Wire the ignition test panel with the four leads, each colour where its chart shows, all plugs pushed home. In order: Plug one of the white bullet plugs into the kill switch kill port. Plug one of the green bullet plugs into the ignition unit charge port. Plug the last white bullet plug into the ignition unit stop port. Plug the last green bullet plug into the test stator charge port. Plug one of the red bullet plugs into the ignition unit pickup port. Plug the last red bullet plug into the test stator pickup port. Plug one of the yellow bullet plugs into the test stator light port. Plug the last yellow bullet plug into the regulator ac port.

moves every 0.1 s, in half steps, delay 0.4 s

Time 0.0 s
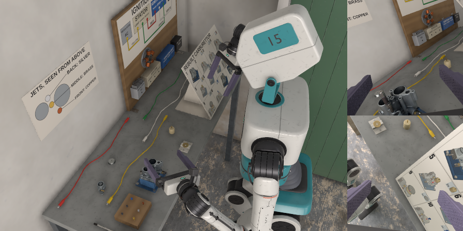C544 R542748552465593486456497590128e616712610 L480754457454514588588520543128e565797389

hold
R500496500 L500496500
R500484500e500484500 L500484500e500484500
R500468500e500468500 L500468500e502466501
R500456500e500456500 L500454500e498456499
R500448500e501450498 L500448500e491456496
R500452500e501454498 L500452500e493458497
R500458500e500460500 L500458500e498460499
R500462500e500462500 L500462500e504460502
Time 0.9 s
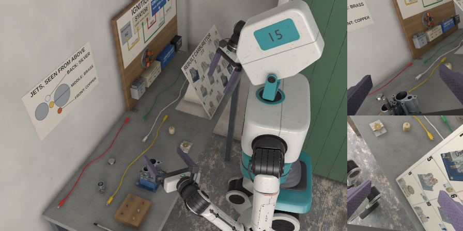C544 R542743552465593486456497590128e616708610 L480749457454514588588520543128e565793389

R500462500e500460500 L500462500e504460502
R500460500e500460500 L500460500e502460501
R500462500e500462500 L500464500e504460502
R500474500e499470502 L500474500e511464505
R500490500 Le509480504
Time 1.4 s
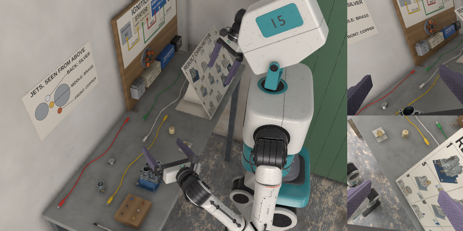C544 R542730552465593486456497590128e616695610 L480737457454514588588520543128e563781388

L500498500
hold
hold
hold
hold
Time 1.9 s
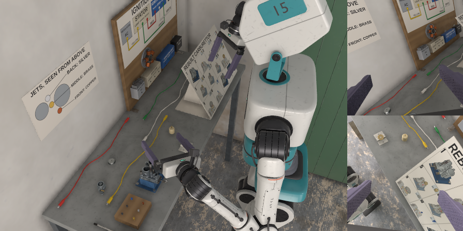C544 R542724552465593486456497590128e616687610 L481730457455514588588520543128e565772389

hold
R499498502500502500500
R498498504497504501500
R498498504496506500500
R497498505494508499500
R497496505493510501500
R495496506493512501500e508512502
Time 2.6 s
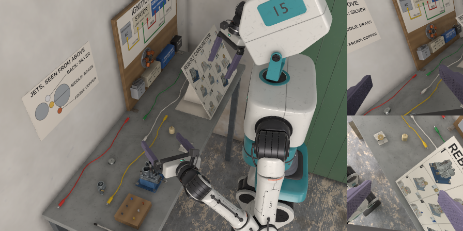C544 R542723552465593486457497590128e616687610 L481730457454514588588520543128e565772389

R494496508491514500500e507508499
R492494507488516501500e504516500
R493496506487516500500e504522502
R493496506487516500500
R490496506487516500500
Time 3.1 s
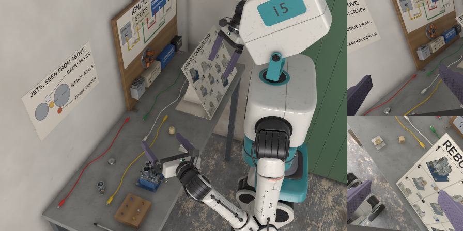C544 R541723553463592484465502594128e617691611 L481730457454514588588520543128e565772389

R489496504485516499500
R488496501483516499500e492528503 Le499500502
R487496499481516498500e487530505
R484494497481516498500e478530505
R483498494482516496500e476528504
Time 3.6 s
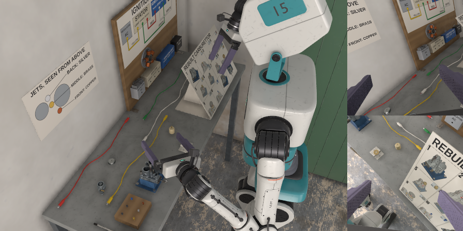C544 R539721555460589478479514597128e618697611 L481730457454514588588520543128e565772389

R483496490484514497500e474524503
R482496487485512495500e465522504
R479494483486510493500e460518505
R478494481486508493500
R478494476488508492500e454508503
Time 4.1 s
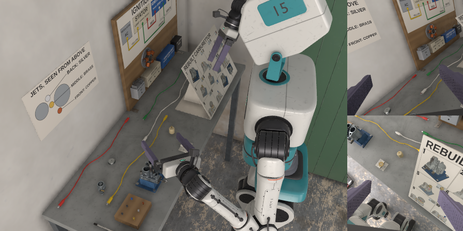C544 R535720555458585469494531595128e613705612 L480730457454514588588520543128e565772389

R479494475491508491500e451500501
R479492475493508492500e450494498
R479494475495508491500e448490498
R481494475500506491500e446482497
R481494475502506490500e451472497
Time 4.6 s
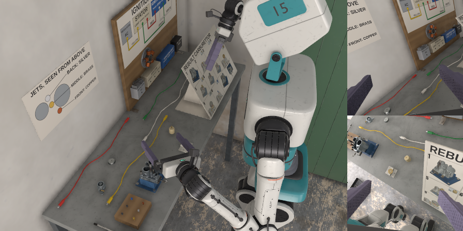C544 R530719550460583462506544590128e602709613 L480730457454514588588520543128e565772389

R482494478505508489500e452466495
R483494481509510491500e455460492 Le501498503
R484496483511512492500e460456490
R484494488512512493500e464450487
R486494493514514493500e469446486
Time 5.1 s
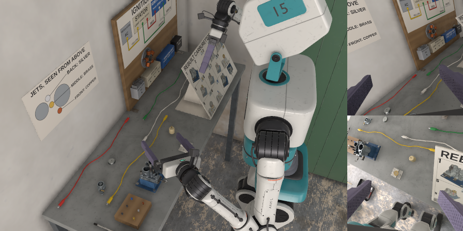C544 R524717543466586462516545588128e587705612 L480730457454514588588520543128e565773389

R485494499518516495500e475440484
R487494505519516498500e480442482
R488492507519518498500e484444482
R488490512519520498500e488440479
R488488516518520500500e494442480
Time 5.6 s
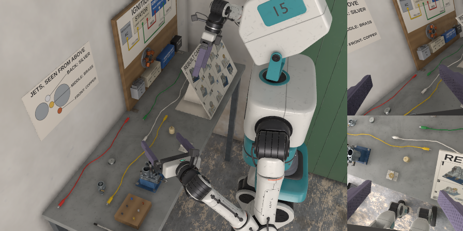C544 R519716539470592476530533590128e576692609 L480730457454514588588520543128e565773389

R488486521519520502500e500446480
R491486524519520502500e503448479
R491484524516520503500e506452478
R493484525515520505500e508456479
R495484524515518505500e509460480
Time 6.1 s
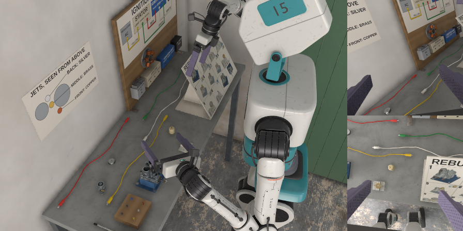C544 R516714541470595499546516587128e572676603 L480730457454514588588520543128e565772389

R495482524514518504500e509464482
R496482522511516505500e510468483
R497486521511514505500e511472485
R499488517509512504500e509478486
R499488515507510503500e507482490
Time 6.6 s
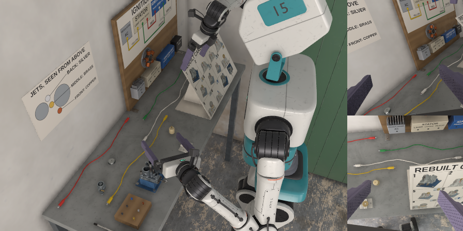C544 R514709548468593519562505578128e573663598 L480730457454514588588520543128e565772389

R499490511505506503500e505486494
R499494506504504502500e504492495
R498498504e502496496
R499500502
hold
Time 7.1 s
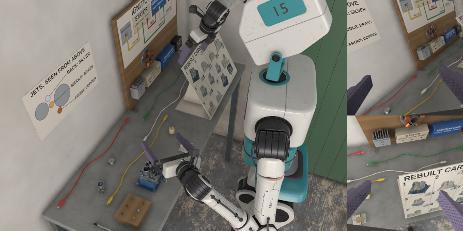C544 R513705554468589532572501570128e576656594 L480730457454514588588520543128e565772389

hold
hold
B500500504
B500500517
B500500534
R499500497 L499500497 B500500549
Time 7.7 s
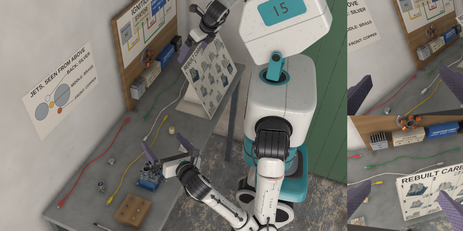C544 R513705555468589534573500569128e577655593 L481730457454514588588520543128e565772389

B500500556
R499500497 L501500498 B500500554
B500500543
B500500526
R501500503 L499500502 B503500509
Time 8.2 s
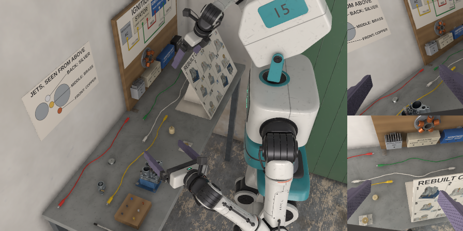C544 R504705544464589530564500577128e566655591 L483730444445514582583520553128e573772387

L498500504 B513500500
R498500504 B529500498
B542500500
B549500500
B549500500
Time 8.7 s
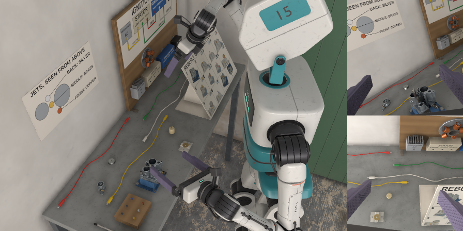C544 R496705533461588526556500583128e550654585 L487730431436514575576520561128e585772384

B541500500
B526500500
B510500499
B500500491
B497500477
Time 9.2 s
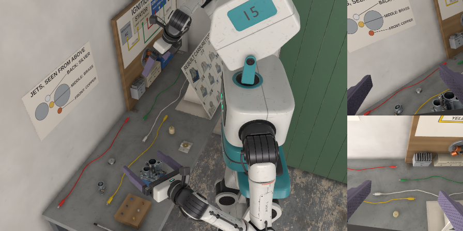C544 R472705535462589526556500583128e528655587 L462730433436514576577520561128e562772385

B499500461
R499502502 B500500448
L498500504 B501500438
B501500433
R501500503 B500500431
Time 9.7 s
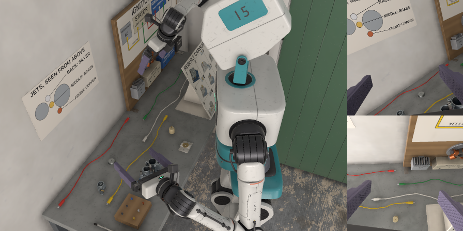C544 R471705540463589528560500580128e525655588 L457730438440514579579520557128e553772386

B500500434
B500500440
B500500450
R499500497 B500500462
B500500477
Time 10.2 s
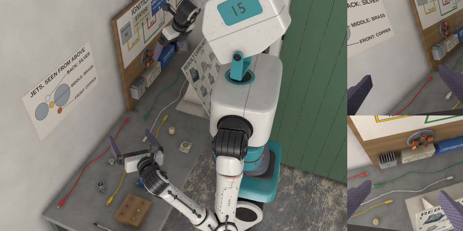C544 R490705562470589536577500563128e553655596 L451730467461514591591520536128e532772392

L499500497
R496500498 L500500496
hold
hold
hold
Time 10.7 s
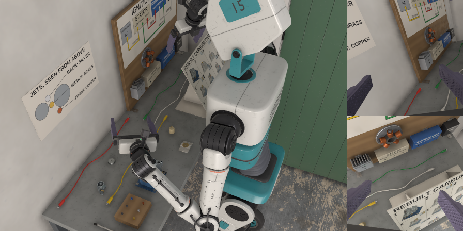C544 R503705572476589540586500551128e574655596 L451730484474514596595520523128e519772399

R501514522500510500460 L496504480495494497500
R499528544500522500460 L492508461489490495500
R496542556498530499460 L492510452486488491500
R494552559498534499460 L490512447485486491500
R495558557498534499460 L487514443483486490500
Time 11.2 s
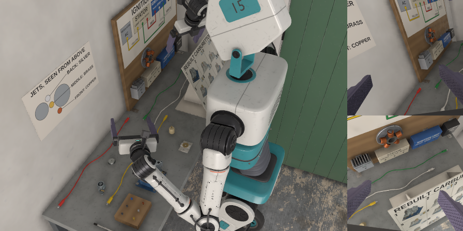C544 R503705572476588540586500551128e573655596 L451730483474514595595519523128e519772399

R494560555500534500460 L489512439484486488500
R492562554500534500460 L490512438484484488500
R491562551500534500460e481520507 L488514437482484487500
R492562549500534500462e480518506 L488514437482486487500
R492562549500534500500e477522507 L488514437484486488500
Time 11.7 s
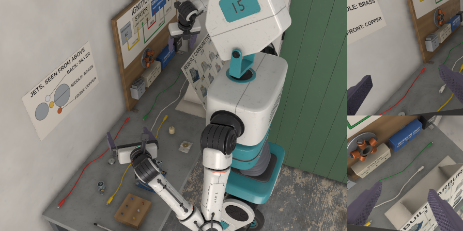C544 R502718588490589544597500523088e571661600 L448733468464530588593515533128e520768390

R492564549499536502500e475526506 L490512438484486488500
R492566549499536502500 L490512436483486485500
R494564546502534501500 L490514436484486483500
R499566544502532501500 L490514436485486484500
R507568541500534500500 L491514434484486486500
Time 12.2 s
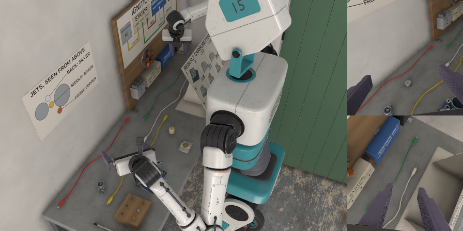C544 R499736602505590544599499490048e565667602 L445737451457548576589510544128e519762381

R516572536499534502500 L491512434483486485500
R521572530501534503500 L491510438485486484500
R525572527502534501500 L493510444487488485500
R524568524500532500500 L493510448489488486500e498472477
R522560519500528500500 L494510453490490489500e506464472
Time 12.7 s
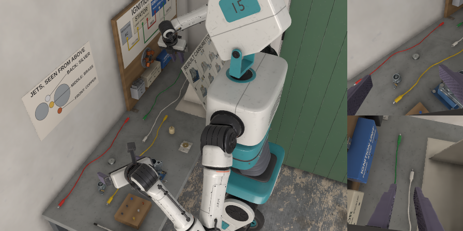C544 R500755614519590539590499457034e558676603 L443740433456565562584505554128e517755373

R519548516500520500500 L496508461491492491500e507468475
R515536511500514500500e504530506 L498506471493494492500e505472480
R508520506e506522507 L499502484e503482488
L498500495
hold
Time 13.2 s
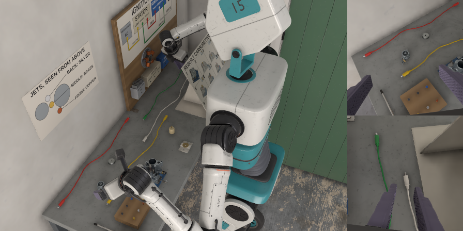C544 R506773621530590532574500433034e556685605 L441743418459576550578501563128e517746366

hold
hold
hold
R506518505
R512536508
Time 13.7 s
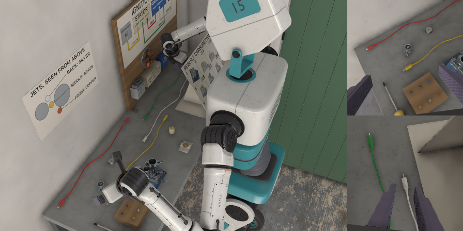C544 R507777622531590531571500430034e556689606 L440743415460579547577500564128e517743363

R515542511
R513536510
R509528509
R507524508
R506520507
R505518504
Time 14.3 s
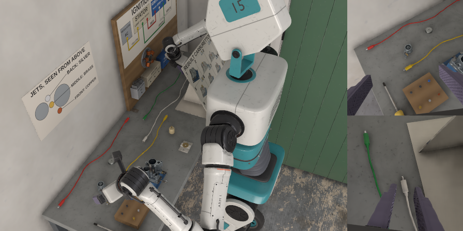C544 R510784624531590531571499430034e557692607 L440743415460579547577500564128e517743363

R504512502
hold
hold
hold
R502504501500502500467
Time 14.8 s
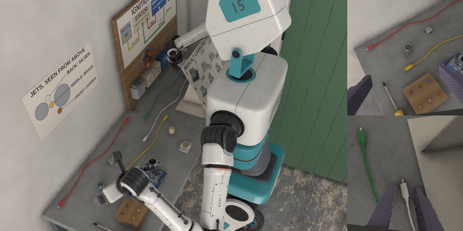C544 R511789625531590531571500430033e558695607 L440743415460579547577500564128e517743363

R502502501
R502502501500500500500
hold
hold
hold
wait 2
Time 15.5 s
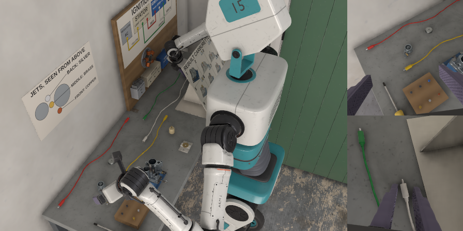C544 R511789626531590531571500429018e558695607 L440743415460579547577500564128e517743363

R497476507
R494452513500496500500
R491452515496484505500
R489468519492472507500
R486478524490466506500
R484480525490464506500
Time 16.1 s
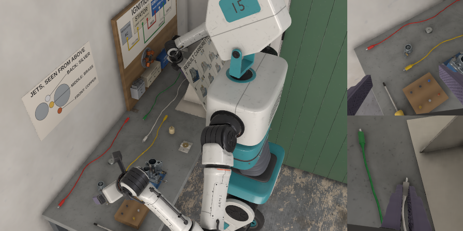C544 R511788626531590531571500429011e558695608 L440743415460579547577500564128e517743363

R484480525490464506500
R485478526490464506500
R485480526491466505500
R487480527492466503500
R489480528492464503500e517490501
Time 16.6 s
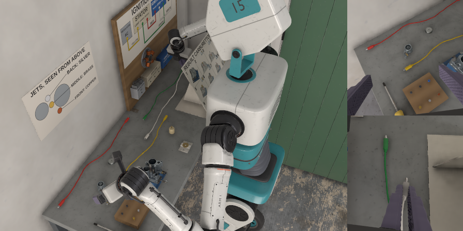C544 R508779632518593531586500449011e567691610 L440743415460579547577500564128e517743363

R492480527493462501500e515490501
R493482530495462502500
R494482531496464500500
R496484531498464499500
R496484531500462500500
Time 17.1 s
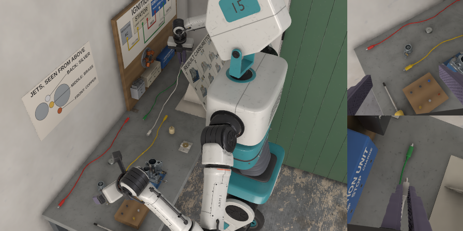C544 R504773639505596526598500481011e573690611 L440743415460579547577500564128e517743363

R502486534500462500500
R504486535502464501500
R506490534504464502500
R509492533505462503500
R511494534505462503500
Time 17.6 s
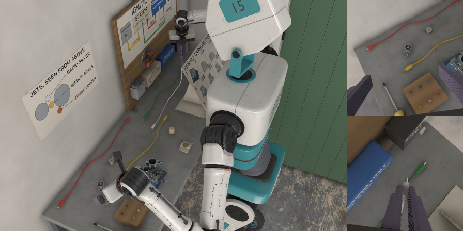C544 R503768647496597523599500517011e577690611 L440743415460579547577500564128e517743363

R511494532507464503500
R511496532506464505500
R514500531508464506500
R514502531507464508500
R512504530509464509500
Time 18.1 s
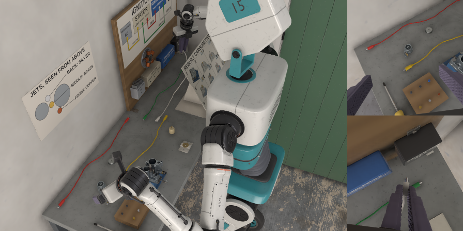C544 R505765657487596523587500550011e582691612 L440743415460579547577500564128e517743363

R512508530508466511500
R510512527506466510500
R503518521506468510500
R499522517505472509500
R499514511504484506500
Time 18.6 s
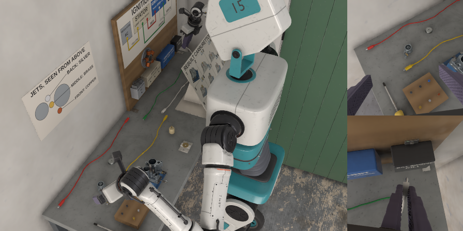C544 R508765665473593523565500576011e591694612 L440743415460579547577500564128e517743363

hold
hold
hold
hold
R493502501
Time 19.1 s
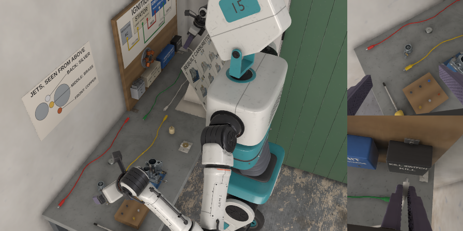C544 R509770671460590519543500590011e595698612 L440743415460579547577500564128e517743363

R487500505
R487500505
R489500504
R491500505501498498500
R491500505
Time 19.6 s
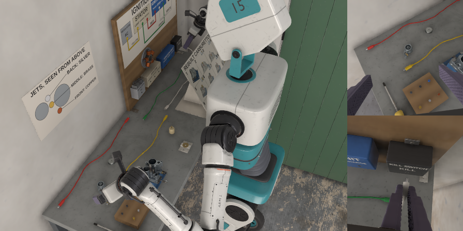C544 R509770671460590519543500590011e594698612 L440743415460579547577500564128e517743363

R487500505500500500500
R483500508
R478500509
R477500511
R476500509 L499502502
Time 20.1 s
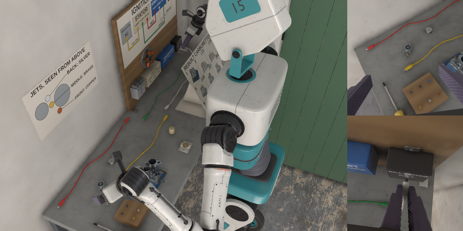C544 R506770672461590519542500591011e590698612 L440743415460579547577500564128e517743363

hold
hold
L497500501
R484500506
R495500502e506494501 L496500503
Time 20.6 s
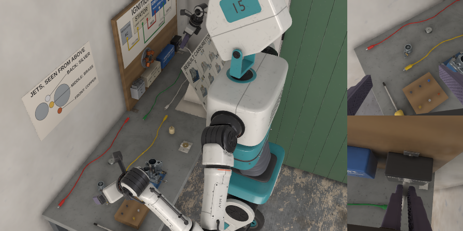C544 R504770673462591518542500591011e586698612 L441743415460578547577500564128e517743363

R504500497
R506498496
hold
R504498497
hold
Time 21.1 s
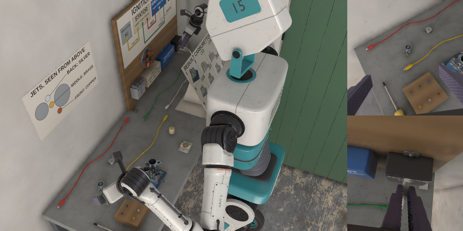C544 R504770673461590518542500591010e587697612 L441743415460579547577500564128e517743363

R501498498500500500500
hold
hold
R503498499
R500500500
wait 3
R500500500500500500515
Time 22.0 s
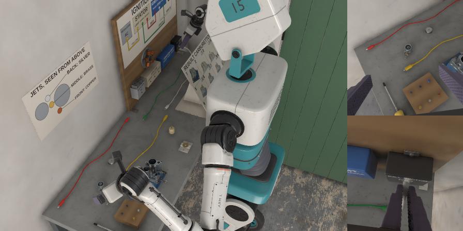C544 R504770673460590519542500591010e589697612 L440743415460579547577500564128e517743363

hold
hold
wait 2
R506486492500502500500
R515468483498504499500
R518466480498514499500
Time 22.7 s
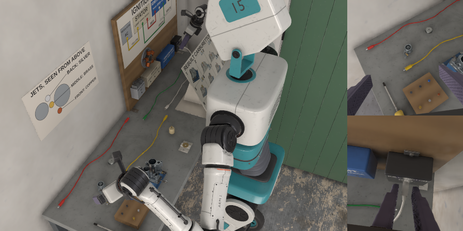C544 R504770673460590519542500591025e588697612 L440743415460579547577500564128e517743363

R511480481496528498500
R507492481496536500500
R505498480496536500500
R507502481496538500500
R504504482496538500500
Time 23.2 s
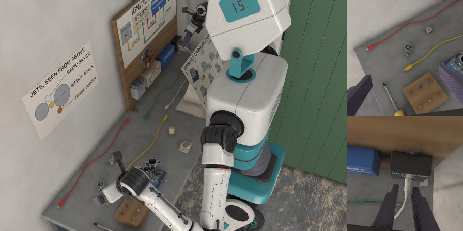C544 R507765670461590521547500588025e593696612 L441743415460579547577500564128e517743363

R502506481496536500500
R503510479494536499500
R504514482494538499500
R503516484496538500500
R501516485496538500500
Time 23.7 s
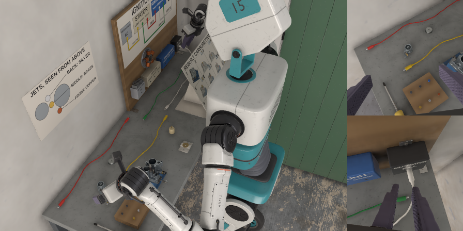C544 R509764665470591529574503567025e596695611 L440743415460579547577500564128e517743363

R501518485496536500500e478488501
R501520487495536502500e479494501
R501518489496538503500e479500501
R504522491495538502500e475500501
R502522492495536502500
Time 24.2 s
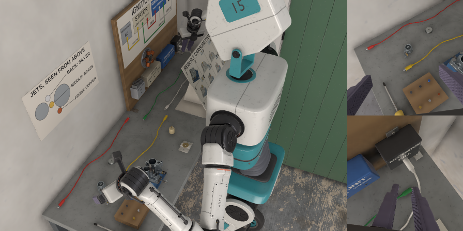C544 R509768660481592534593506536025e592694612 L440743415460579547577500564128e517743363

R501522494496536503500
R500522496496536503500
R500516500496528503500
hold
hold
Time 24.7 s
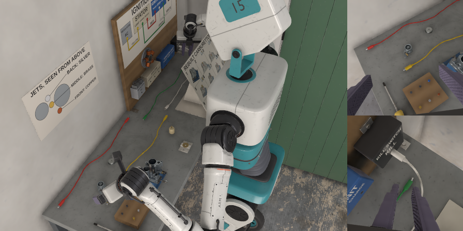C544 R510773657491593535600509501025e586694612 L440743415460579547577500564128e517743363

hold
Re501490498
Re495480497
Re493476497
Re493478497
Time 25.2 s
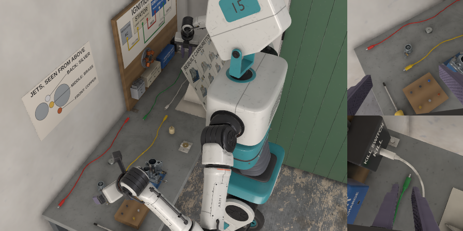C544 R510777657496594534598510482025e582694612 L440743415460579547577500564128e517743363

Re491476496
hold
hold
hold
R501520507500504500500
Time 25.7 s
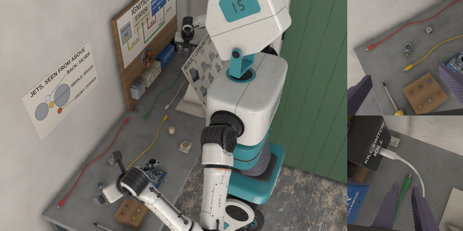C544 R510777657496594534598510482025e580690611 L440743415460579547577500564128e517743363

R501538512500506500500e486520502
R500542513500506500500e489534504
R499536513e492530503
R499530511e495526502
R498524508e497520501
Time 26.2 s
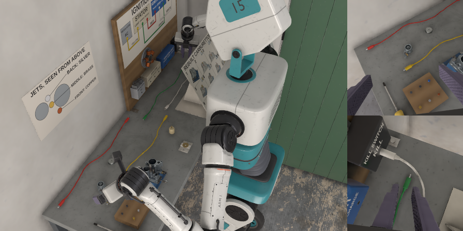C544 R510778657496594534598510481025e579689611 L441743415460579547577500564128e517743363

R501520507e497516501
R500514504e497512501
R499508502e500506500
Re497504501
hold
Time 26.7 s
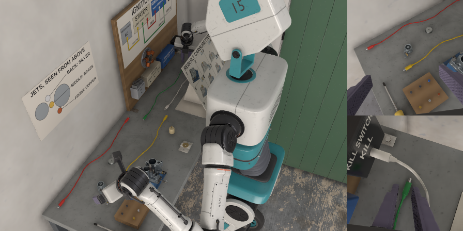C544 R510788660498594534597510478025e576696612 L440743415460579547577500564128e517743363

R500504500500500500475
hold
hold
hold
hold
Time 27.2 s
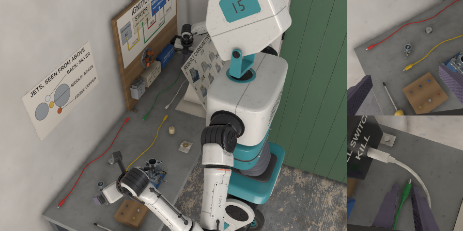C544 R510789661498594534597510478026e576698612 L441743415460579547577500564128e517743363

R499502502
hold
hold
R500482500500496500500
R499464497498490499500
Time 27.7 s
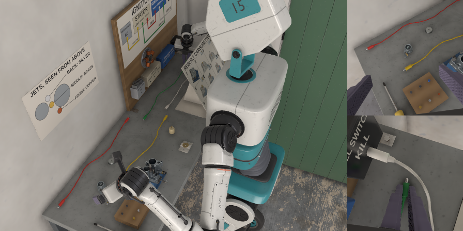C544 R510789661498594534597510478011e576698612 L441743415460579547577500564128e517743363

R498462495496480498500
R498472495496472498500
R496478494494468499500
R497478492495466497500
R497478492496464498500
R496478489496464498500
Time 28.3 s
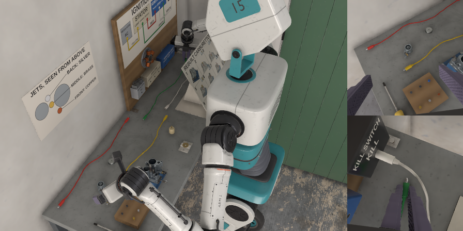C544 R509784660496595532599509486011e579696612 L440743415460579547577500564128e517743363

R498480490497466496500
R499480488497466496500
R497478488499466497500
R497478488499466497500
R496480489502466496500
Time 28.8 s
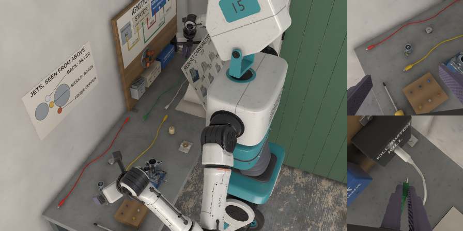C544 R509778658488596526598508519011e584695612 L440743415460579547577500564128e517743363

R494482489501466498500
R491482487503466499500
R486484487504466500500e505488498
R484486488504466500500e503494499
R480490486504466502500
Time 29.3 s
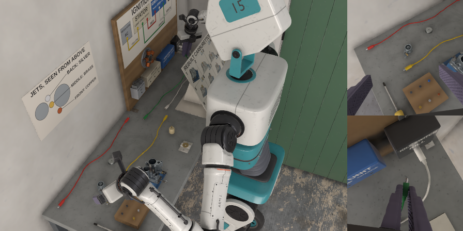C544 R508772655483596521587504549011e587694612 L440743415460579547577500564128e517743363

R480500486504466502500
R479502488505466503500
R479508492505466503500
R482512496503468504500
R488508497503482504500
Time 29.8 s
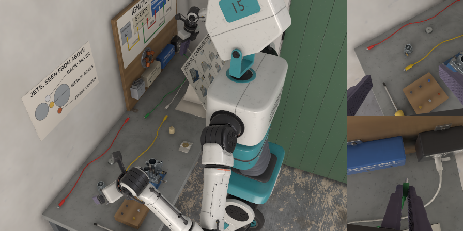C544 R504768651477596517566502575011e589693612 L440743415460579547577500564128e517743363

R496504498502494501500
hold
hold
R493498506
R486498507
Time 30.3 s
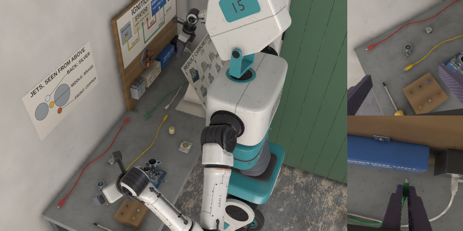C544 R499770649470595514543500590011e588695612 L440743415460579547577500564128e517743363

R486500507
R489500504
R491500505
R491500505
R488500507
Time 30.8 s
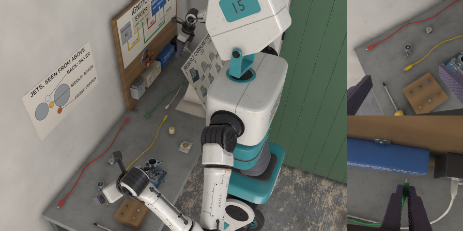C544 R498770650471595514542500591011e586695612 L440743415460579547577500564128e517743363

R482500509
R480500510e478490499
R477500511e483494499
Re489500499
hold
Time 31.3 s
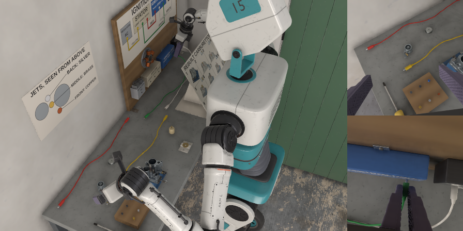C544 R496770651471595513542500591011e583695612 L441743415460579547577500564128e517743363

hold
hold
R495500502
R505500498
R506500496
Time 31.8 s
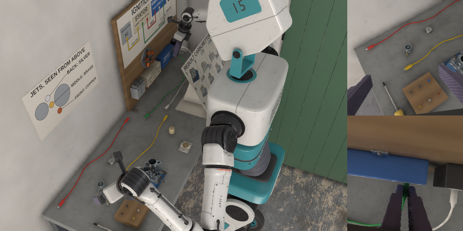C544 R494770652472595513542500591011e580694612 L441743415460578547577500564128e517743363

hold
hold
R501498498500500500500
hold
hold
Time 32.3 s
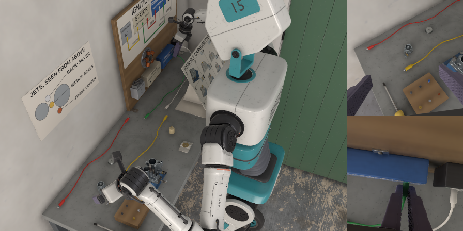C544 R494770652470594514542500591011e583694612 L440743415460579547577500564128e517743363

hold
R500500500
hold
hold
hold
R500500500500500500514
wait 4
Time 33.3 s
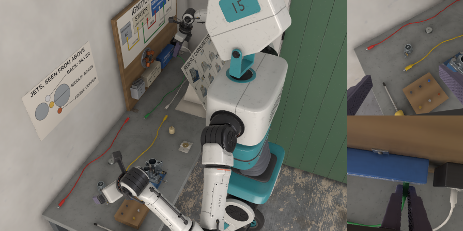C544 R494770652470594514542500591011e583694612 L440743415460579547577500564128e517743363

R503486493498496499500
R509466482498492499507
R506458468498484499500
R502466454498472499500
R494478446498466499500
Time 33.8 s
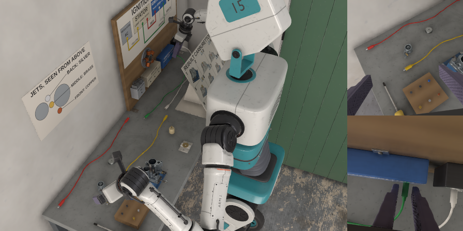C544 R494770651470594514542500591025e582694612 L440743415460579547577500564128e517743363

R491486443496464498500
R491492440496464498500
R489496439496464498500
R489500439496466498500
R489504439496466498500
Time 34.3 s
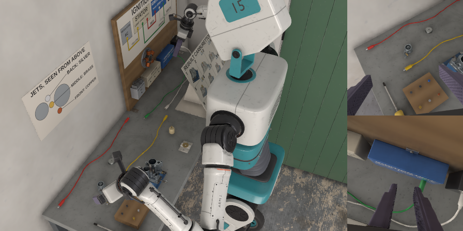C544 R495761640469595506521501598032e587692612 L440743415460579547577500564128e517743363

R488506441496464498500
R488508441498464499500e485496499
R488510441498466499500e480494500
R487510443498466499500
R490514442496466498500
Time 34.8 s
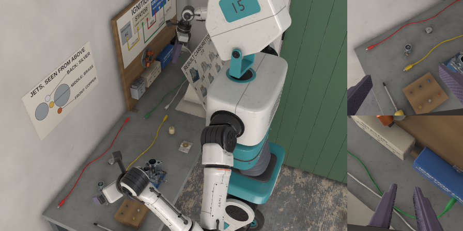C544 R492761624470595493487503599032e585692612 L440743415460579547577500564128e517743363

R490512442496464498500
R489512444498464499500
R489512444498466499500
R490512442499466497500
R489512444499464497500
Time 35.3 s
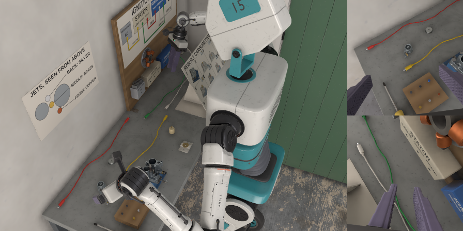C544 R489764608476595482455506589032e580692612 L440743415460579547577500564128e518743363

R491514445498464499500
R491516445498466499500e466500493
R491516445498466499500e462498491
R490516447499466497500
R492518447499466497500
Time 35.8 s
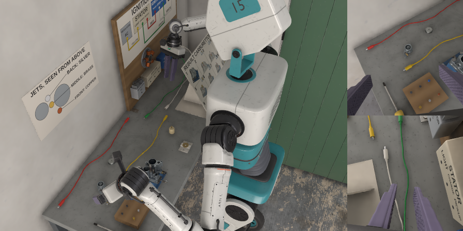C544 R486767592485596474428507569032e571693611 L440743415460579547577500564128e518743363

R493522448498466499500
R494524455498468499500
R496526465498472499500
R497518479498482499500
R499508493
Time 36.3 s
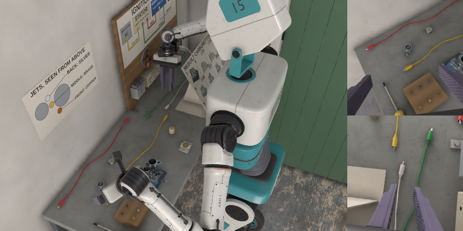C544 R483772577496595470409509541032e560694608 L440743415460579547577500564128e517743363

hold
R500500500500500500500
hold
R500512496
R501530489500498500500
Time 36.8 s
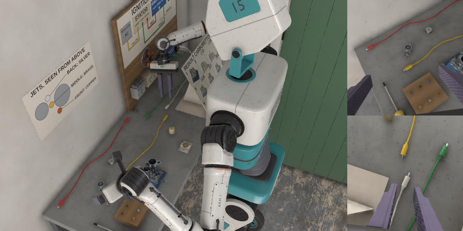C544 R483777571502595469404511525032e553697606 L440743415460579547577500564128e517743363

R501540485
R500540487
R501532489
R502526492
R501522494
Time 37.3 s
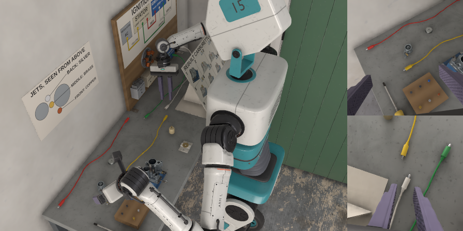C544 R483781569503595469403511524032e552698605 L440743415460579547577500564128e517743363

R500518496
R499512497
hold
hold
R501502498500498500469
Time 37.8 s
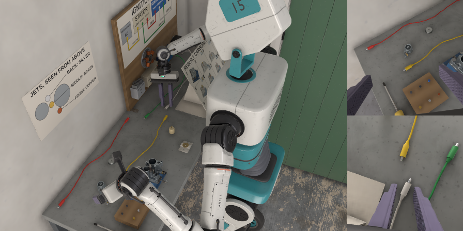C544 R483789566503595469403511524032e551702605 L440743415460579547577500564128e517743363

hold
R499502497500500500500
hold
R500502500
hold
hold
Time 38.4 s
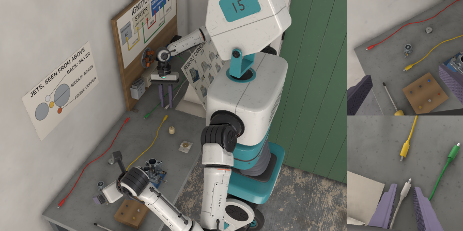C544 R483789566503595469403510523032e551703605 L440743415460579547577500564128e518743363

hold
R500480509500504500500
R503460517500512500500e516474508 Le501500498
R503454526502522501500
R504460535502530501500
R505466542502534501500
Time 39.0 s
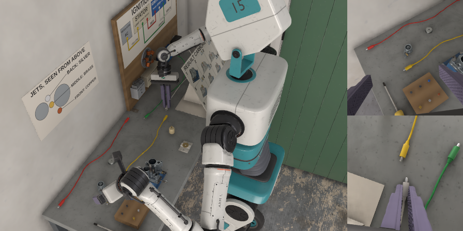C544 R483789566503595469403510524011e550703604 L440743415460579547577500564128e517743363

R504470544502536501500
R506472545502536501500
R505474546502534501500
R506476549502534501500
R506478549502534501500
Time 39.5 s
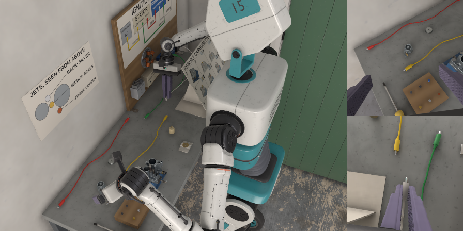C544 R483779574495596471411509545011e559697608 L440743415460579547577500564128e517742363

R506478549503534499500
R507478550503536499500
R509482551504536502500
R511488552504534502500
R510492553502534501500e528492502
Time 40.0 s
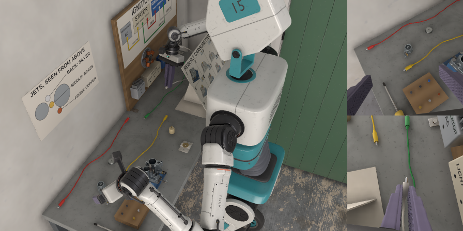C544 R485772587485596476431507572011e569694610 L440743415460579547577500564128e517742363

R510494553502536501500
R512494554502536501500
R514494555503534499500
R512496554503534499500
R512496554504536502500
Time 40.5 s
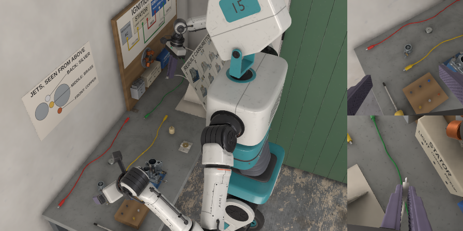C544 R487768601477596484458505591011e577692612 L440743415460579547577500564128e518742363

R514496555504536502500
R514498555504534502500
R512502554502534501500
R512502554502536501500
R511506556504536500500e503494499
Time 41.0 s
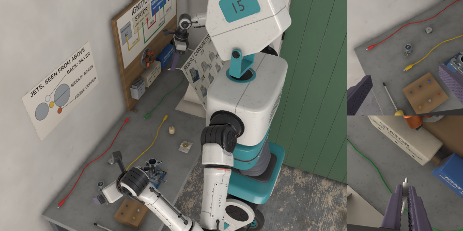C544 R491766616473596494491503600011e583692612 L440743415460579547577500564128e517742363

R510508553504534500500
R503514546504530502500
R500520533502526501500
R500514518
R500504504500504500500
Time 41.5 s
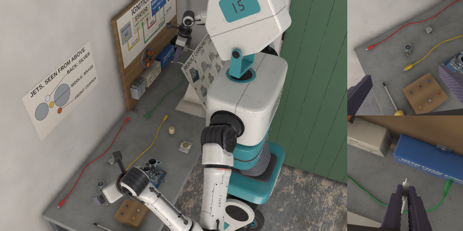C544 R494767631472596506525501597011e586692612 L440743415460579547577500564128e517742363

hold
hold
R492500503
R484500506
R484500506
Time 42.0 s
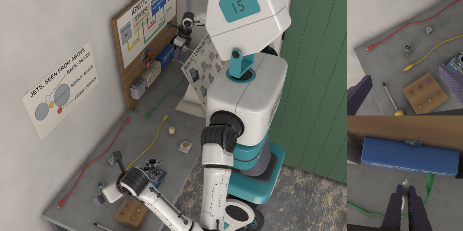C544 R495770639473596512542500591011e584693612 L440743415460579547577500564128e517742363

R490500506
R491498505
R489500504
R486500507
R482500509
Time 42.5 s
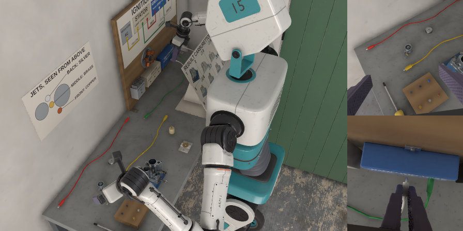C544 R492770640474596512542500591011e582693612 L440743415460579547577500564128e517742363

R478500509
R477500511
hold
R483500508
hold
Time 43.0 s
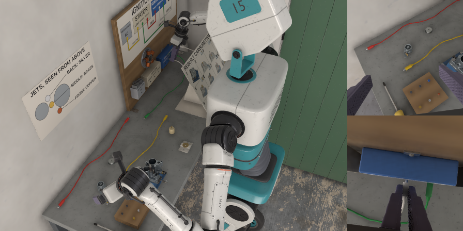C544 R491770641475596511542500591011e578693612 L441743415460578547577500564128e517742363

hold
R495500502
R504500497
R504500497
R504500497
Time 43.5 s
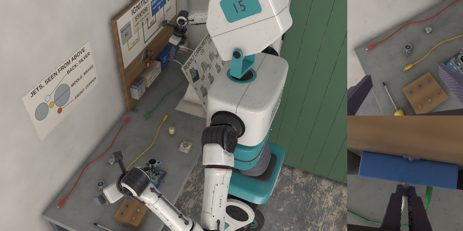C544 R489770641476596511542500591011e576693611 L441743415460578547577500564128e517742363

hold
hold
R504498497500500500514
hold
hold
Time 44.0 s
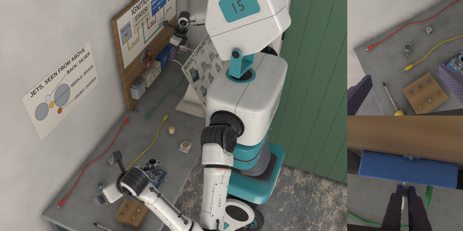C544 R490770641473596513542500591011e579693612 L440743415460579547577500564128e517743363

hold
hold
R500502500
R501490494500498500500
R500468480500494500500
R493458459500488500509
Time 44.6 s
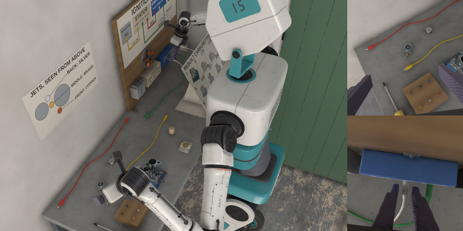C544 R490769641473595513543500590025e580693612 L441743415460579547577500564128e517742363

R483464432500478500500
R476478411500472500500e495484497
R470490404500468500500e484484497
R466498402500468500500
R465504400499468502500
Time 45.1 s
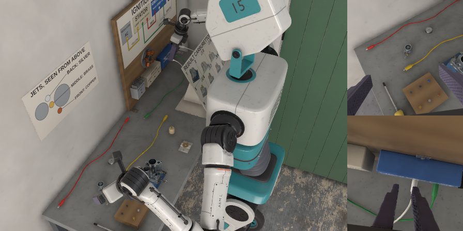C544 R489763634472595511536500593025e581691612 L441743415460579547577500564128e517742363

R467510401499468502500
R466514402497468501500
R466516404497468501500e455496492
R468518403499468502500e456494490
R468518403499468502500
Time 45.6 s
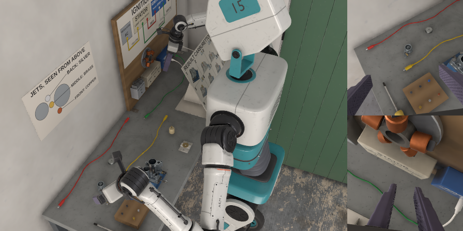C544 R481762607469595503507499600034e577688611 L440743415460579547577500564128e517742363

R468520403499468502500
R467522405499470502500 L500500500
R466524407497470501500
R469526415497470501500
R474528428499474502500e450510479
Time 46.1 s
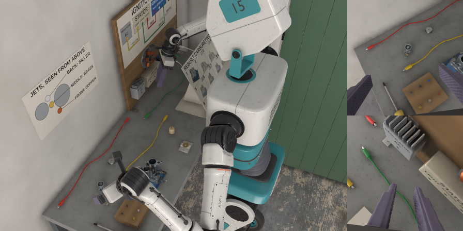C544 R472766581469595493476500597034e564688608 L441743415460579547577500564128e517743363

R479526446499480502500e458510480
R484526464500484500500e466510482
R489520477500490500500e479510488
R495510491
hold
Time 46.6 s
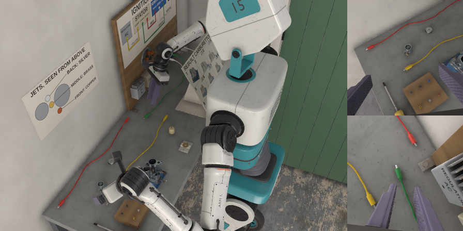C544 R464774558472595484451500587034e549691603 L440743415460579547577500564128e518742363

hold
hold
R493518497500496500500
R486536493499494502500
R486542491499496502500
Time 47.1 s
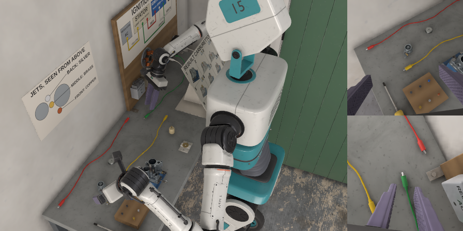C544 R462777554473595483446500584034e544693600 L441743415460579547577500564128e517743363

R488536492500496500500
R490530493
R494524495
R495520497
R495516497
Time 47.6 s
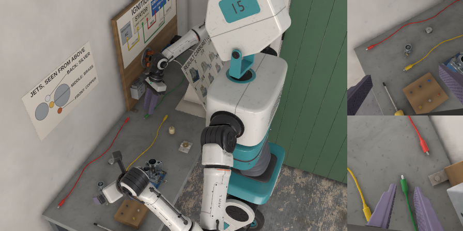C544 R459784552473595481443500582034e541697599 L440743415460579547577500564128e517743363

hold
hold
hold
R500502500500500500466
hold
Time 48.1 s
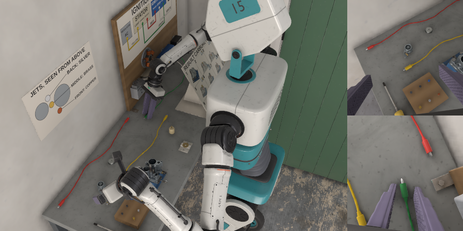C544 R458790551473595481443500582034e538700597 L441743415460579547577500564128e517743363

hold
hold
hold
hold
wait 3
R506480507498504499500
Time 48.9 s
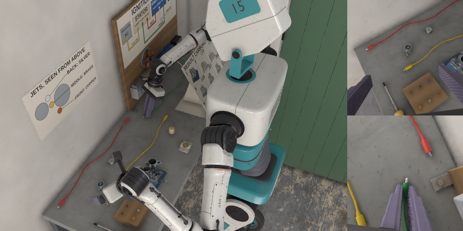C544 R458790551473595482443499582011e538700597 L441743415460579547577500564128e517743363

R510458516498512499500
R514446531500522500500
R521452541500530500500
R524458547500534500500
R527462550501534498500
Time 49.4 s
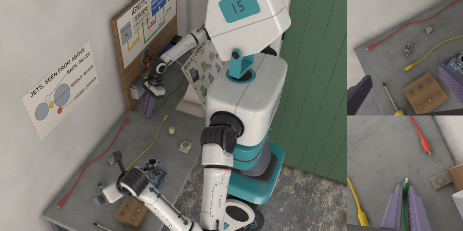C544 R458787552473594482445500583011e539700598 L440743415460579547577500564128e517743363

R529464551501534498500e541470517
R528468553500534500500e542472515
R527470555500534500500
R529470556501536498500
R528474557501536498500
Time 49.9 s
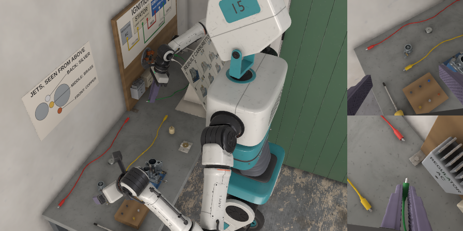C544 R465775564469594490472500596011e549692603 L440743415460579547577500564128e517743363

R525480560500534500500
R522488566500534500500
R519494567501534498500
R515504567501534498500
R509512562500532500500
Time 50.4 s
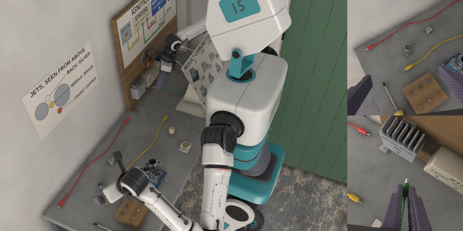C544 R472767580467594501505500600011e561686607 L441743415460579547577500564128e517743363

R502520547500528500500e500498500
R497524530503520499500e490498498
R496516514503512499500
hold
hold
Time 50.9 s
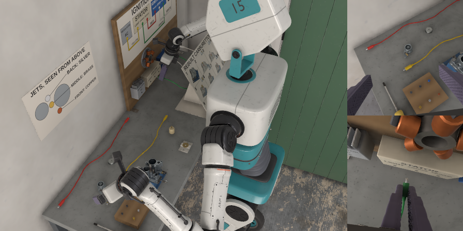C544 R476767597469595511536501593011e568687609 L441743415460579547577500564128e517743363

hold
R492498503
R484498506
R486500507
R491500505
R491500505
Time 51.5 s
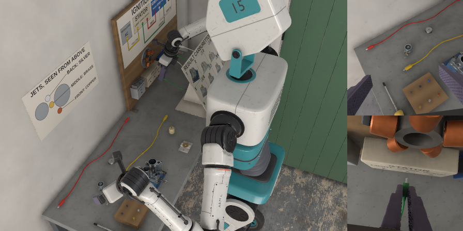C544 R476770600471595514543500590011e566687609 L441743415460579547577500564128e517743363

R489500504
R486498507501500503500
R482498509
R480498510
R477500511
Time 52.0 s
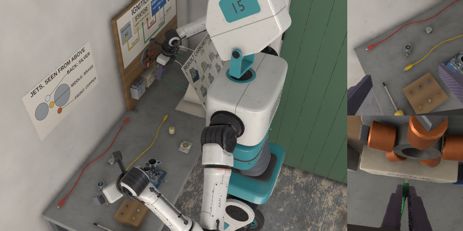C544 R473770601471595514543500590011e563688608 L441743415460579547577500564128e517743363

R477500511
hold
hold
hold
R495500502
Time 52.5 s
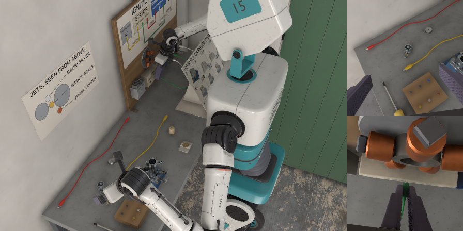C544 R471770602472595513543500590011e561688607 L441743415460579547577500564128e517743363

R503500499
R504500497
R504498497
hold
R504498497
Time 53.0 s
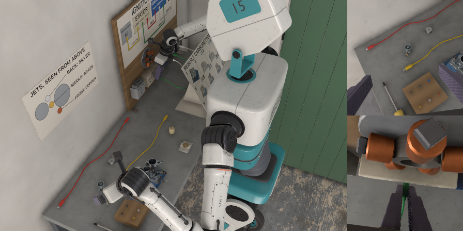C544 R471770602471595514543500590011e561688608 L441743415460579547577500564128e517743363

R500500500
R500500500500500500500
hold
hold
R503500499500500500514
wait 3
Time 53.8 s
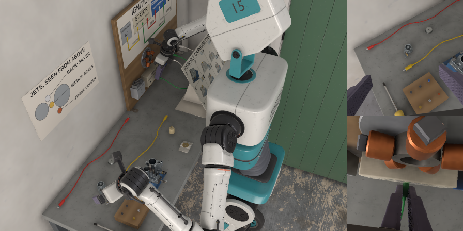C544 R471770602470594514543500590011e562688608 L440743415460579547577500564128e517743363

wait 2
R500498500
R502482490500502500500
R507462477500506500526
R502456450499514502500
R491462425499524502500
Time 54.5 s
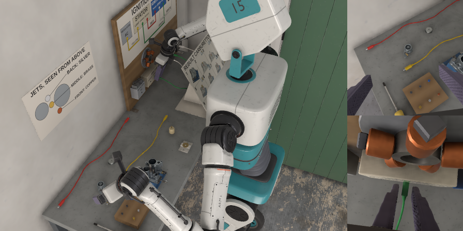C544 R471770602470594514543500590025e563688608 L440743415460579547577500564128e517743363

R482476412499530502500
R474490406500532504500e428472461
R466502409500532504500
R457508413500532504500
R450516419500532504500
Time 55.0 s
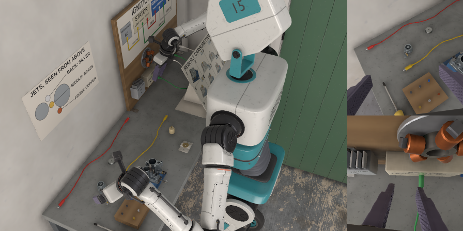C544 R471761589471594518555501584050e560684606 L441743415460579547577500564128e517743363

R444522423500532504500
R441522424500532504500
R440524425502530505500
R439526427502530505500
R438528429502530505500
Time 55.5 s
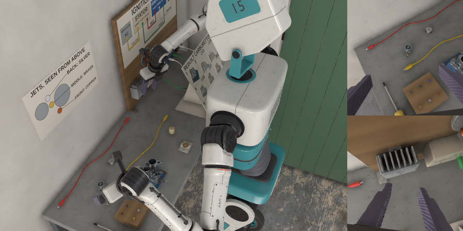C544 R459763565474593527577503563051e537680593 L440743415460579547577500564128e517743363

R444530440503528504500
R454528452503524504500
R465528470502518505500
R476528486502512505500
R485520495501506503500
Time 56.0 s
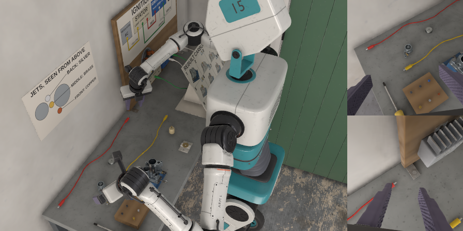C544 R443770545480591535593505538051e516688568 L440743415460579547577500564128e517743363

hold
hold
hold
R499500502
R499500502
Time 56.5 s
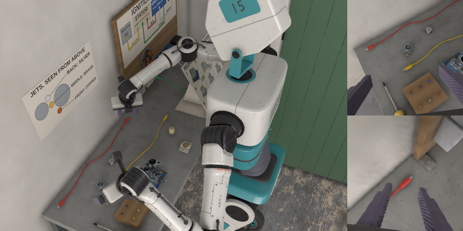C544 R436777539484591539597507525051e509697551 L440743415460579547577500564128e517743363

R499500502
R497500501
hold
R500502500
hold
hold
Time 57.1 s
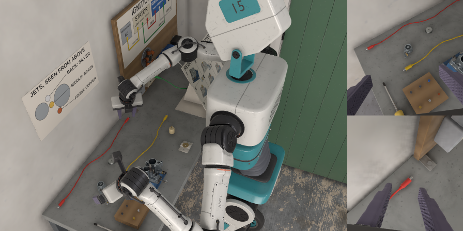C544 R436777539483591539597507525051e509697551 L441743415460579547577500564128e517743363

R497514507
R493532514
R492540516
R493536514
R494528513
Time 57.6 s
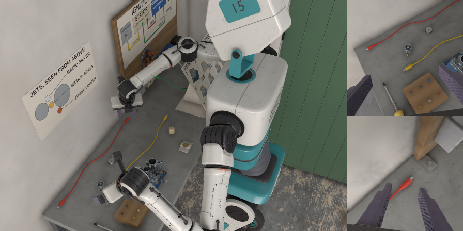C544 R435777539483591539596507525051e509697551 L441743415460579547577500564128e517743363

R496524509502498501500
R497520507
R497516505500500500500
R496510503
hold
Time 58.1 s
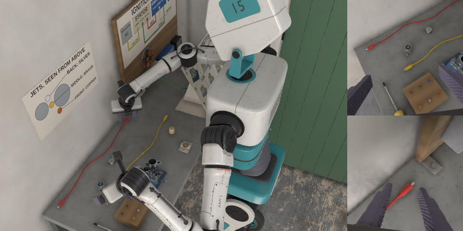C544 R434786543483591539597507525051e509703551 L441743415460579547577500564128e517743363

hold
R499504502499500502460
R499502502499500502460
R499504502500500500460
hold
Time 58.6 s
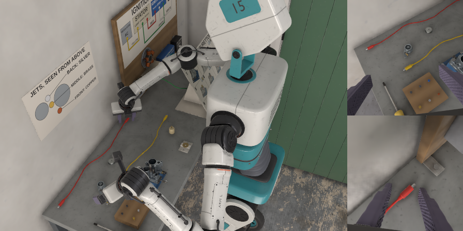C544 R433789544483590540596507525051e508705550 L441743415460579547577500564128e517743363

R498502499499500502463
R498502499
hold
hold
R504474500
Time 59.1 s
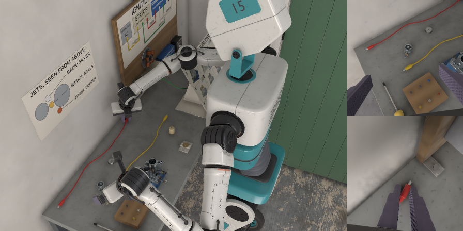C544 R433789544483590540596507525011e509705550 L441743415460579547577500564128e517743363

R514446504
R530424512500502500500e512432541
R549418523501504498500e521426554
R564426539499506497500
R572440554499508497500
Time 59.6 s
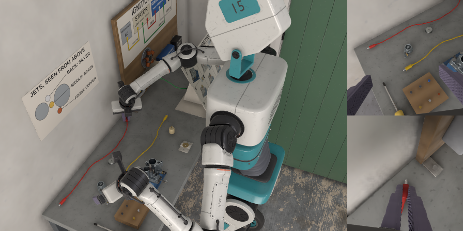C544 R434785544482590539596508526011e509704551 L440743415460579547577500564128e517743363

R573454565500508496500
R571464575500506496500
R567474583500504496500
R564482590502504496500
R560488593502502496500
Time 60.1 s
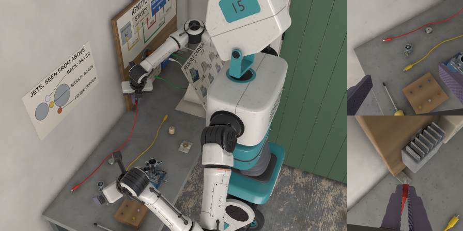C544 R449766554484590540597508522011e516686568 L440743415460579547577500564128e517743363

R555492594500498496500e569486559
R552494595500492496500
R551496595502486496500
R547500593501478498500
R543502587501470498500
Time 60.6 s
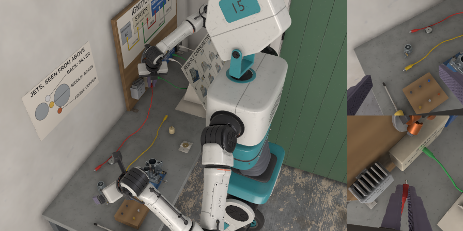C544 R466761578487590541598505520011e533679589 L440743415460579547577500564128e517743363

R538502575501466498500
R530502563503464499500
R525502554503462499500
R523502546501462498500e566510515
R521502541501464498500
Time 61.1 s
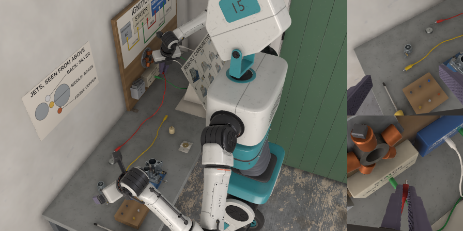C544 R479760603481591538592503539011e557680604 L441743415460579547577500564128e517743363

R518502537503462499500
R519506535503462499500
R516510536500464500500
R513518537500464500500
R511526538502466501500
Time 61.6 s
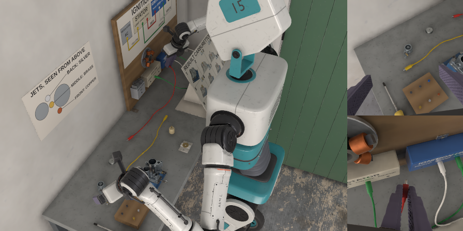C544 R486761616470591530573501569011e576684610 L440743415460579547577500564128e517743363

R504532533502476501500
R497532525500486500500
R496520514
R498506504
hold
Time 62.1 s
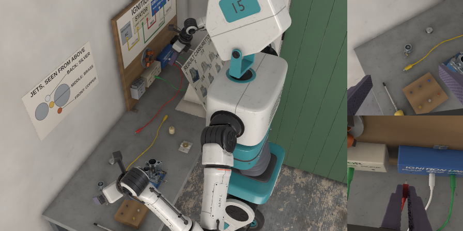C544 R489766626462590520546501589011e589690611 L441743415460579547577500564128e518743363

hold
R500500500
hold
hold
hold
R499500497
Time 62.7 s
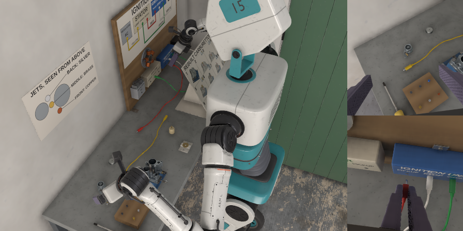C544 R489769629461590518543501590011e588691612 L440743415460579547577500564128e517743363

hold
R500500500
hold
R496500503
R489500506
R486498507
R489498506
R492500503
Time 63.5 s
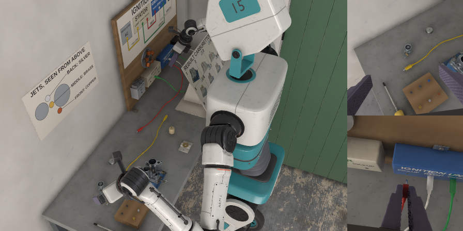C544 R489769629461590518543501590011e588691612 L441743415460579547577500564128e517743363

R491500505
R489500506
R484500506
R481500509502500501500
R478500509
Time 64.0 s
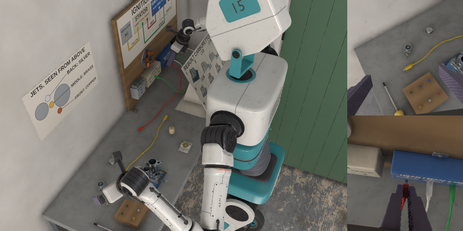C544 R486769630461590518543500590011e585691612 L441743415460579547577500564128e517743363

R477500511e486490498
R479498508e492494498
R484498506e496502500
Re496500500
R486498507
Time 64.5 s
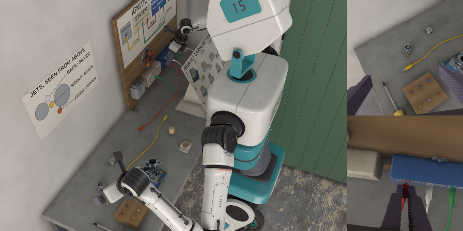C544 R484769631463591518543500590011e582691612 L441743415460579547577500564128e517743363

hold
R491498505
R501498498
R504498495
R504498495
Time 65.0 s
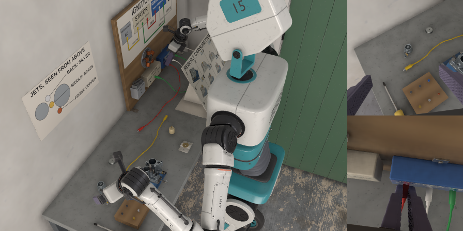C544 R484769631463591517543500590011e580690611 L441743415460578547577500564128e517743363

hold
hold
R501498498500500500500
hold
hold
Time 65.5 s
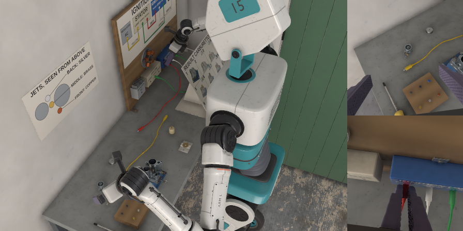C544 R484770631461590519543500590011e583690612 L440743415460579547577500564128e517743363

hold
R500500500
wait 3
R500500500500500500514
hold
hold
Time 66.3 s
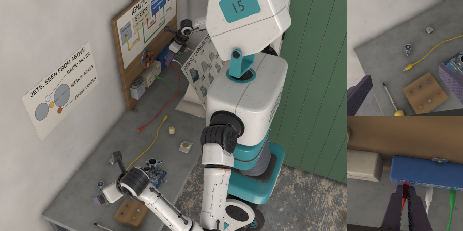C544 R484770631461590519543500590011e583690612 L441743415460579547577500564128e517743363

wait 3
R502496496
R504478482500494500500
R504462464500488500500
R492464437499480497500
R480476415499472497500
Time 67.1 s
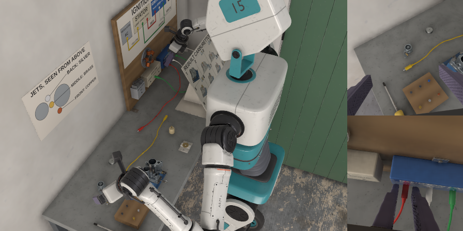C544 R484769631461590519543500590025e583690612 L441743415460579547577500564128e517743363

R471488407498466499500
R468496403498466499500e469486496
R467502401500466500500e461484495
R466506402500464500500
R466510404498464499500
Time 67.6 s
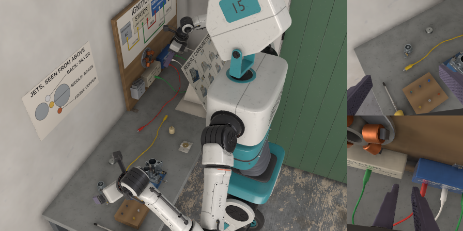C544 R482762618460591513529499596025e584688611 L441743415460579547577500564128e517743363

R466512404498466499500
R468514403500466500500
R468512403500466500500e445494485
R470514404498466499500
R472514405500466500500
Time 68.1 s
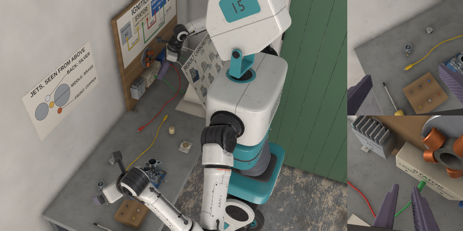C544 R473763591458591499496500600025e573686610 L441743415460579547577500564128e517743363

R474516404500466500500
R474518404500466500500
R474520404498466499500e438512471
R476522409500466500500e440512467
R479524424499470502500e448516469
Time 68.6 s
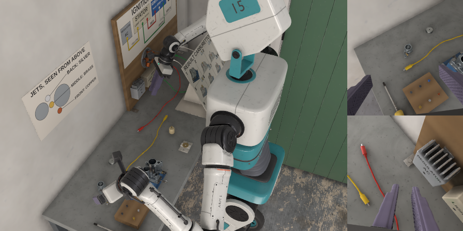C544 R465767564462591486464500593025e556686605 L440743415460579547577500564128e517743363

R481526438499476502500
R485524457500482500500
R491522472500488500500
R495512487499494502500
R497504496
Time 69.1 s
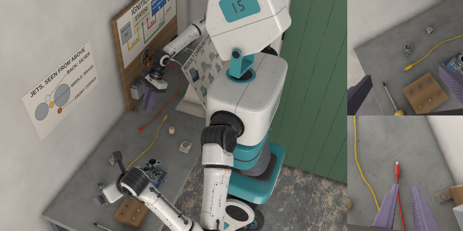C544 R458773539469592475437500578025e539689597 L440743415460579547577500564128e518743363

hold
hold
hold
hold
R502500501
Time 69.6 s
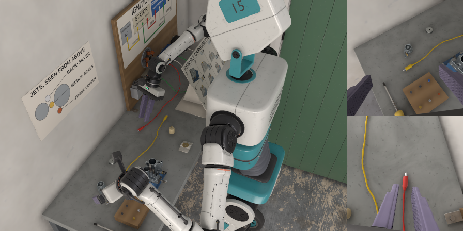C544 R456777533471591472430499571025e534693593 L441743415460579547577500564128e517743363

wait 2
R498502499
R494516495500498500500
R488534488501494498500
R486540487
R488536488500498500500
R491530491
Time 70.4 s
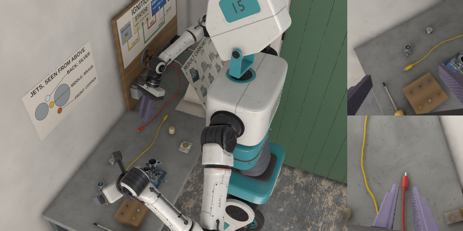C544 R456778532471591472429499571025e534693593 L441743415460579547577500564128e517743363

R493524492
R495518496
R495514496
hold
hold
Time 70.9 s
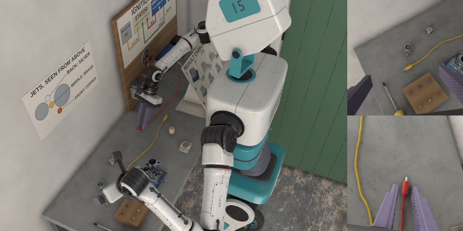C544 R453787529472592471427500569025e530699589 L441743415460579547577500564128e517743363

R500502500
R500502500500500500475
hold
hold
hold
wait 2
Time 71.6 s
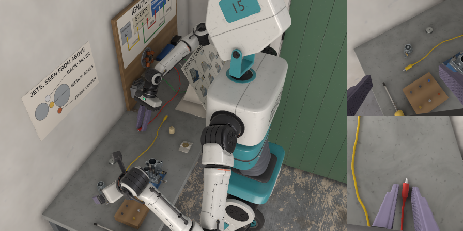C544 R452790528472592471427500569025e528701588 L441743415460579547577500564128e517743363

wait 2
R505478509498504499500
R508456521498510499500
R512444541500520500500
R519448558500528500500
R524454571500532500500e550456535
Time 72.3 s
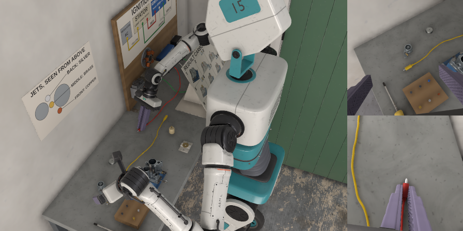C544 R452790529472592471428500569011e528701588 L441743415460579547577500564128e517743363

R526460576501534498500
R526466576501534498500
R527470579501534498500
R528474582501534498500
R530478583501534498500
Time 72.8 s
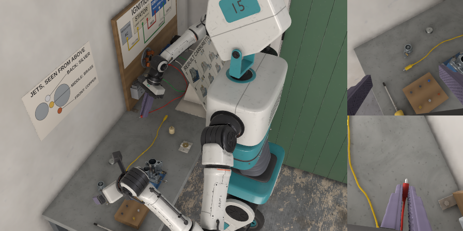C544 R456777541466591477443500582011e538691596 L440743415460579547577500564128e517743363

R531478581500534500500e555482519
R532478582500534500500
R532478582501534498500
R535480581501536498500
R535484581501536498500
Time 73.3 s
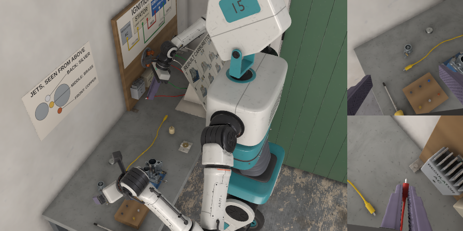C544 R464769563461592489473500596011e554685604 L441743415460579547577500564128e517743363

R534490582500534500500
R533498584500534500500e540504508
R533508584503534499500e535502505
R527518575503530499500e524506505
R518526561500526500500
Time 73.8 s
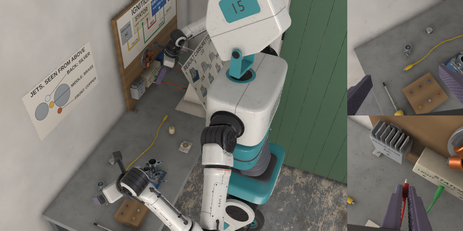C544 R473763586460592502506500600011e569683609 L440743415460579547577500564128e517743363

R506528543500522500500
R500528529502516501500
R499518513502508501500
hold
hold
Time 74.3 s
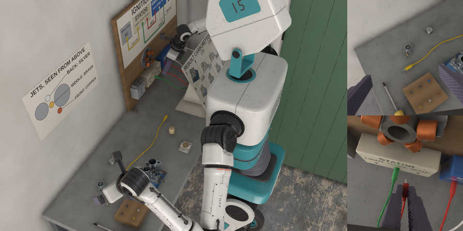C544 R481766607462592514535500594011e578685610 L441743415460579547577500564128e518742363

hold
hold
R492500503
R484500506
R484500506
R489500504
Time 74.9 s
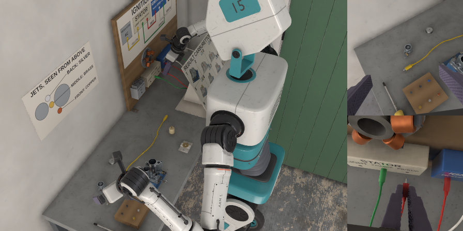C544 R481770610463591517542500591011e577686611 L441743415460579547577500564128e518742363

R491500505500500500500
R490500506
R486500507
R483500508
R480500510
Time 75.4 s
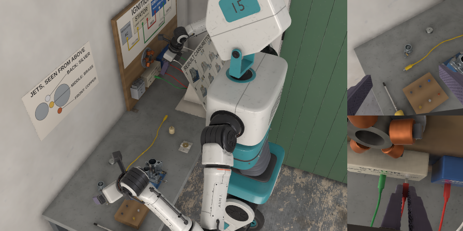C544 R478770611463591517542500591011e574686610 L440743415460579547577500564128e518742363

R477500511
R478500509
hold
hold
R495500502
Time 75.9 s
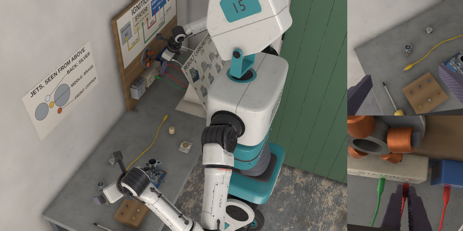C544 R476770612465592516542500591011e571686610 L441743415460578547577500564128e518742363

R504500497
R505498498
R504498497
hold
hold
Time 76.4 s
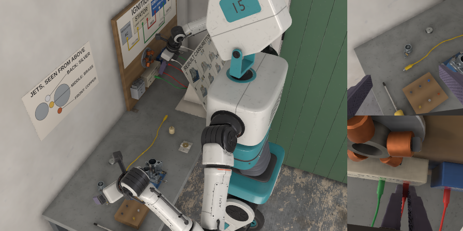C544 R475770613464592517542500591011e571686610 L441743415460579547577500564128e518742363

R500500500500500500500
hold
hold
hold
R503500499500500500514
hold
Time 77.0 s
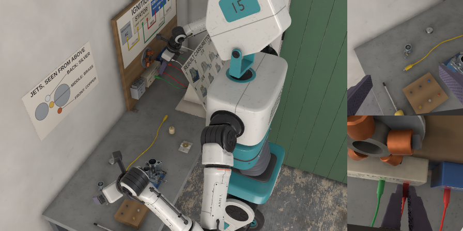C544 R475770613463591517542500591011e572687610 L441743415460579547577500564128e518742363

hold
hold
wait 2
R502490496500502500500
R508466488500508500500
R510448474498516499503
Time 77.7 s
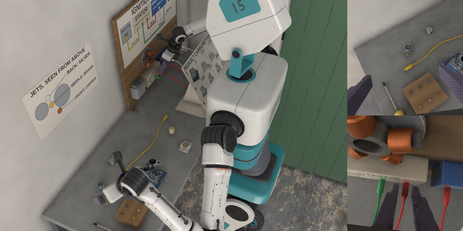C544 R476770612463591517542500591025e572687610 L441743415460579547577500564128e518742363

R505448456499526497500
R496458443501534498500
R489472435501536498500
R484482431499536497500e432464470
R481490427498538499500
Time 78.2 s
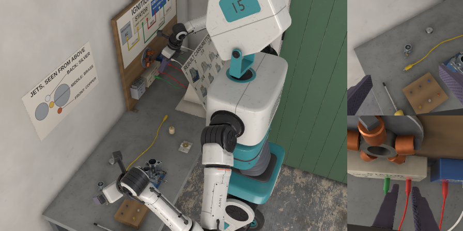C544 R477762608465592520550500586025e573684610 L441743415460579547577500564128e518742363

R481496427500538500500
R479502426500538500500
R480506429498538499500
R484508426498536499500
R491512425500536500500
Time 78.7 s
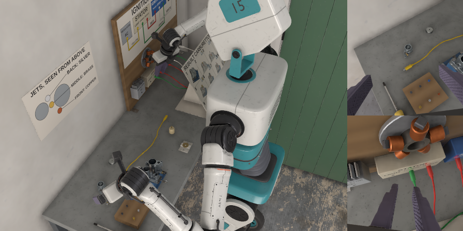C544 R474756590475592530577500564028e558675603 L441743415460579547577500564128e517743363

R502520426500538500500
R510526427500538500500e443502447
R514528429502536501500
R517530431502536501500
R519534432500538500500
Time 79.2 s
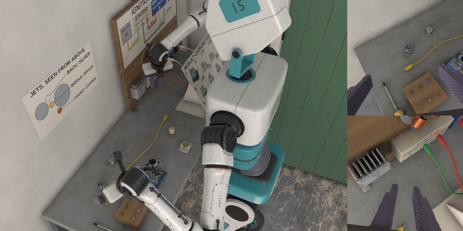C544 R470758569487592537594500533028e537674590 L440743415460579547577500564128e517742363

R522538435500536500500
R522542440500534500500
R520542452500532500500
R516540470500526500500
R511532485500518500500
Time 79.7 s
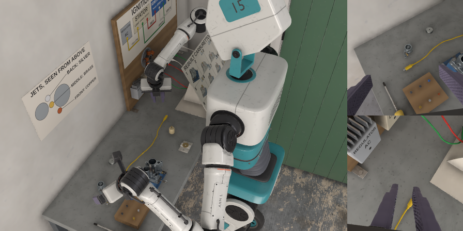C544 R475767550501592540600500498028e523676575 L440743415460579547577500564128e518742363

R504516495500508500500
hold
R500500500
hold
R501508503
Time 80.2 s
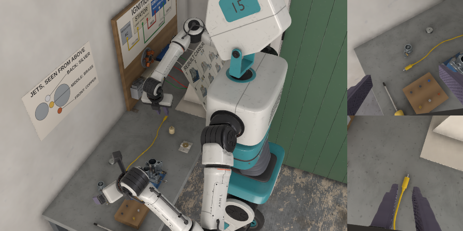C544 R479777541511591539597500474028e516684567 L440743415460579547577500564128e518742363

R502524510
R504536515
R503538517
R504534515
R503528512
R503522508
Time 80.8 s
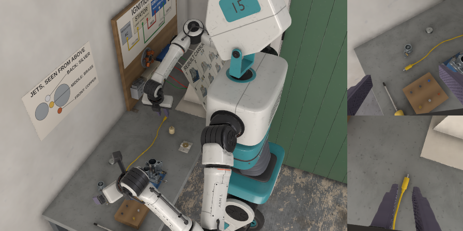C544 R480780542511591539597500474028e516685567 L441743415460579547577500564128e518742363

R501518507
R502512505
R501506503
hold
R500500500500500500472
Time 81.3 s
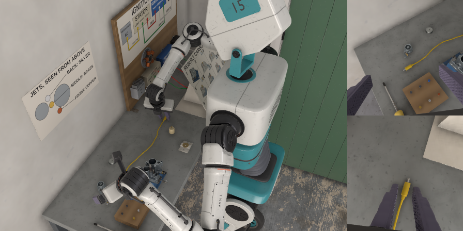C544 R480788545511591539597500474028e516690569 L440743415460579547577500564128e518742363

hold
hold
hold
hold
hold
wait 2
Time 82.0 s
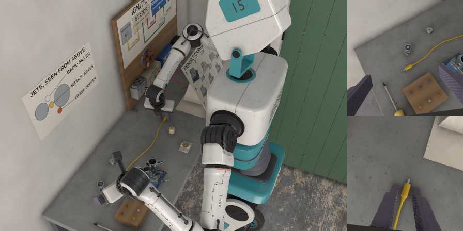C544 R480790546511591539597500474025e516691569 L441743415460579547577500564128e518742363

R497480507500496500500
R492460516499490502500
R489458524499478502500
R486464529498468499500
R482468534498466499500
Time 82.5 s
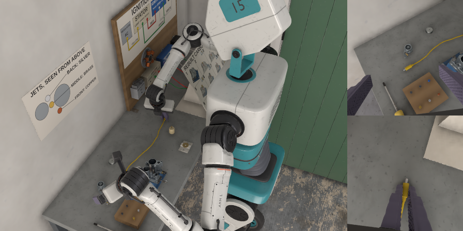C544 R481790546511591539597500474011e516691569 L441743415460579547577500564128e518742363

R481472535500466500500
R480476537500464500500
R481478540500464500500
R481480540498464499500
R481478540500464500500e536480532
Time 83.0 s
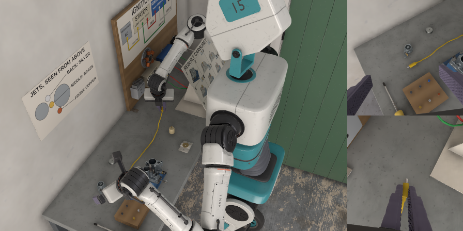C544 R477780553502592539600500496011e521683576 L440743415460579547577500564128e518742363

R484478539500464500500e537482530
R486480540500464500500e537486530
R490482540500466500500
R494480541499466502500
R501480540500464500500
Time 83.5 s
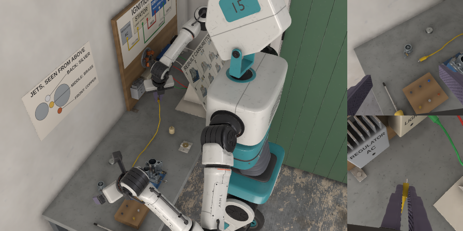C544 R472773563488592537595500530011e529679585 L441743415460579547577500564128e518742363

R505482542502464501500
R509488542502464501500
R509494542500464500500
R508500544500466500500
R505506542501466503500
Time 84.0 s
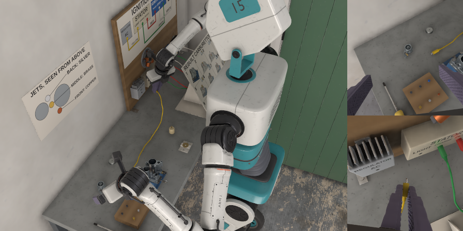C544 R470768575476592531580500561011e541676594 L440743415460579547577500564128e518742363

R500516533501466503500
R495522524502470501500e523514513
R494516513502484501500e509504504
hold
R500500500500500500500
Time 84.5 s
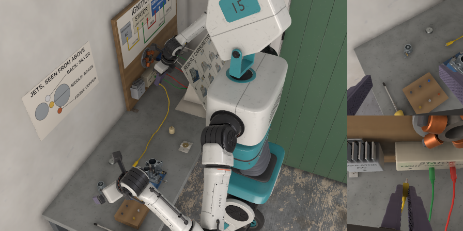C544 R472767586466591522555500584011e557678604 L440743415460579547577500564128e518743363

hold
hold
hold
hold
hold
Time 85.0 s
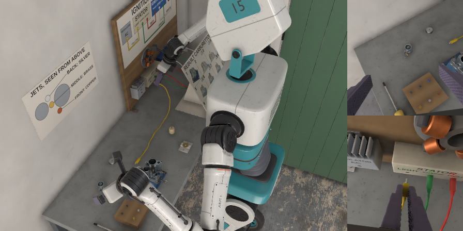C544 R471770589463591518543500590011e560680605 L441743415460579547577500564128e517743363

R498500499
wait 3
R494500504
R487500505500498500500
R487500505
R489500506
R491500505
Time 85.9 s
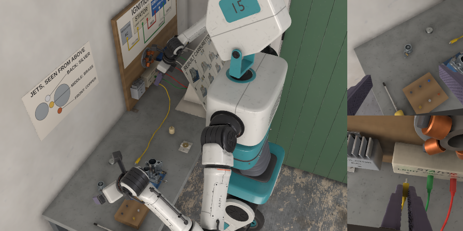C544 R470770589463591518543500590011e560680605 L441743415460579547577500564128e517743363

R491500505
R486500507
R481500507
R478500509
R475500510
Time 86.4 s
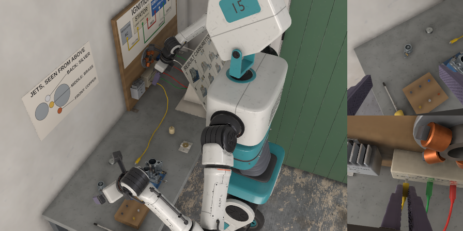C544 R468770591463591518542500591011e558681605 L441743415460579547577500564128e517743363

L497502501
hold
hold
hold
R493500501
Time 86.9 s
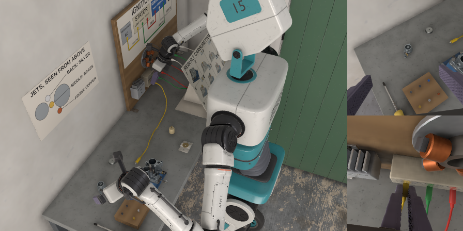C544 R466770592465592517542499591011e556681604 L441743415460578547577500564128e517743363

R504500497
R504500495
hold
hold
R500498500500500500500
hold
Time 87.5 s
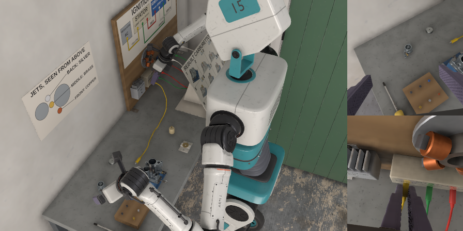C544 R466770592463591518542500591011e556681604 L440743415460579547577500564128e518743363

hold
hold
R500500500
hold
hold
hold
R500500500500500500514
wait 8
R504486491498496499500
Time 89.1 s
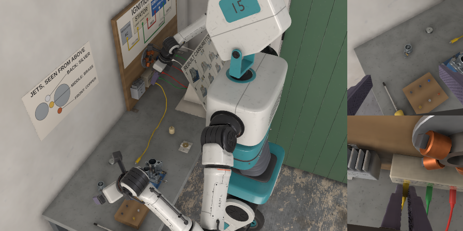C544 R466770592463591518542500591014e557681604 L441743415460579547577500564128e518743363

R511464476498492499500
R511454454500484500500
R504460431500472500500
R495472416500464500500
R491486407500464500500e476488486
R489496406500464500500e468488483
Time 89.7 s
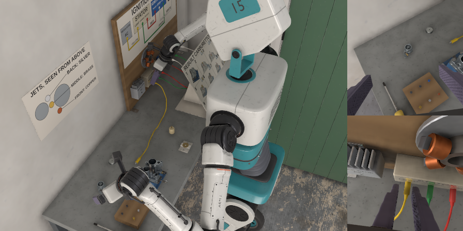C544 R467766589462591516540500592025e558680605 L440743415460579547577500564128e518743363

R489502406498462499500e465494481 L500500500
R489508406498462499500
R486510407500464500500
R486510407500464500500
R486512407498464499500
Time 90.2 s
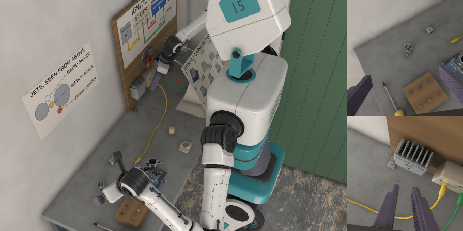C544 R466760567459591505510499600025e555676602 L441743415460579547577500564128e518743363

R487514410498464499500
R487514410499464502500e452508466
R488514408499464502500
R490516409498464499500
R487516410498464499500
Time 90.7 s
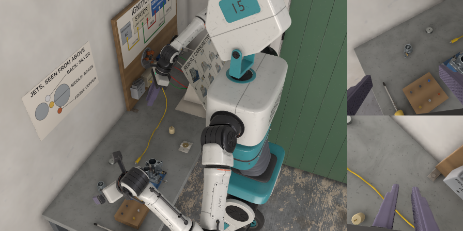C544 R463762541461591490475500597025e542677595 L441743415460579547577500564128e517743363

R486518412499464502500
R489520411499464502500
R489522411500464500500
R488524417500466500500
R488526426499468502500
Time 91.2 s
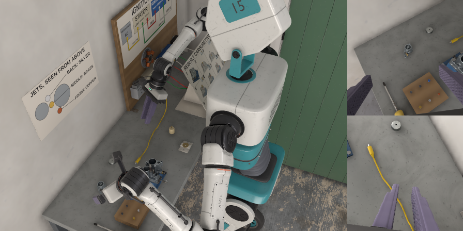C544 R459767516467592477443500582025e529682585 L441743415460579547577500564128e518743363

R491526443499472502500
R493526459499480502500
R496520476500488500500
R498508490
hold
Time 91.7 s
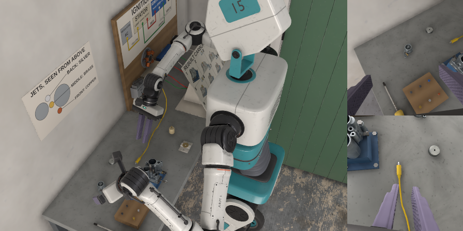C544 R456773493476592468419500559025e517691572 L441743415460579547577500564128e517743363

hold
hold
hold
hold
R501500503
hold
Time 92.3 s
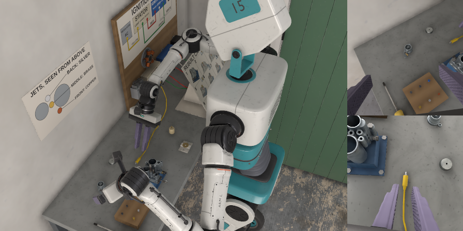C544 R455777487480592465414500551025e514696567 L441743415460579547577500564128e518743363

hold
R498504499
R495518491498496499500
R491534482497494501500
R490538480499494502500e488520474
R492536483e488516474
R493528488
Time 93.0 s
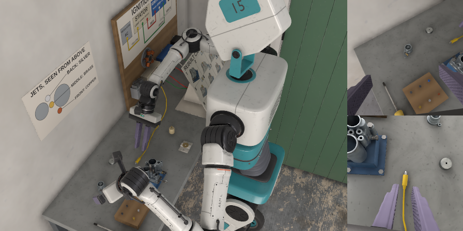C544 R455777487480592465414500551025e514696567 L441743415460579547577500564128e518743363

R494524493500500500500
R496520494
R496516494
hold
hold
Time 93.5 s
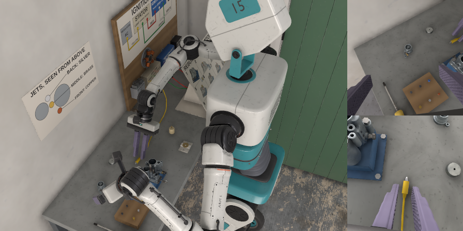C544 R453786482481591464412500547025e512702562 L441743415460579547577500564128e517743363

R501502498
R501502498500500500475
hold
hold
hold
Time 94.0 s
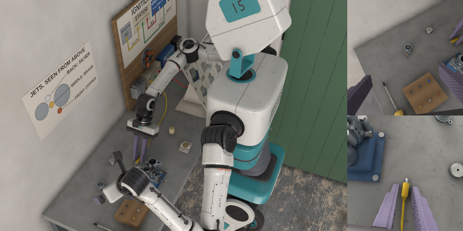C544 R452789481481591464412500547025e511704560 L441743415460579547577500564128e518743363

hold
hold
hold
hold
R495476506500504500500
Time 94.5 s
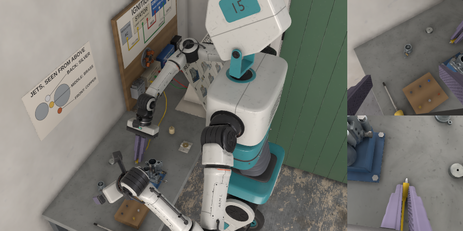C544 R452789481481591464412500547011e511704560 L441743415460579547577500564128e518743363

R489448515500510500500
R477432531500522500500
R470434545500532500500
R465436554500536500500
R467440562500538500500
R469446570500538500500
R475452577500536500500
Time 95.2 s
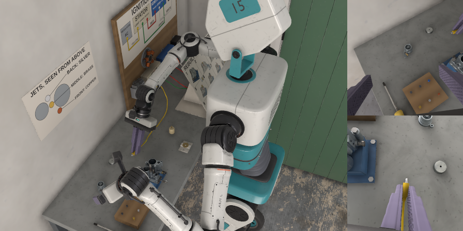C544 R449778486476591467418500557011e512698563 L441743415460579547577500564128e518743363

R482458580501536498500
R491464584501538498500
R499472586500538500500
R507476588500536500500
R516482589500536500500e537466535
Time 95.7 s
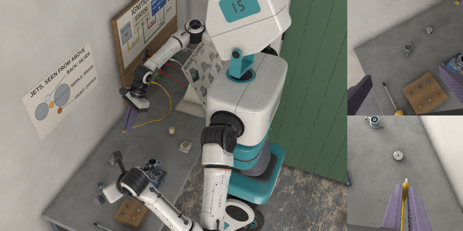C544 R441763505466591477443500582011e517686570 L441743415460579547577500564128e518743363

R522486590501538498500
R529492589501538498500
R534500587501538498500
R538506584500536500500
R541514581500536500500
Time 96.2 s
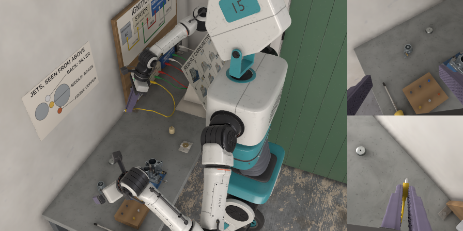C544 R442756529460591490476500597011e526678580 L441743415460579547577500564128e518743363

R546522577501538498500
R546530572503538499500e530494521
R540536565503534499500e524498516
R534542556501532498500e516508514
R519542540500526500500e501514507
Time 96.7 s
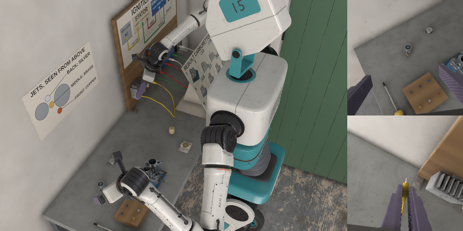C544 R452758552459591504511501599011e538673590 L441743415460579547577500564128e518743363

R506536525500518500500
R501522512501510498500
hold
R500500500
hold
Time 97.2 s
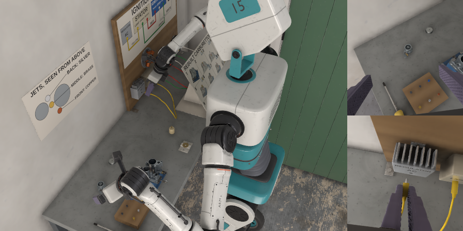C544 R461768567462591516539501592011e543674595 L441743415460579547577500564128e517743363

R497500501
R492500503
R487500505
R487498505
R489500504
R491500505
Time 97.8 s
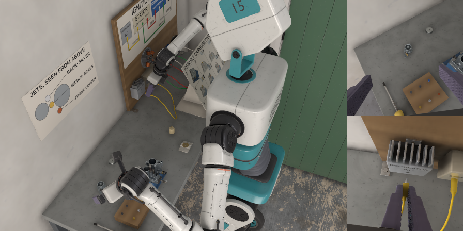C544 R461770568463591517542500591011e542676594 L441743415460579547577500564128e518743363

R491500505
R486500507
R482500509501500503500
R480500510
R477500511
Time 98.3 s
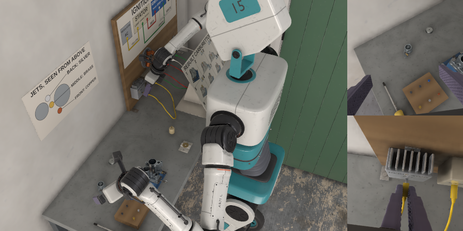C544 R458770569463591517542500591011e541676594 L441743415460579547577500564128e518743363

R477498511
hold
hold
R495498502
R503498499
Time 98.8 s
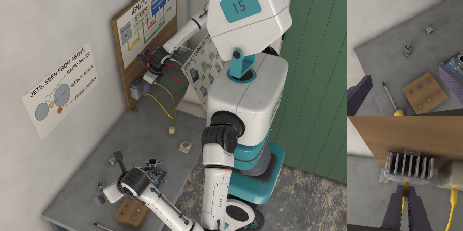C544 R456770570464592517542500591011e539678593 L441743415460579547577500564128e518743363

R505498498
hold
hold
R500500500500500500500
hold
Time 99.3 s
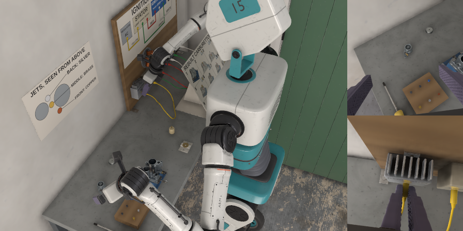C544 R456770570463591517542500591011e540677594 L440743415460579547577500564128e517743363

hold
hold
R503500499500500500515
hold
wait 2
R504492497
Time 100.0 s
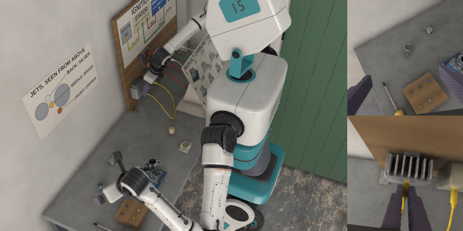C544 R456770570462591517542500591011e540677594 L441743415460579547577500564128e517743363

R511470490
R522450477499500497500
R534438461
R539436445499500497540
R542438438499500497540
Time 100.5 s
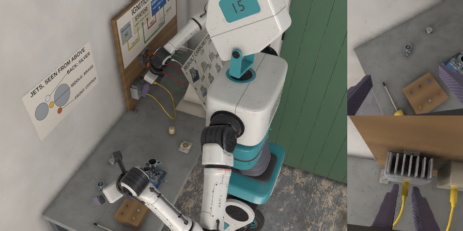C544 R456769570462591517542500591026e541677594 L441743415460579547577500564128e518743363

R545442433500500500540e510452478
R548446432500500500540
R550452437500500500540
R545462446500500500538
R537468455502500501500
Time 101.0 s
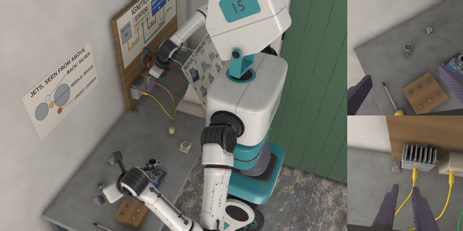C544 R466754558463592517542500591026e545667592 L441743415460579547577500564128e518743363

R527474466
R517480477500500500500
R508490488
hold
R500502500
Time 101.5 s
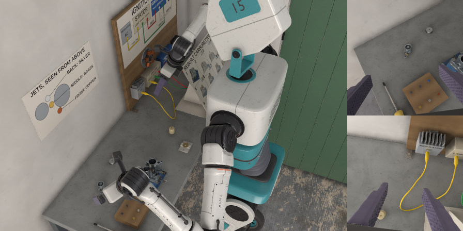C544 R478741543462591518542500591066e548657587 L441743415460579547577500564128e518743363

hold
hold
hold
hold
hold
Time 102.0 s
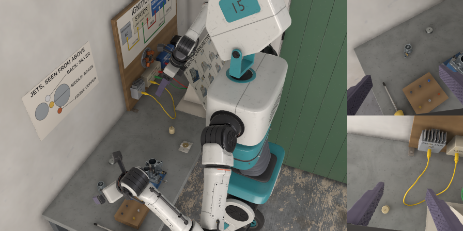C544 R480739540462591518542500591080e548655586 L441743415460579547577500564128e518743363

hold
hold
hold
hold
hold
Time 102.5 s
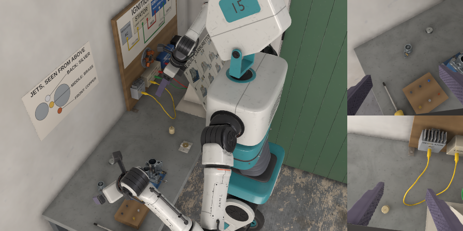C544 R480739540462591518542500591080e548655586 L441743415460579547577500564128e518743363

hold
hold
hold
hold
hold
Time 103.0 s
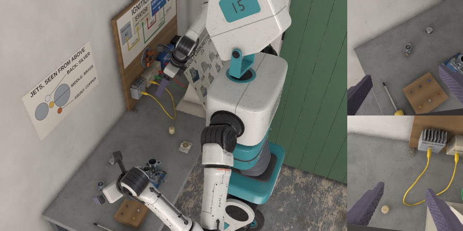C544 R480739540462591518542500591080e548655586 L441743415460579547577500564128e518743363

done
